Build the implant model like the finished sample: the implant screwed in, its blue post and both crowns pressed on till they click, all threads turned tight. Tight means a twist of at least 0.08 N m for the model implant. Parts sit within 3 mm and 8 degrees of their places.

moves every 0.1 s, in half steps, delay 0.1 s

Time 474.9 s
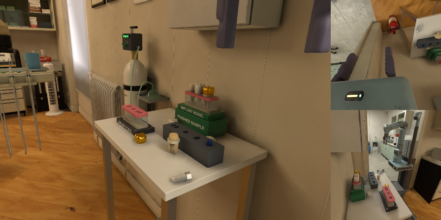C518 R517498308500600500443500582072e464429248

hold
B500503500
B500509500
B501519500
B501529500
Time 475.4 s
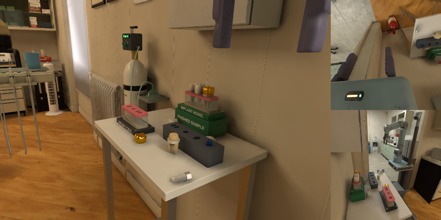C518 R516498310500600500443500582072e463429249

B500538500
B501545500
B502551500
B501558500
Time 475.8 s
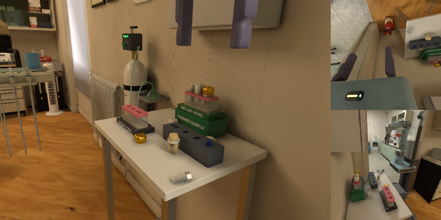C518 R506498324500600500443500582072e455429262

B501562500
B502566500
B502566500
B501567500
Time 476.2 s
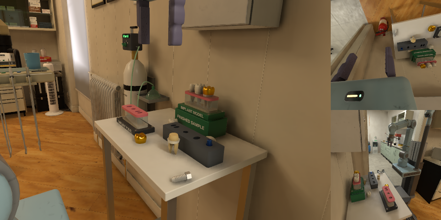C518 R491498347500600500443500582072e440429284

B501566500
B502563500
B502561500
B501556500
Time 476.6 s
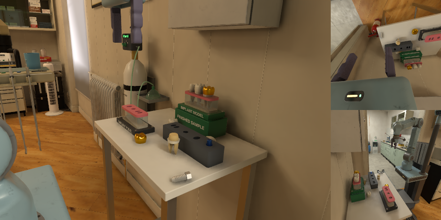C518 R475498371500600500443500582072e424429308

B501549500
B501542500
B501534500
B501525500
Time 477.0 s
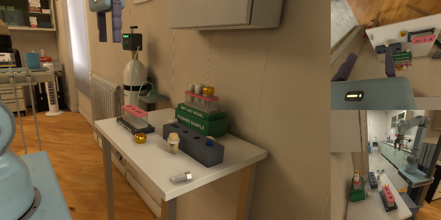C518 R463498388500600500443500582072e412429326

B500516500
B500507500
hold
hold
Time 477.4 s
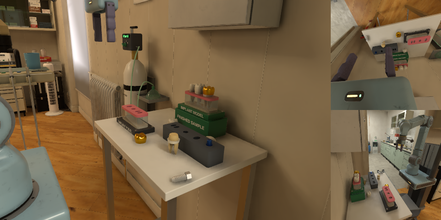C518 R460498393501600500443500582072e408429332

hold
hold
hold
R513514495497504507500
R531530491495506513500
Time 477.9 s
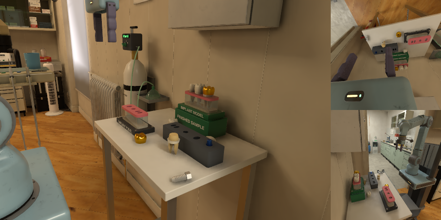C518 R460498393500600500443500582072e408429332

R553554488494508518500
R562572486492508518500
R566580485491508516500
R568584483493508514460
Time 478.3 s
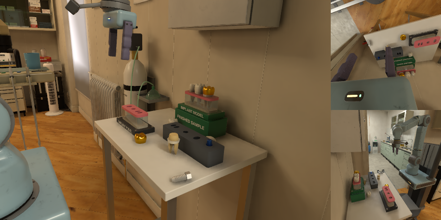C518 R470509390488599496447497585072e418429342

R566582483495506513460
R568584483494506512460
R568584485494506512466
R566584483494506512500
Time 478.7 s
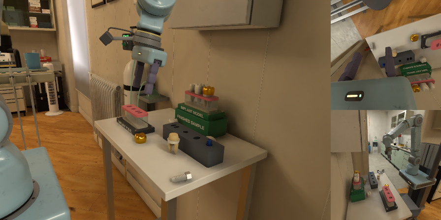C518 R485527386478597492452496588052e438432357

R566586485492506512500
R566586485492506512500
R564584484492506512500
R566586483492508512500
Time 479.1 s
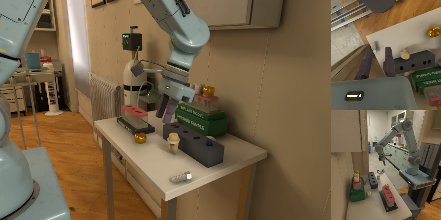C518 R499546383468594488456496590030e459442368

R562586484491508514500
R556580485491508514500
R544568488493506514500
R527550492494504510500
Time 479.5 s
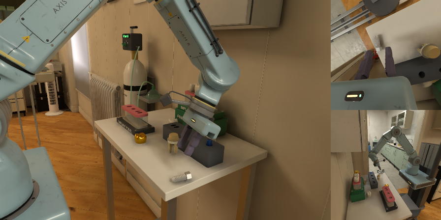C518 R513564379457589484462498592030e481459375

R511526495495502505500
hold
hold
R500500500
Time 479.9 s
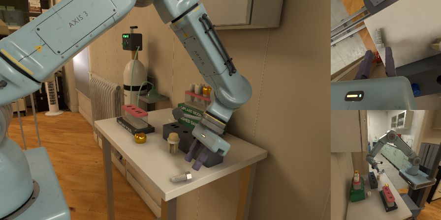C518 R516571378452586482463499593030e487467376

hold
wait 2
R501506496500506500500
R500516492500510498500
R498526490500508498500
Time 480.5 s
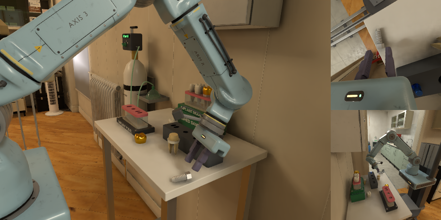C518 R517572377452586483466499594030e488467376

R492532492500504500500
R493532495
R493528495
R497516497
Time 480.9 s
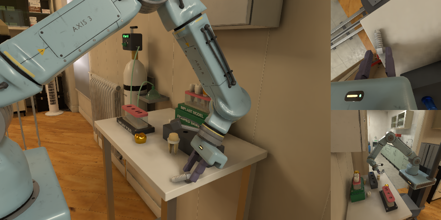C518 R515579376452586484468500595030e490470376

R499504496
R502500498
hold
R500500500500500500484
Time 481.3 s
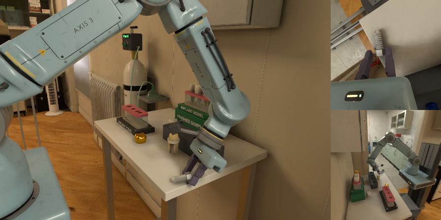C518 R515580375452586484468500595030e491471376

hold
R500500500
hold
hold
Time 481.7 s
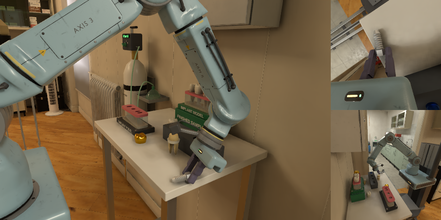C518 R515580375452586484468500595021e491471376

hold
R500500500500500500491
hold
hold
hold
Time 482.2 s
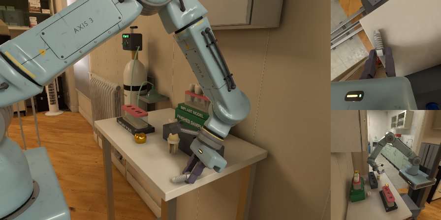C518 R515580375452586484468500595021e491471376

hold
R498480502502498502500
R495458507507492503500
R485438526523474509500
R473430545540456515500
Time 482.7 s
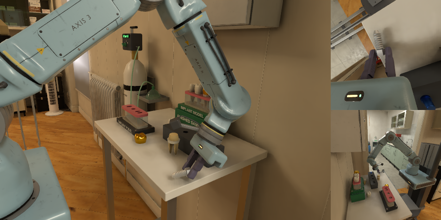C518 R515576376452586485466497594021e489468375

R465434561549448518500
R457440573553446517500
R453450582554450514500
R450456587554452512500
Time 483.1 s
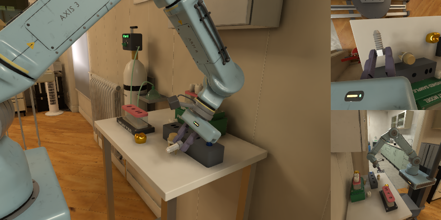C518 R507562389445583495438463569021e484460368

R448464590551454509500
R447468594551456507500
R447472592548460505500
R446476596550460505500
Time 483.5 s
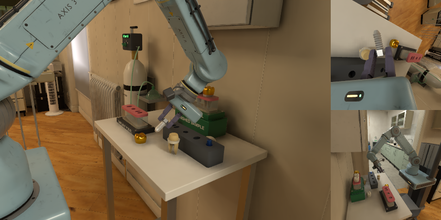C518 R496553408439579506424440525021e482457366

R446480596552460503500
R446482596554462502500
R446486596555462500500
R448490596559462497500e517524519
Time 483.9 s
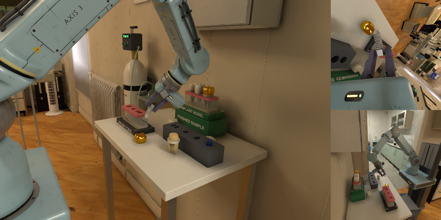C518 R485549429434573515425438477021e483459368

R447494594565460496500e521530520
R449500591568458493500e531540518
R457506581570460490500
R464510568567464489500
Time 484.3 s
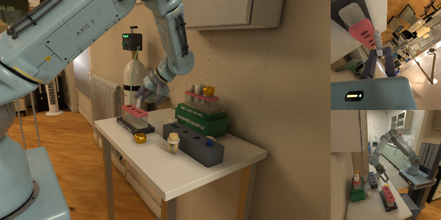C518 R473547449430566526438462431021e488465372

R476514547553474490500
R486518530538482494500
R495514515520492496500
R499506504506498499500
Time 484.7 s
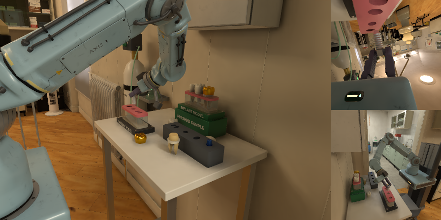C518 R467550460427558536455499411021e496476373

hold
hold
R500502500
hold
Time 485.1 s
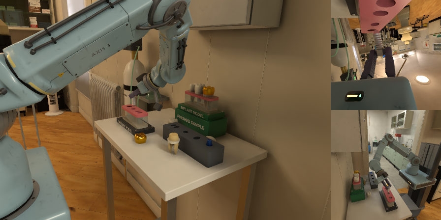C518 R467550460427558536456501410021e496477373

hold
hold
R500510500496500501500
R500522500494500501500
R500526500
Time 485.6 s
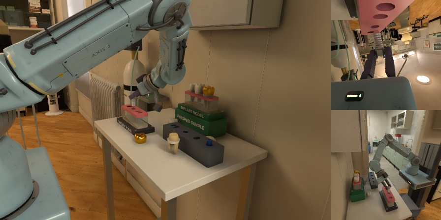C518 R467552460427558535456499410021e497477374

R500526500
R502526500
R503526497
R502518498
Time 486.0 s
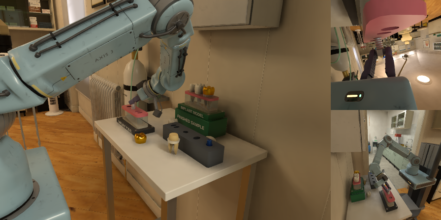C518 R467558461426558535456499410021e498481376

R502514498
hold
hold
R501502496498500500500
hold
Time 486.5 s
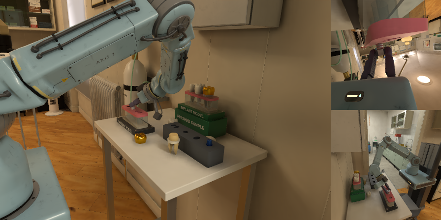C518 R467560461427558535456499410021e499483376

R501502496498500500510
R501502496498500500508
hold
hold
R500500500500500498500
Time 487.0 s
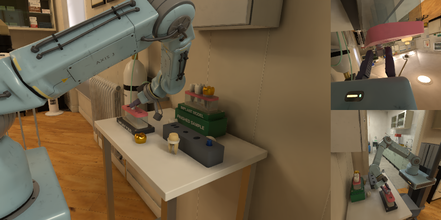C518 R467560460427558535456498410029e499483376

R500500498495500489500
R499500496489500478500
R497502497484498465500
R499504496479498453500
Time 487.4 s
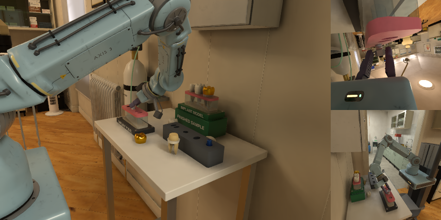C518 R467560460432565533456498410029e495478378

R502502498476500448500
R502500498476498446500
R503500497478484448500
R506498499483470453500
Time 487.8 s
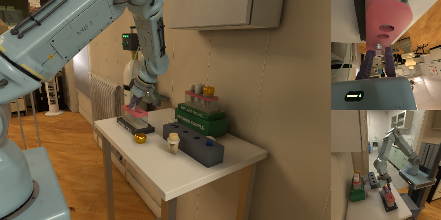C518 R467560459459589519456499410029e477463387

R508500498486462456500
R507500496491458459500
R508500498494444464500
R510500500498428472500
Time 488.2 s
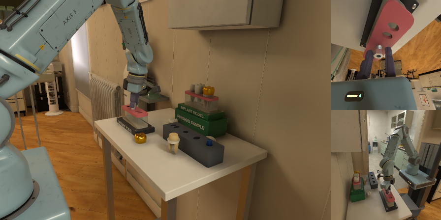C518 R469560459489599503481500402029e462457396

R513502501501412485500
R511500504501400496500
R513500505500394500500e531514493
R510500508500400500500
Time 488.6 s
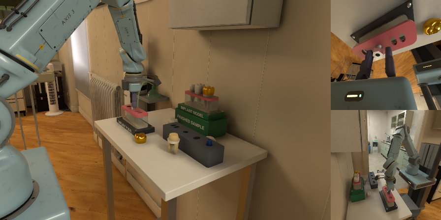C518 R471560459501600500544499410029e462458396

R506500507500416500500
R506500507500440500500
R497500507498470500500
R493500506498490500486
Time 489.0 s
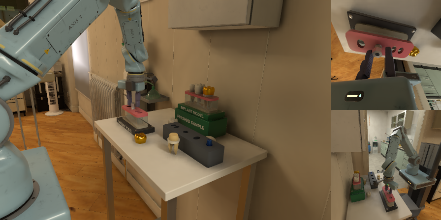C518 R473560461502600500588499452029e467460395

R493500504
hold
hold
hold
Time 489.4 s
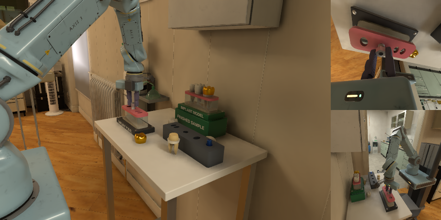C518 R471560462501600499590499456020e467461396

hold
R504500499500502500494
hold
hold
hold
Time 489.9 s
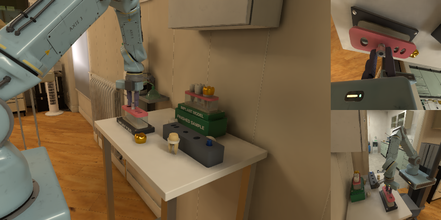C518 R471560462501600500590499456019e467461396

hold
R503500495500524500500
R501500494500550500500
R498500492500578498500
R496502491500598498500
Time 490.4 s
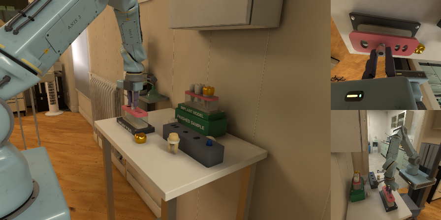C518 R471560461500600500577499436019e466460396

R493502489500610498500
R492502490500614498500
R490502492500616498500
R488502492498618498500
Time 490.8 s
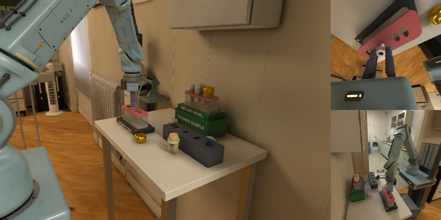C518 R469560461501600501507500400019e459457398

R488502494498618500500
R487502497498618500500
R487502499498620500500
R488504501498620500500e450500524
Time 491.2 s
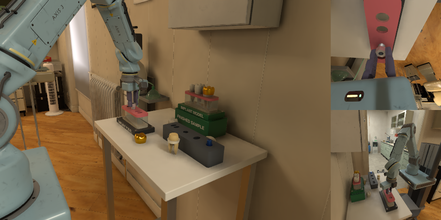C518 R467560462502600501429502429019e450455401

R488504503498622500500
R491504504498620500500
R493504504498622502500
R493504506498622502500
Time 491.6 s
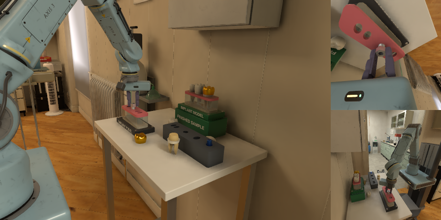C518 R467560464502600500400502509019e441456406

R495504507498620502500
R497504507498618502500
R499506506500622502500
R501506506500620502500
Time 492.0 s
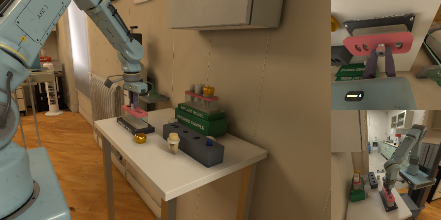C518 R468560466502600500443501582019e433458411

R503506503500620502500
R505506503500618502500e459522526
R506506501500618500500
R506506501502620500500
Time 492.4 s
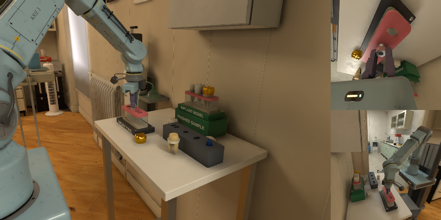C518 R470560465501600499528501596019e426462415

R508506498502618500500
R507506496502618500500
R507508494502620498500
R506508492500620498500
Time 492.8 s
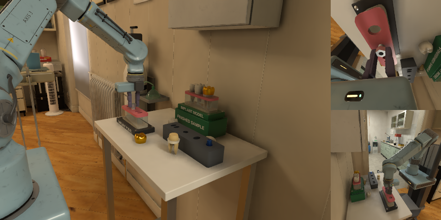C518 R471560464500600499591500542019e418466420

R504508491502620498500
R504508489502618498500
R502508489500618498500
R499508488497618497500
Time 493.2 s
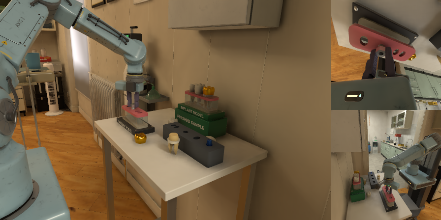C518 R471560462500600500590500457019e409472424

R497508488497618497500
R497508488497618497500e449562528
R497508488497598497500e451572529
R500508490498574498500e457578528
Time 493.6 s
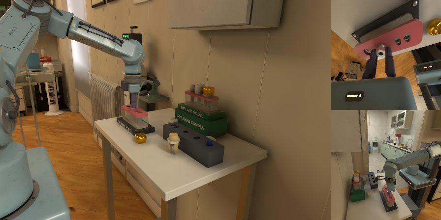C518 R469560461500600501528501404019e399482429

R502508489498544498500e476558520
hold
hold
R506508490496502499510
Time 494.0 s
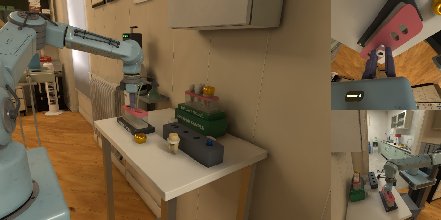C518 R468560461501600501503501400019e393492433

hold
hold
hold
hold
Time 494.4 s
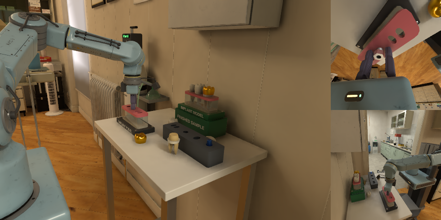C518 R469561460501600500502499400029e393493433

R502498500500482500500
R504498499500458500500
R508498500500430500500
R511500504500406502500
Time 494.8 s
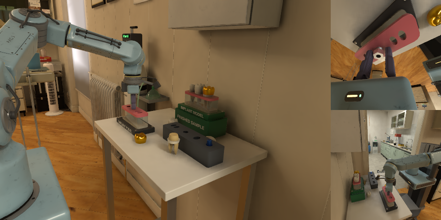C518 R470561460501600499524499403029e394491432

R510498508500392502500
R510498508500388500500
R507498511500386500500
R505500513500386502500
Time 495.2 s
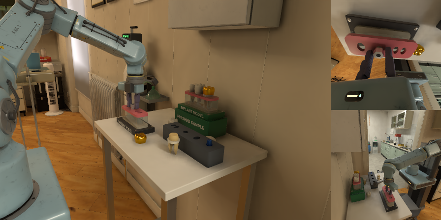C518 R472561461501600499587498450029e402480428

R501500514500386502500
R499498515500388500500
R495498513500386500500
R493500514500384502500e535474482
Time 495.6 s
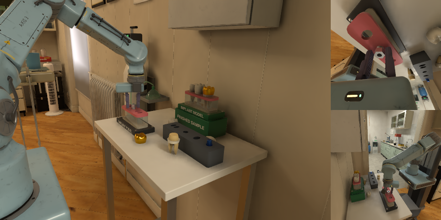C518 R472561464501600500595499532029e412471424

R492500512500386502500
R490500508500384500500
R487498505500388500500
R484498504500386500500
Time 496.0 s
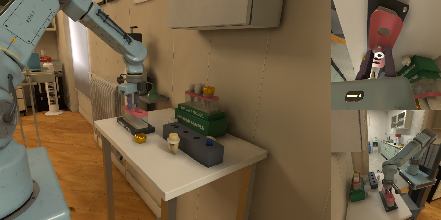C518 R470561466501600500538500593029e419466420

R485500499500384500500
R485500497498386500500
R487498495498384500500
R488500492500384502500
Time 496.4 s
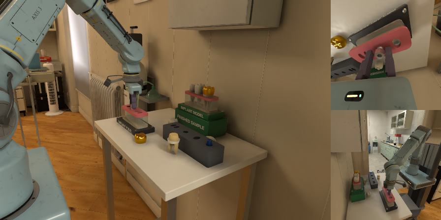C518 R467561466501600499454501589029e427461414

R492500490500386502500e530484479
R493500487500386500500
R493498487500384500500
R499498486500386500500
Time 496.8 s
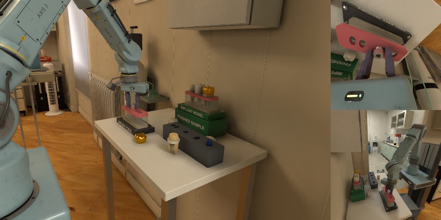C518 R465561464501600500403501524029e434457410

R503500485500386500500
R503500487500388500500
R507500486500384502500
R510500490498386502500
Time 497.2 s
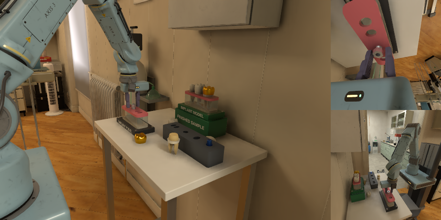C518 R466561461502600500418501442029e443455404

R513500493500386500500
R513500495500388500500
R514500497500386500500e538506485
R515500501500386502500e536510488
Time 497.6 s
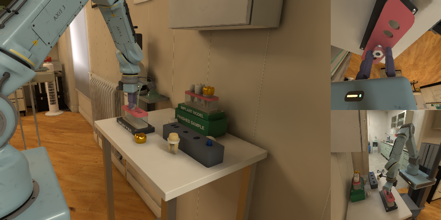C518 R468561459501600499491500400029e452456400

R513498505500388502500
R513500505498390500500
R510500506500410500500
R506500507500432500500
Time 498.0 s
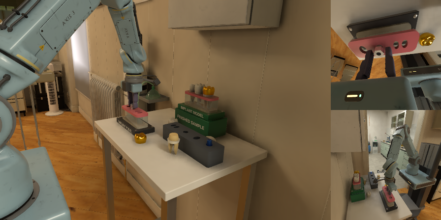C518 R471561460501600499566499425029e460458397

R501500506500460500500
R495500505500486500486
R493500504
R497500503
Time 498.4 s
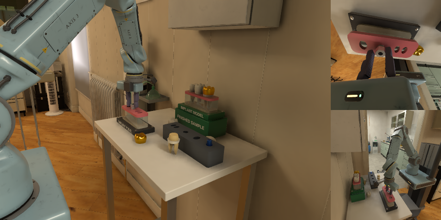C518 R471561461502600500583499444022e463460397

hold
hold
R498500500500500500495
hold
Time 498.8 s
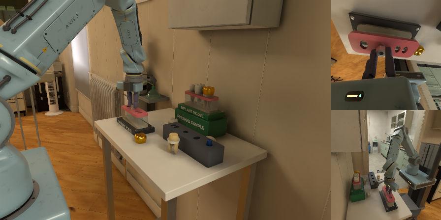C518 R471561461501600500583499444019e463460397

hold
R498500500500524500500
R496500499500550500500
R493502497500578500500
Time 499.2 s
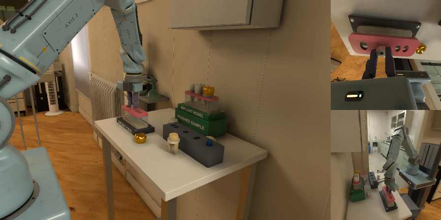C518 R471561461501600500575499434019e463459397

R491502496500602500500
R491502498500612500500
R489502498498614498500
R490502500498614498500
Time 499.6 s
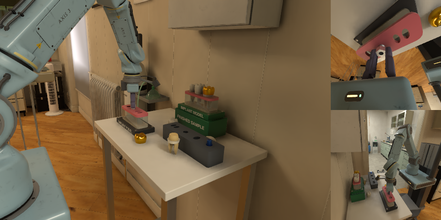C518 R469561461501600499511499401019e456457399

R490502500500616498500
R490504502500616498500e453496521
R493504504498614498500e454500523
R493504504498614500500e458504522
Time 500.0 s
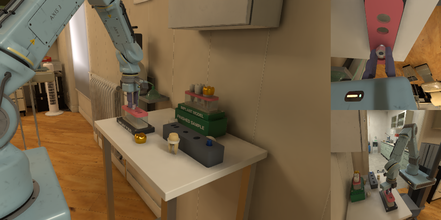C518 R467561462501600499431500427019e448456403

R495504505498616500500
R495504505498616498500
R497504505498614498500
R499504504498616500500
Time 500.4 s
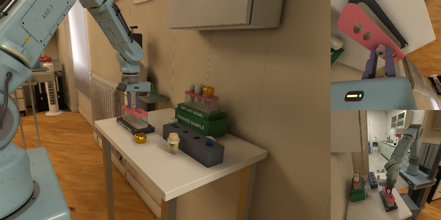C518 R467561464501600499400501504019e439457408

R501504504498616500500
R500504502498618500500
R502506502498616500500
R502506500498618500500e457518526
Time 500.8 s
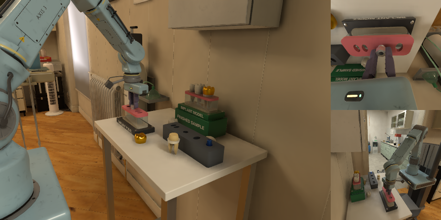C518 R468561465500600500438501579019e432459412

R504506499498618500500
R503506497498616500500
R503506495498616500500
R503506495498616500500
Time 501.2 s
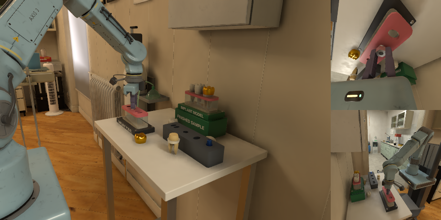C518 R470561465500600500519500598019e424463417

R503506493498618500500
R502508491498618500500
R500508492498618500500e453536527
R500508492498616498500e451540527
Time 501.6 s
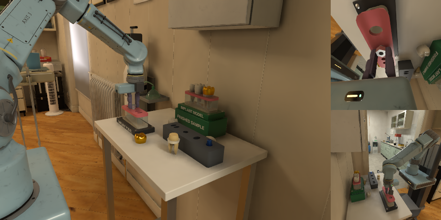C518 R471561464500600500587500549019e416468421

R498508492498618498500e453544527
R498508492500614498500e454544525
R496508493500616498500e452550525
R496508493500618498500
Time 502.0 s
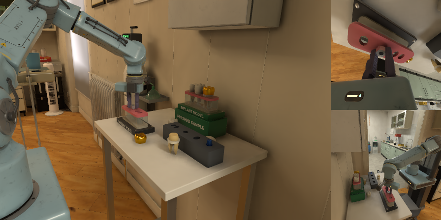C518 R471561462501600500594499466019e406476426

R494508493498618498500
R495508495498616498500
R495508495498610498500
R497508497498588498500e470562521
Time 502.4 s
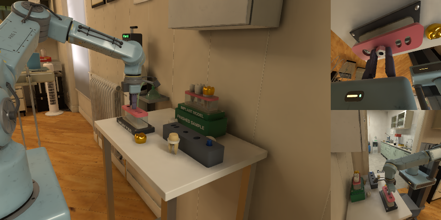C518 R469561461501600500535500406019e397486431

R500508498498564498500e472566521
R502508498498536498500e483550516
hold
hold
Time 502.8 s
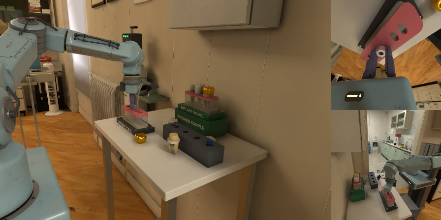C518 R468561461501600500497500400019e392497434

hold
R505508497498500498510
hold
hold
hold
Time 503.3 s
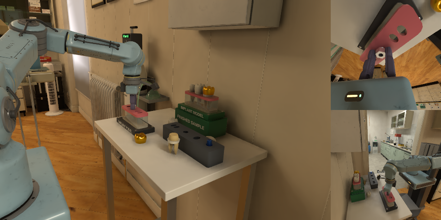C518 R469562461501600499496499400028e392498435

R502500498500488500500e498504500
R505500493500466502500
R506500492500436502500
R510500498500408502500
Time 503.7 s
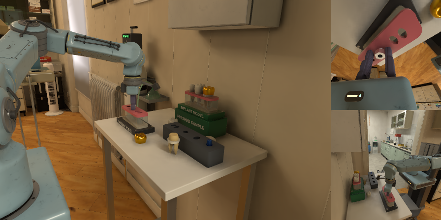C518 R469562460501600499508499400029e393497434

R512500506500392500500
R510500510500386500500
R509500512500382502500
R505500513500380502500e539456483
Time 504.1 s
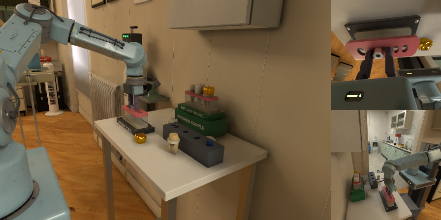C518 R471562461501600499574499433029e399486431

R503500514500380502500
R499500515500384502500
R497500515500384502500
R493500514500382502500
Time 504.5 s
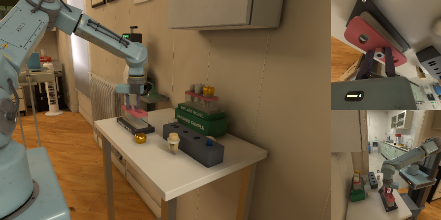C518 R472562463501600499599500515029e408476427

R490500512500382500500
R488498511500382502500
R487498507500382502500e532472478
R486500503500382502500
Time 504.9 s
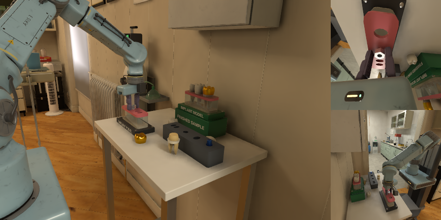C518 R470562466501600499551501586029e416469422

R484500500500382502500
R485498497500382502500
R487500495500382500500
R488500492500382500500
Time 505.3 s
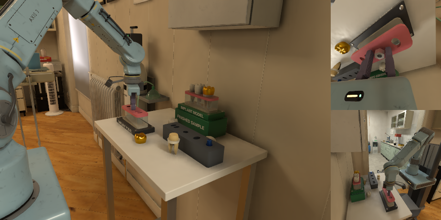C518 R467562466500600499467501594029e424463417

R490498490500382502500
R493498487500382502500e535482476
R497500486500382502500e534484476
R497500486500384502500e536486478
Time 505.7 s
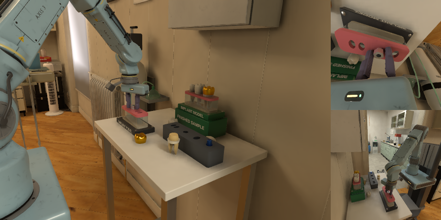C518 R465562464501600499406501534029e432459411

R501500487500400502500
R502500489500424500500
R505500495500452500500
R506498501500480500500
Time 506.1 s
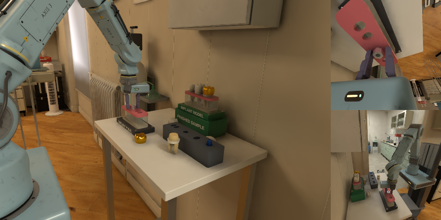C518 R465562462501600499408500461029e439456407

R507500505500496500486
R505502503
hold
hold
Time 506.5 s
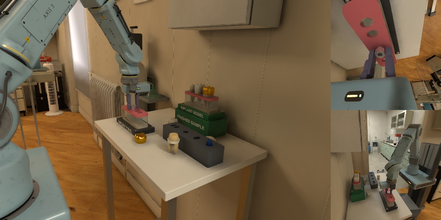C518 R467562462501600499412501453019e440457407

hold
R497500497500500502495
hold
hold
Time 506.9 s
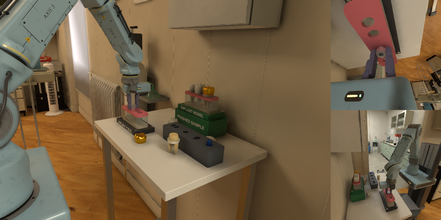C518 R467562462501600499412500453019e441457407

R496500499498524500500
R496500501498548500500
R495500505498576500500
R495502507498598500500
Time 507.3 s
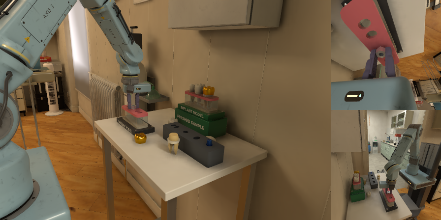C518 R467562463501600499405500468019e439457408

R496502511498612500500
R498502511498614500500e459516526
R501502512498612500500e459520526
R503502512498614502500e463522527
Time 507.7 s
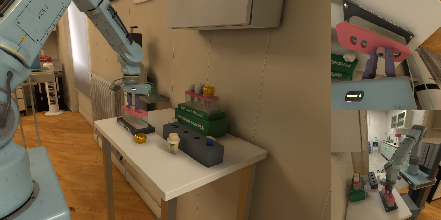C518 R467562464500600499410500543019e432459412

R505502511498614502500
R507502511498612500500
R508504510500614500500
R510504508500614500500
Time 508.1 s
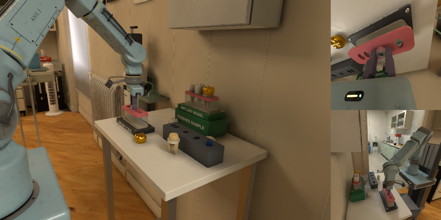C518 R469562466499600499472501596019e424464417

R512504506500612500500
R512504506500614500500
R513504503500614498500e461534525
R513504501500614498500e457538526
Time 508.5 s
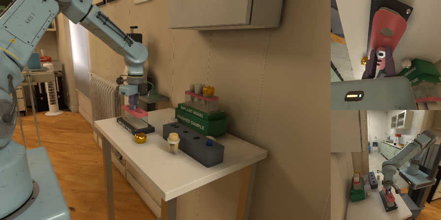C518 R470562465498600500553501585019e418468422

R512504499500616498500e461538525
R512504497500614500500e465540524
R511506495500614500500
R509506494500612498500
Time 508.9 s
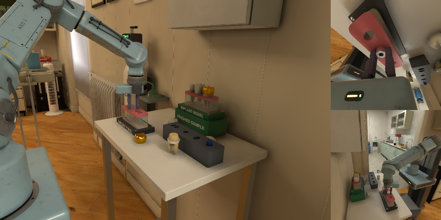C518 R471562464499600501598501518019e409475426

R509506494500588498500
R507506496500564498500
R507506496500550498500
R507506496500542498500
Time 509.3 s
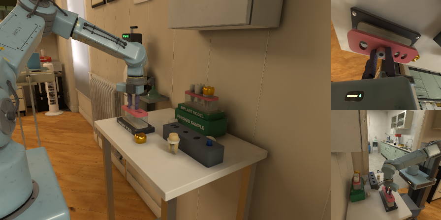C518 R471562462500600501589501455019e402482430

R507506496500538498500
R507506496500536498500
R507506496500532500500
R507506494500524500500
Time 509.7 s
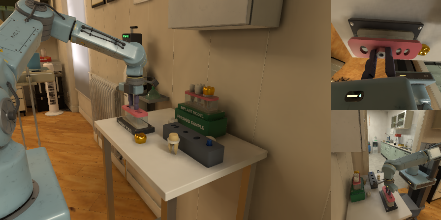C518 R471562462500600501574501433020e400485431

R505506497500514498500
hold
R505506497
hold
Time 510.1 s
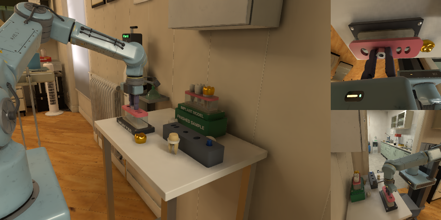C518 R471562462501600501568501426020e399487431

R505506497500504500510
hold
hold
hold
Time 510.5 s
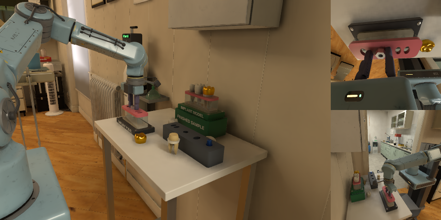C518 R471562462500600502567501425030e399487431

R503504497
R505500495
R507490494
R505462495
R508434492500504500500
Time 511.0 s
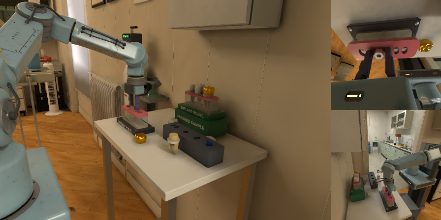C518 R472561461501600501566501425030e400486431

R523422476500512500500
R540426458500518500500
R556444440500522500500e534468486
R566466430498522500500e544480494
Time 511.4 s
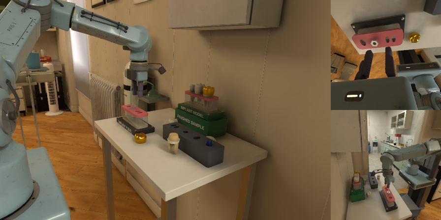C518 R477546456501600501561501420030e402477426

R572486426498520502500
R573498424500520500495
R575508422500518500500
R569516425500516500500
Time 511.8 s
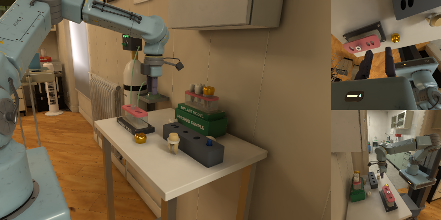C518 R492542440500600501547501412030e413473425

R571522424500516500500
R573526424500518500500
R570528427498518500500
R571532424498518500500
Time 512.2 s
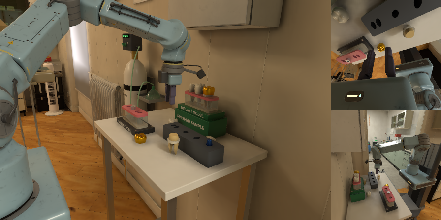C518 R507546423500600501535501406025e428474425

R570534429500516500500
R570538429500518500500
R566540430500522500500
R561540435500522500500
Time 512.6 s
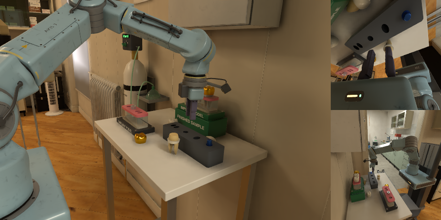C518 R523553407500600500522501403025e446480424

R548536450500518498500
R533530466500516498500
R515516484
hold
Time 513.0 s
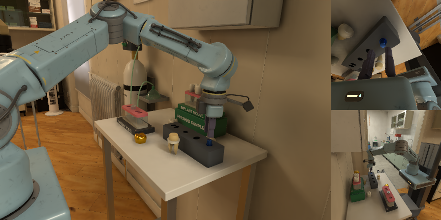C518 R533561396500600500508500400025e460487422

R500500500500500500500
hold
hold
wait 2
R495506505498498498500
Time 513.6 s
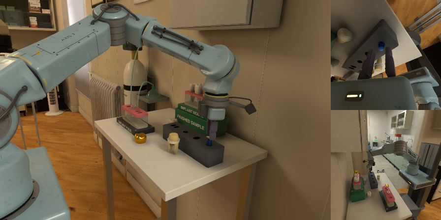C518 R534562395500600500507500400025e461487422

R492514508
R493518506
R498518500
R500518500
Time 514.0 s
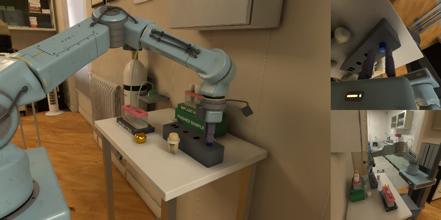C518 R533565396501600499508499400025e459489423

R500516500
R500508502
R499502504
hold
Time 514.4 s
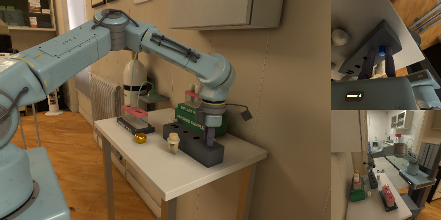C518 R533567397501600499508499400025e460491424

hold
R500502502500500500483
hold
hold
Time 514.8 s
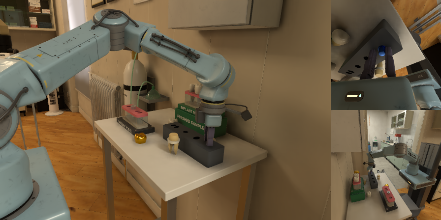C518 R533567397501600499508499400017e460491424

hold
hold
hold
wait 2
R498482502
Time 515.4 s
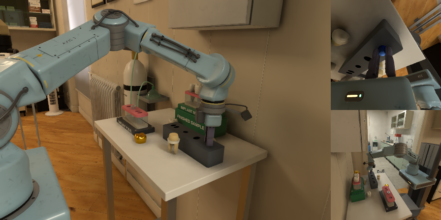C518 R533567397501600499508499400014e460491424

R494464508500498500500
R474454529500490500500
R452456550500482500500e437468512
R436462564500480500500
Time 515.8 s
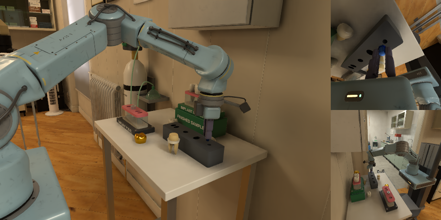C518 R530561399501600499511499401014e456486424

R433470566498484500500
R430476569498486502500
R428480572500486500500
R430482571500486500500
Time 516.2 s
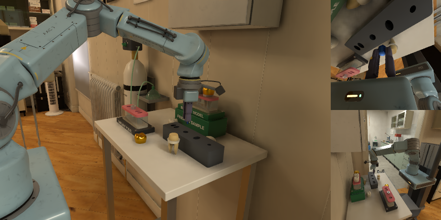C518 R516554414501600499524498403014e438481427

R428484572500486502500
R428486572500486502500
R428488572500488500500
R428490574500488500500
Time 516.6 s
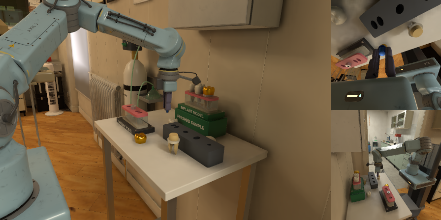C518 R500551430500600499534499406014e421478428

R430492571500486500500
R426494574500486500500
R426498574500484500500
R430504571500482502500
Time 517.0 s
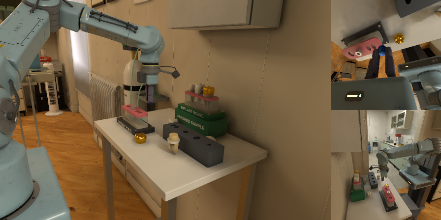C518 R485549446501600499543499410014e407479428

R434510564500482502500e455520502
R450516550500486500500
R468520532500488500500
R487516515
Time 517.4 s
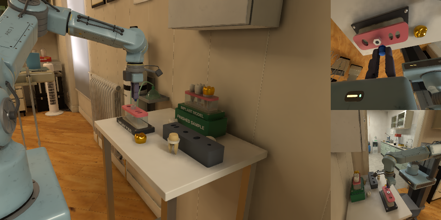C518 R471550459501600499554499416014e397483429

hold
R500500500
hold
hold
hold
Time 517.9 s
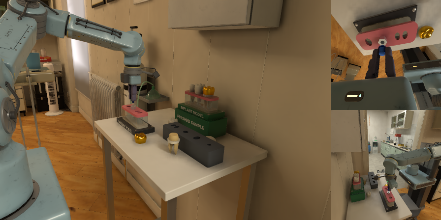C518 R469552461500600499556499417014e396484429

hold
R500508500
R502518502
R502520502
R500518500
R498518500
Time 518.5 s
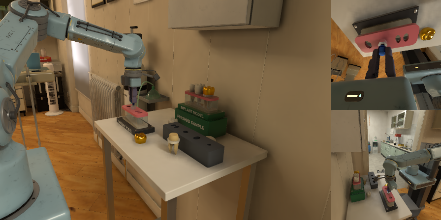C518 R469555462500600499556499417014e396486430

R500520500
R502522500
R500528498498500500500
R500536498496500499500
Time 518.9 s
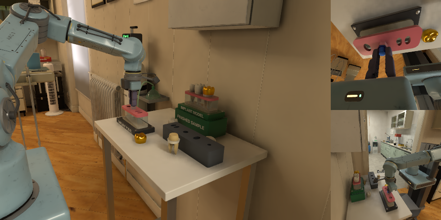C518 R469558462500600500556500417014e396487431

R500544498
hold
R500544498
hold
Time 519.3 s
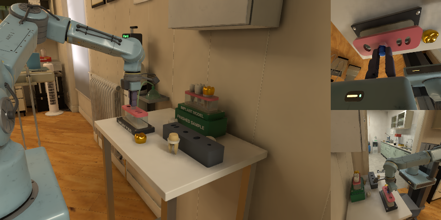C518 R469558462501600500557500418014e396488431

hold
R500532498
R500520500496500501500
R500508500
R500496500498500502500
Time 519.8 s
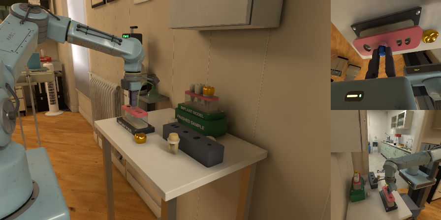C518 R469558462501600500557499418014e396487431

R500494498
hold
hold
R500494500500500500511
hold
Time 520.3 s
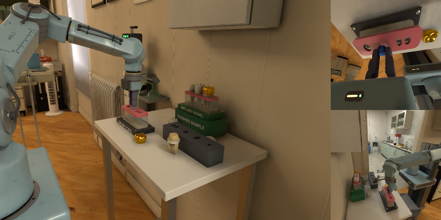C518 R469558462500600499556499417014e396487431

R500496500
hold
R502498498
R503490495
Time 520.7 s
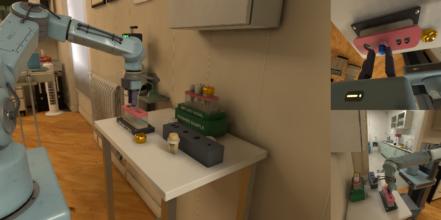C518 R469557461500600499556499417025e396486431

R511476495505498495500
R524456497513496485500
R548462495523492474525
R583490494531490466500
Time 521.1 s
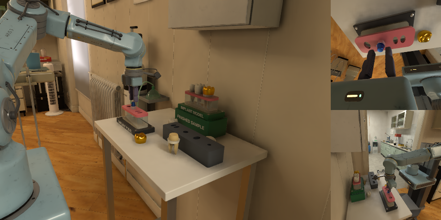C518 R472552461505600503558500418025e396483429

R603522491532490462500
R600538490530492462500
R590544488527492465500e544510515
R582548490524492468500
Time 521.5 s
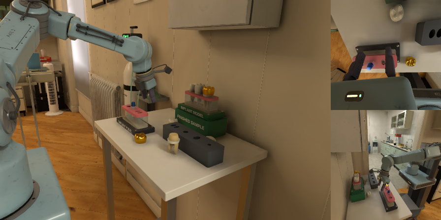C518 R491554459529592527564502423050e399485430

R574546492524494470500
R560544495522494470500
R547538498519496473500
R529524500512496481500
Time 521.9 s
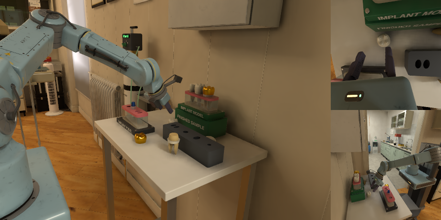C518 R507563457546577543568500427050e408493435

R512510499
hold
R500502502502500500500
hold
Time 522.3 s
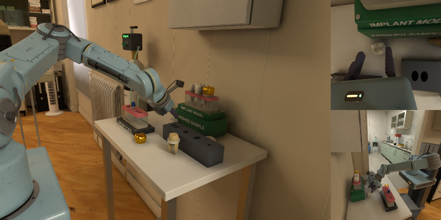C518 R511566457552571548569498428050e409500438

hold
hold
R499512504
R500526510
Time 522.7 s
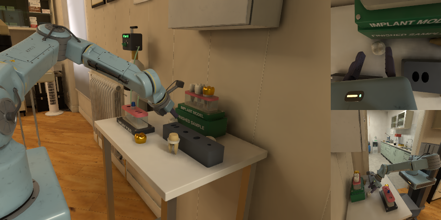C518 R511567457552570549569499428050e408501438

R505532513
R508532510
R508530508
R506524507
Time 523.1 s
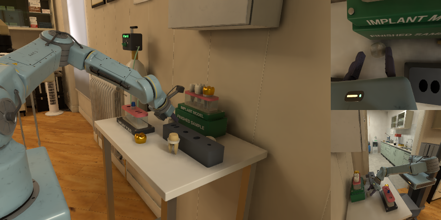C518 R511573460552571548569499428050e410506440

R503514503
R499506504
hold
hold
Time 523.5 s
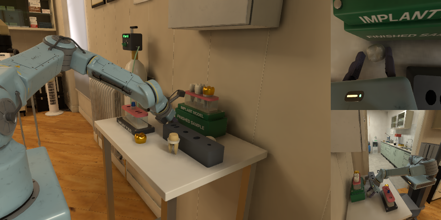C518 R512576461552571549569499428050e410509440

R500500500498500500481
hold
R500498500500500500500
hold
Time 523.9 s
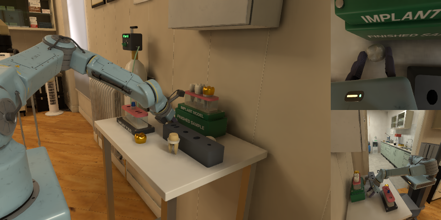C518 R512576461552571548569498428040e410509440

hold
hold
R500500500500500500490
hold
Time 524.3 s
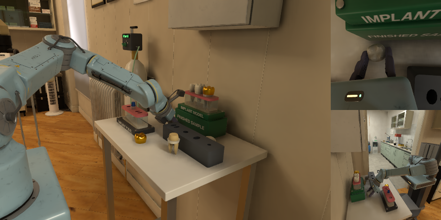C518 R512576461552571548569498428038e410509440

hold
hold
hold
R496484501498494500500e497486497
R488464503497486503500e502464491
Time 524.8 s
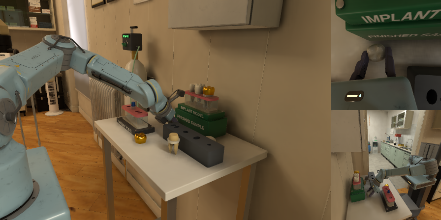C518 R512576461552571548569498428038e410509440

R473450506493468506500
R459444507489450507500
R443440511487440507500
R427434512489434507500
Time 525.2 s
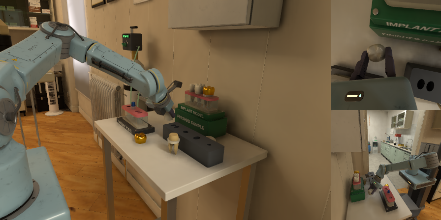C518 R507567462538575554584497445038e412497437

R417434513495434507500
R415438513499432506500
R417446513503434505500e516426451
R419454512505432505500
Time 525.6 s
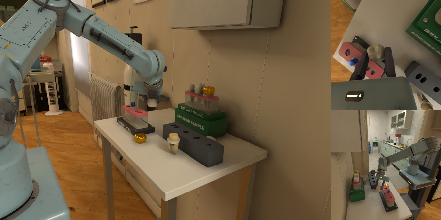C518 R490553464507579561600499491038e415475427

R426468510509434504500
R443482509513440505500
R460498505513452505500
R476510503509468502500
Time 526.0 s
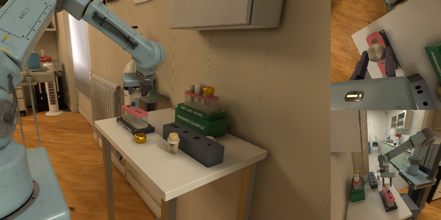C518 R475546467475575562593500537038e421464418

R488510503504484501500
hold
hold
hold
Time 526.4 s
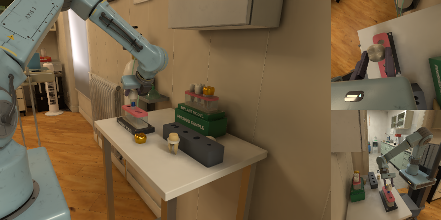C518 R472548467465572561587500550038e425464418

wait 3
R503510495500502498500
R505518493502506498500
R503522495
R502524498
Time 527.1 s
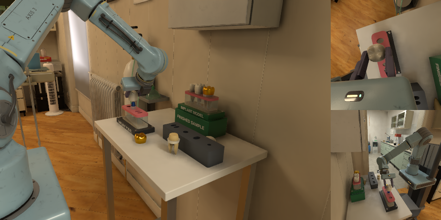C518 R472550466467572561588499548038e425465418

R502524500e499518515
R500522500
R498518500
R500514500
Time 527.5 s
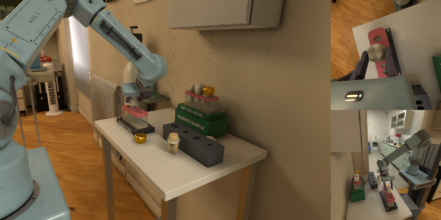C518 R473555466468572562588499548038e426468421

hold
R502512500498500498500
hold
hold
R500510500
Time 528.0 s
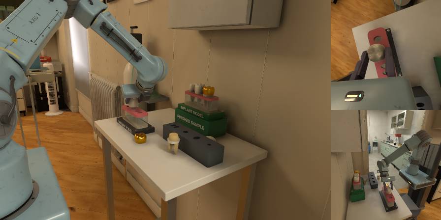C518 R472555466467571562588499548038e426469421

R498508500
R498506498
hold
R502506498
hold
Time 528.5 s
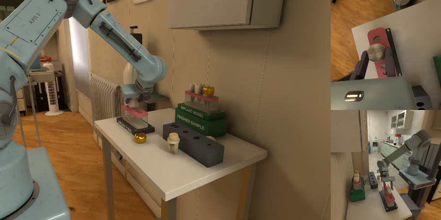C518 R472555466468571562588498547038e426469421

R504506499
hold
R502506502
R503506503
R500506502
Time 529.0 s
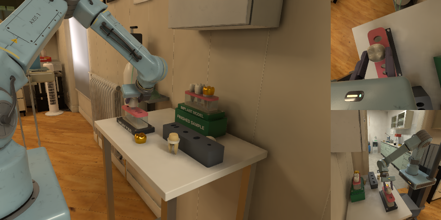C518 R472555466467571562588499548038e426469421

R498506500
hold
R499498496
R500502498
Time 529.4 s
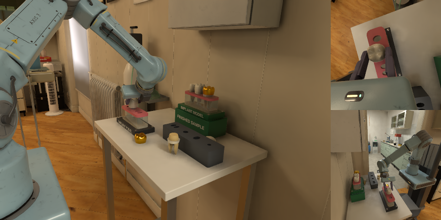C518 R472556466468572562588498548038e426469422

R502504500
hold
hold
hold
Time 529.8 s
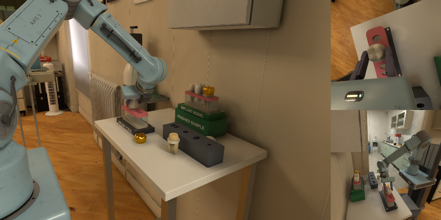C518 R473557466468572562588498548038e426469422

R500508500
R500514500
R498518502499500496500
R499520504499500494500
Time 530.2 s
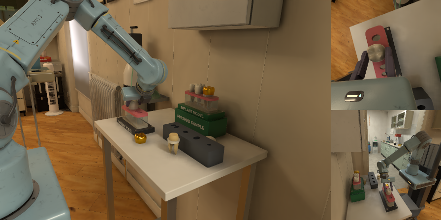C518 R473558466468572562588498548038e427470422

R497528507498500492500
R498534509498500490500
R497534507
hold
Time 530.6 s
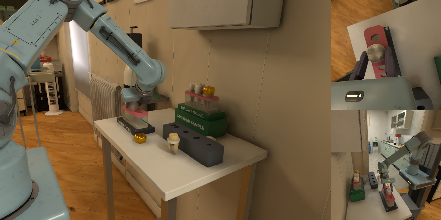C518 R473559466470572562588496547039e426471423

hold
R497522507
hold
R497528507
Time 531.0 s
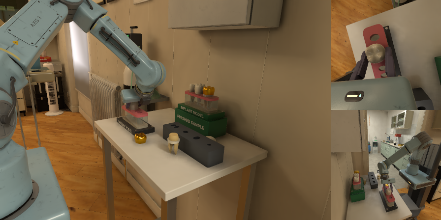C518 R473560466470573562588495547038e426471423

R497532507
R497532505
hold
hold
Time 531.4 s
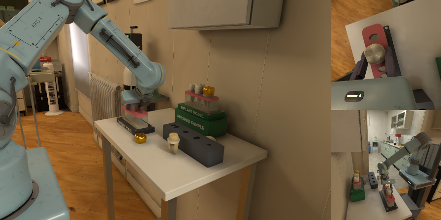C518 R473561467470572562588496547038e426472424

R498518502498500498500
R498512502498500500500
R500504500498500502500
R500498498497500505500
R500496498
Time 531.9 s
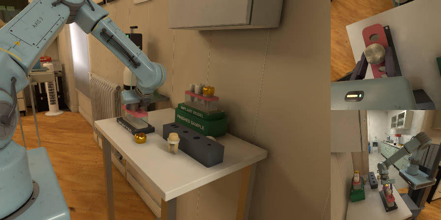C518 R473561467469572562588497547038e427472423

hold
hold
R500496498499498504512
hold
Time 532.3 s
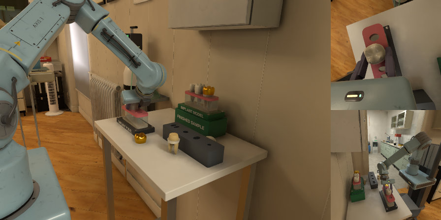C518 R473561467469572562588497547038e427472423

hold
hold
R500498500
R504492499500500500500
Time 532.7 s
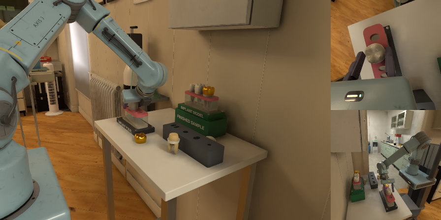C518 R473560466467572562588499548050e428471423

R509476494
R513454485e498472480
R523452464500500498500
R539472438499498496500
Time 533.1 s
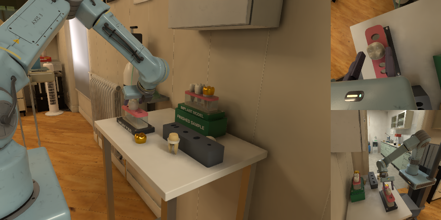C518 R474555465468572562588499548050e428468421

R555496418493490485490
R563510408481480471500
R561516406475472463500e517496492
R563518406473470463500e512502499
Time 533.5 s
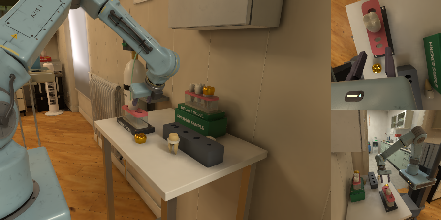C518 R485552448472579554584492554040e434463415

R562520404469468464500e515508503
R564522403467466464500e515512505
R563524408466462467500e513518511
R560526413462458468500
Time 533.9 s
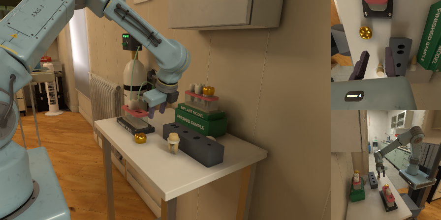C518 R498556428485594531565486575040e437464415

R546524430463464471500
R531520454471472480500
R517514476481480488500
R508508490490492494500
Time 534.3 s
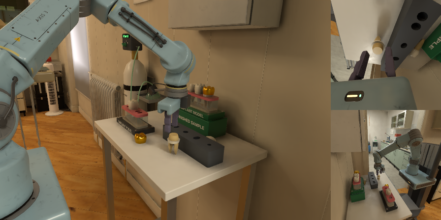C518 R508560412500600504541497591040e439468418

hold
hold
hold
hold
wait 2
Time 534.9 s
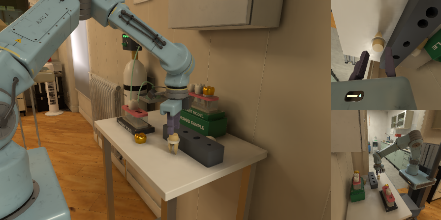C518 R509561411502600500538499593040e438470420

R500506498500504500500
R501512494500506500500
R501520494
R500522498500502500500
R500522500
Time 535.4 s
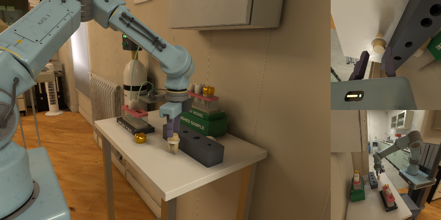C518 R509564410502600500540499592040e439471420

R500518500
R500510498
R499502496
R499500496
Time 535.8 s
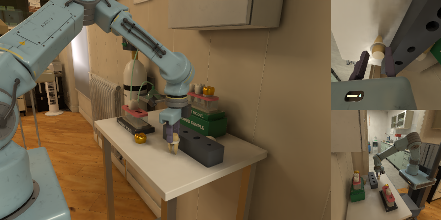C518 R509568410502600500541499591040e440473421

hold
hold
R500500500500500500483
hold
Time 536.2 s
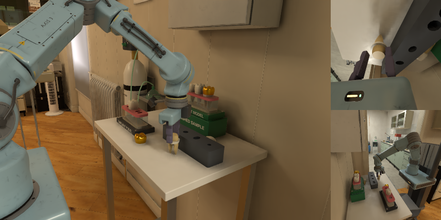C518 R509568410502600500541499591040e440473421

hold
hold
hold
hold
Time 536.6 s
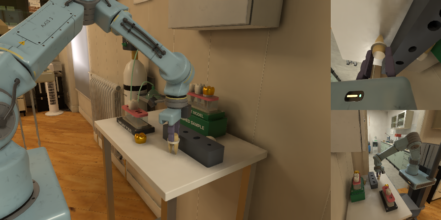C518 R509568410502600500541499591027e440473421

R500500498500500500494
hold
R500500500
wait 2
R497482503500488500500
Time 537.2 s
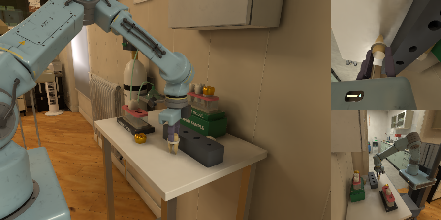C518 R509568410502600500541499591027e440473421

R492464510500472500500e484472485
R482454520500448500500e478458474
R472456531498424500500e474450465
R464454539498412500500e470446458
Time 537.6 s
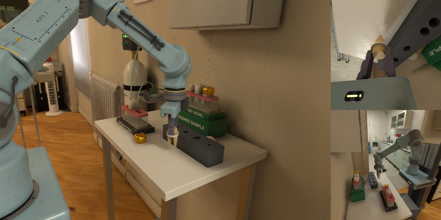C518 R507562412502600500521500598027e437467418

R457456547500412500500e468448458
R451456556500412500500e466452458
R446456559498410500500e466458460
R442458562498410500500e469466464
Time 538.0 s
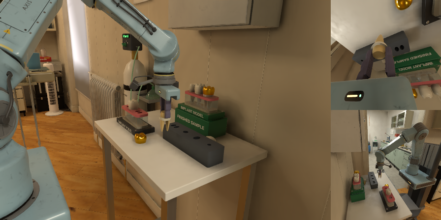C518 R498552422502600500456501590027e430456409

R441462565500410500500e475470469
R444470562500412500500e482478473
R446476561500410500500e487484478
R449484557498410500500
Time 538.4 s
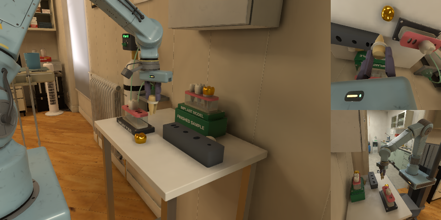C518 R486544436502600500409502542027e425449402

R452492552498412500500
R461502544500414500500
R469512534500418502500
R477524524500434502500
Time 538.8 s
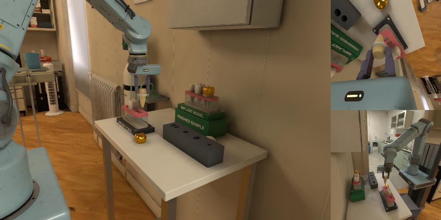C518 R476542447502600499403502476027e424448400

R487532513500458500500e505510515
R494522508500478500500
hold
hold
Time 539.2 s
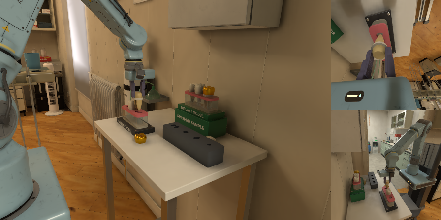C518 R472547451502600499418501443027e426449402

hold
hold
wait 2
R500518502502500500500
R503534505504500499500
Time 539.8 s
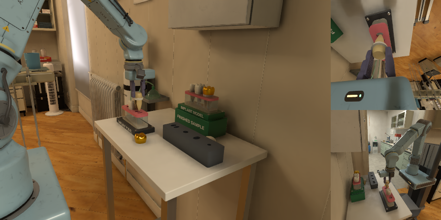C518 R472547451502600500417501444027e426449402

R503542505504500499500
R500538502
R498534500
R500528500
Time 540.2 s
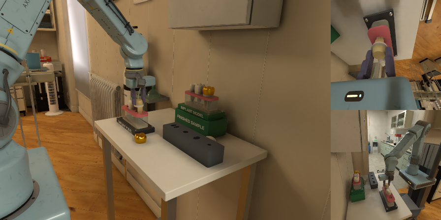C518 R473555452502600502418503443027e428452405

R502524500
R500516500
hold
hold
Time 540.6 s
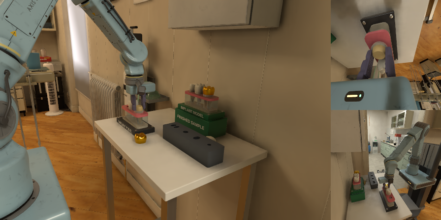C518 R473560452502600502418503443027e430454407

R500504500500500500512
hold
hold
hold
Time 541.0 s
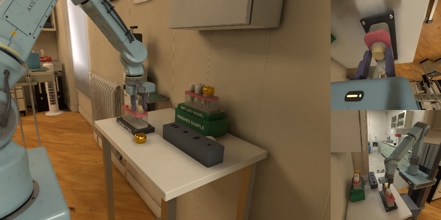C518 R473560452502600502418503443038e430454407

R500500500
R498498498
R495490497
R497468497
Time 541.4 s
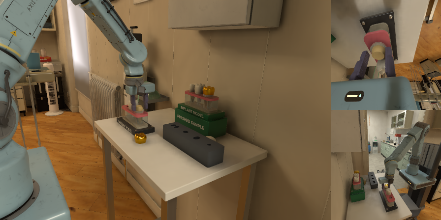C518 R472560451502600502418503443039e429454407

R500450490500500500513
R502462463498506500500e489472468
R503490434498512502500e495476468
R506524425498512502500
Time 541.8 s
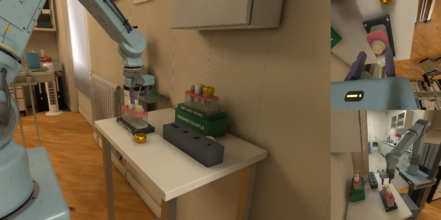C518 R472553446502600501416503446052e427449402

R508550424498510500500
R505564431498508500500
R504566438498508500500
R504554456500508500500
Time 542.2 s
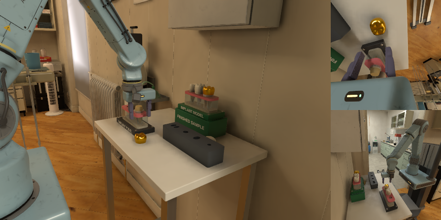C518 R474563430501600501412501452052e431448399

R503540475500506500500
R501520487
hold
R500500500
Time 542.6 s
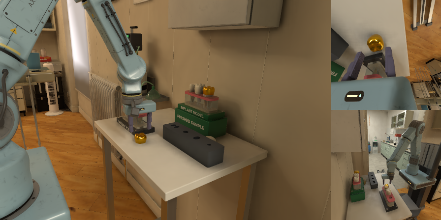C518 R474570425501600500411501455052e436451401

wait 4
R502504502498496502500
R506510501498492502500
R506520501500492502500
R502526502
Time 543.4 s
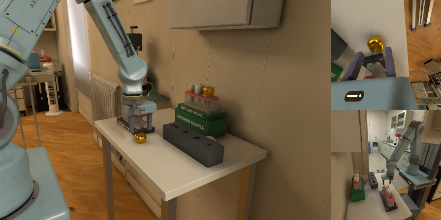C518 R475572425500600500412500453052e438452402

R502526500
R500522500
R502512502
R505504503
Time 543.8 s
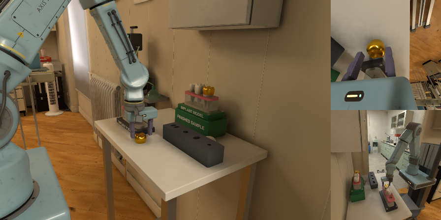C518 R475577425500600500413500451052e442454404

hold
hold
R500500500500500500481
hold
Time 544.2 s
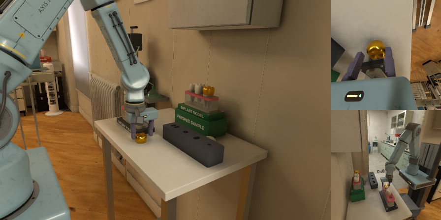C518 R476577426500600500413500451052e442455404

hold
hold
hold
hold
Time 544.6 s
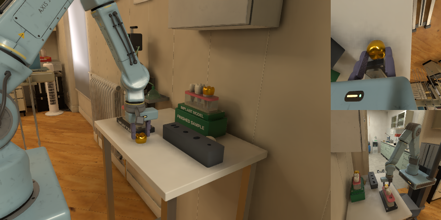C518 R476577426500600500413500451040e442455404

R500500500500500500490
hold
hold
hold
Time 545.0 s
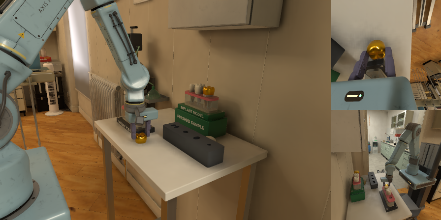C518 R476577426500600500413500451040e442455404

hold
R500480502
R499456506e466478485
R496428519500496500500
R494414536
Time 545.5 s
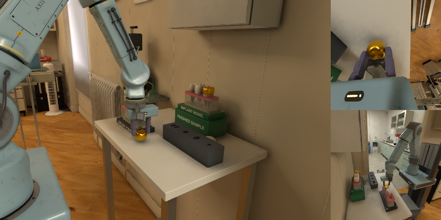C518 R476573426500600500413500451040e439453402

R493410553500496500500
R490418564500494500500
R489430576498494500500
R487446579500494500500e475508518
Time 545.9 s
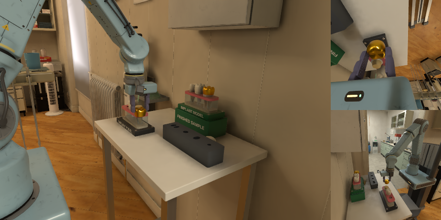C518 R474554437500600500415500448040e430447397

R488478566500494500500e483516526
R491506543
R499514521
hold
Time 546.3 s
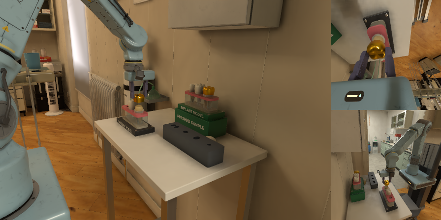C518 R472548450500600500417500445040e427450402

hold
hold
hold
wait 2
R500508498500494500500
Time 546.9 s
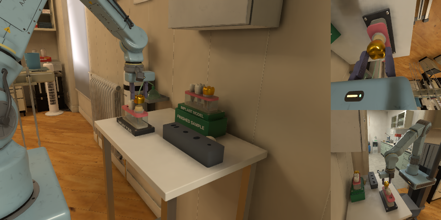C518 R472549451500600500417500445040e427450403

R497516497500490500500
R498524498
R498526500
R500528500
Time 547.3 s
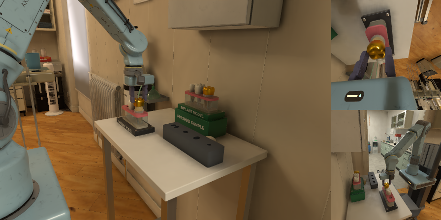C518 R471553451500600500419500441040e428451403

R500524498
R500524498
R500524500498500502500
R498532500495498507500
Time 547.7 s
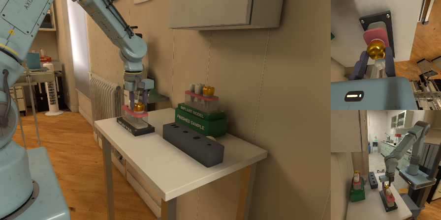C518 R471557451500600501419500441040e429453405

R498542498494498508500
hold
R498544498
hold
hold
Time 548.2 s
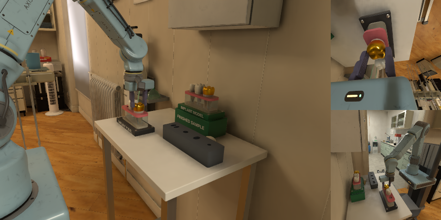C518 R472557451500600501419500441040e430453406

R498530498495500505500
R500518498497500503500
R500504500498500500500
R500494500498500498500
R500492500500500498500
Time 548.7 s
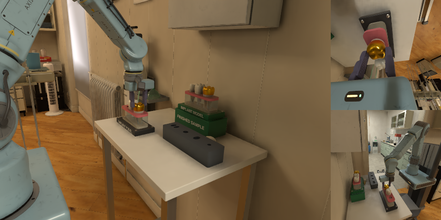C518 R471557451500600500419500441040e429453405

R500492500
hold
hold
hold
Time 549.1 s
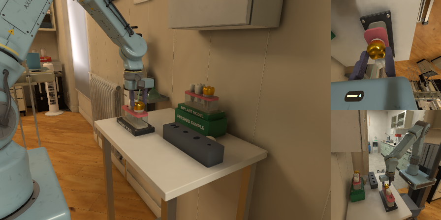C518 R471555451500600500419500441040e429452404

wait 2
R500506500
R500510500
hold
R500502500500500500512
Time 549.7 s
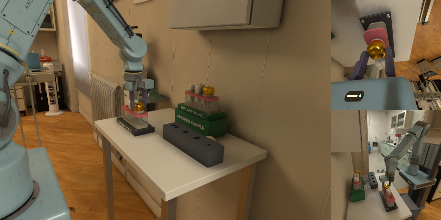C518 R472557451500600500419501441040e429452405

hold
hold
hold
R500500498
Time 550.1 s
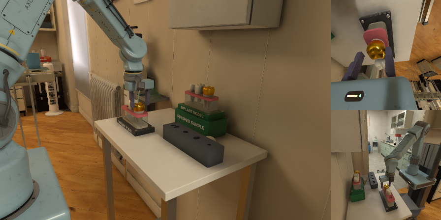C518 R471557451500600500419501441052e429452405

R498496498
R497488495
R498474482
R507460466502502502500e494472464
R532462450505504503500
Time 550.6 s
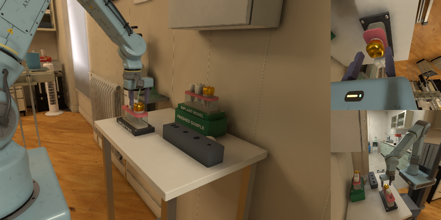C518 R471554449501600500419501441052e428450402

R558472440505506503500
R576484438505506503500
R580492445505504503490
R585500450505504503500
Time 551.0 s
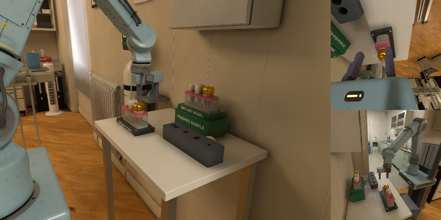C518 R482547437499600504417501444052e434445394

R592506453505506503500e556512494
R591510459505506503500e557518499
R590514463505504503500e564522500
R593522465505504503500
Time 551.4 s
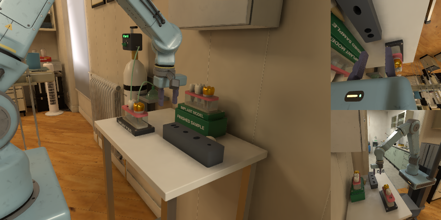C518 R501548426496600508415501447042e446447391

R592530471505504503500
R588538480505506503500
R587548486505506503500
R573560498505504503500
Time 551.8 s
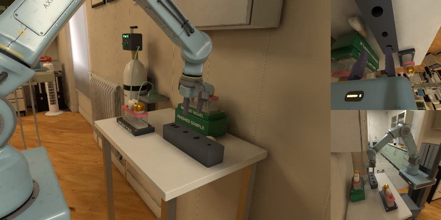C518 R521554420494599511413500450042e462455392

R559568509504504501500
R538560516504504501500e541552519
R518544516
R505524511
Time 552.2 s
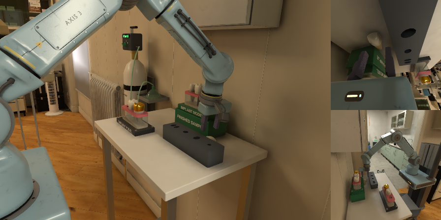C518 R534568421492599514412500453042e476467395

hold
hold
R500498500
hold
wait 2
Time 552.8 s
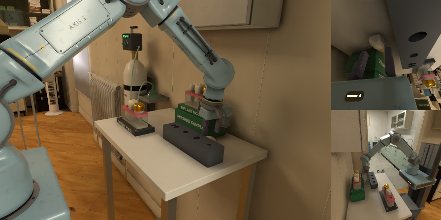C518 R535570422492599515412500453042e477470396

R502512502500502498500
R504526501498504498500
R502532502498504500500
R500532502
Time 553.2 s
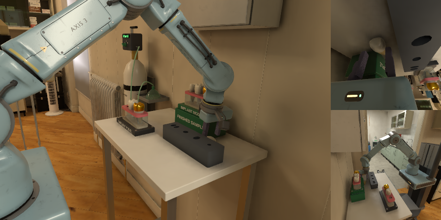C518 R535574422493599514411500454042e477471397

R498528500
R498524502
R502514502
R505506503
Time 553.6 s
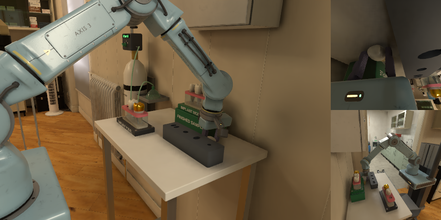C518 R535580423493599514411500455042e480475398

hold
hold
R500500500500500500486
hold
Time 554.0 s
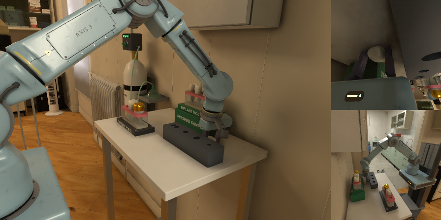C518 R535580423493599514411500455042e480476398

hold
hold
hold
R502500500500500500494
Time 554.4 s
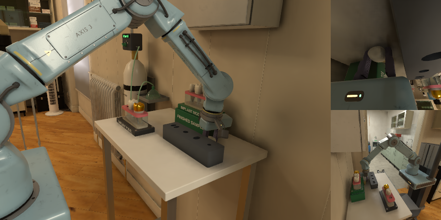C518 R535580423493599514411500455032e480476398

hold
R500500500
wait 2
R502478498
R501452494
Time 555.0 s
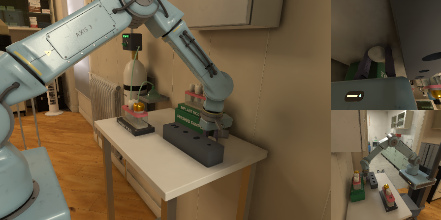C518 R536580423493599514411500455032e480476398

R495422487
R485408479e460440476
R461410472e445430474
R439424473e436428469
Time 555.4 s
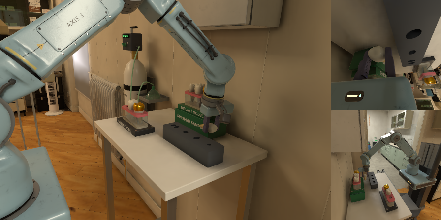C518 R534565420493599514411500455032e474466394

R419442487498498498500e426436480
R410456508493498495500e419446494
R410462537478498486500e412460512
R422464554464496477500e414476528
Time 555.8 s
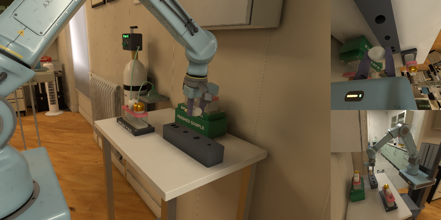C518 R518551418495599512411501455032e459452390

R429468567459496474500e421492538
R436468570461496474500e423508550
R436470572462496476500
R435472574462496478500
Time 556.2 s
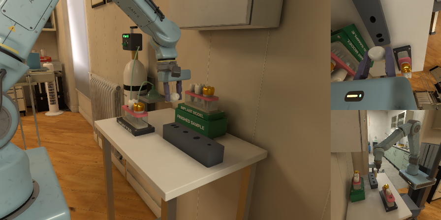C518 R503543431512598486412504452032e441449397

R431474577460496476500
R432476579460496476500
R432480579458496477500
R431486577456496477500e435586582
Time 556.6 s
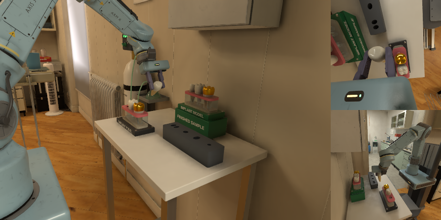C518 R488537447529587460415505448032e426458411

R430496573453496476500
R429506567451498474500
R435526549449498473500
R438544534449498473500
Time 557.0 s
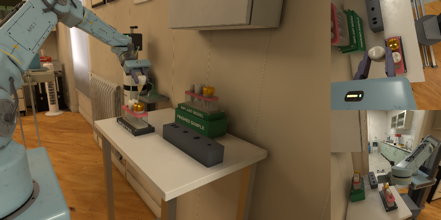C518 R473535463545562435416503445032e412478428

R452552515461500480500
R471552498477500491500
R488532490491500498500
R497512495
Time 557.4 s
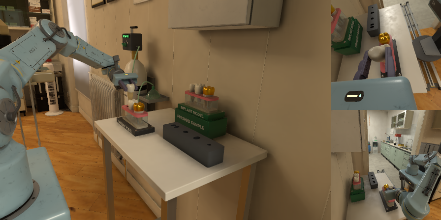C518 R462545467553534422417500444032e404499437

R500502500
hold
hold
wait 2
R497516503503500497500
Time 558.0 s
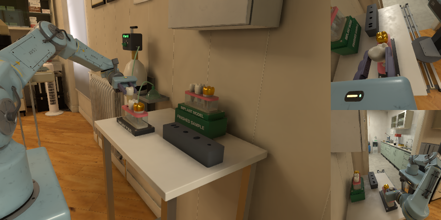C518 R462547467553534422417500444032e403500437

R495530505505500495500
R497540505503500497500
R498540502
R500536500
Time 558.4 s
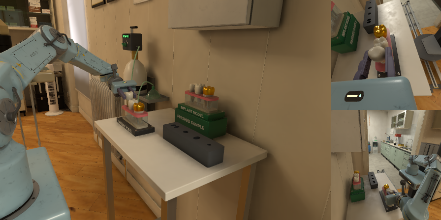C518 R461553467554534423417503444032e403503438

R500530500502500500500
R500526500
R500518500
hold
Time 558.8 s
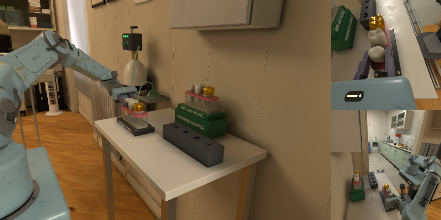C518 R461559467554535423417504444032e404506439

hold
R500506500498500502510
hold
hold
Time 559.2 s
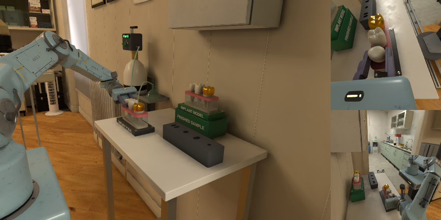C518 R461560467554534423417504444036e404507439

hold
R500496500
R496494499
R489482507
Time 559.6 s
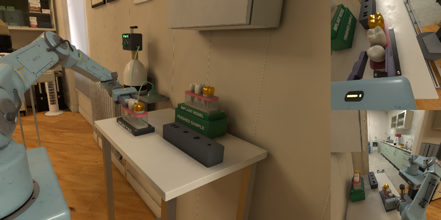C518 R461560467554535423417503444042e404507439

R484464518
R481444523
R479428515
R480418502500500500508
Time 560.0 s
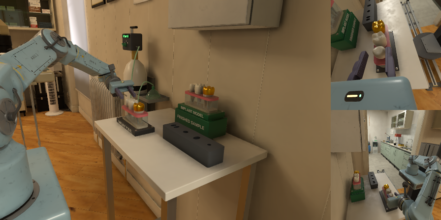C518 R457551471554535423417503444042e403505439

R479414490
R482434484e473458481
R486472485
R492500490
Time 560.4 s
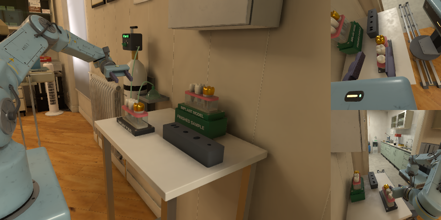C518 R453535469554535423417504444050e398496435

hold
hold
hold
hold
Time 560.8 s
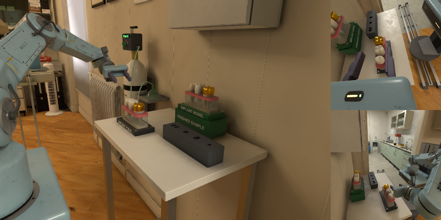C518 R452536468554535423417503444050e397494434

hold
hold
hold
hold
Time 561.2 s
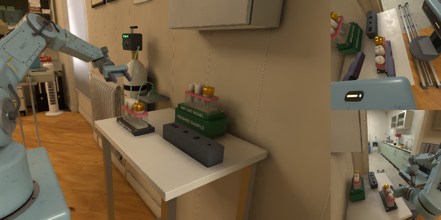C518 R452536468554535423417503444050e397494434

hold
hold
hold
hold
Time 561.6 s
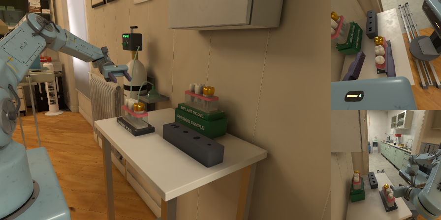C518 R452536468554535423417503444050e397494434

done
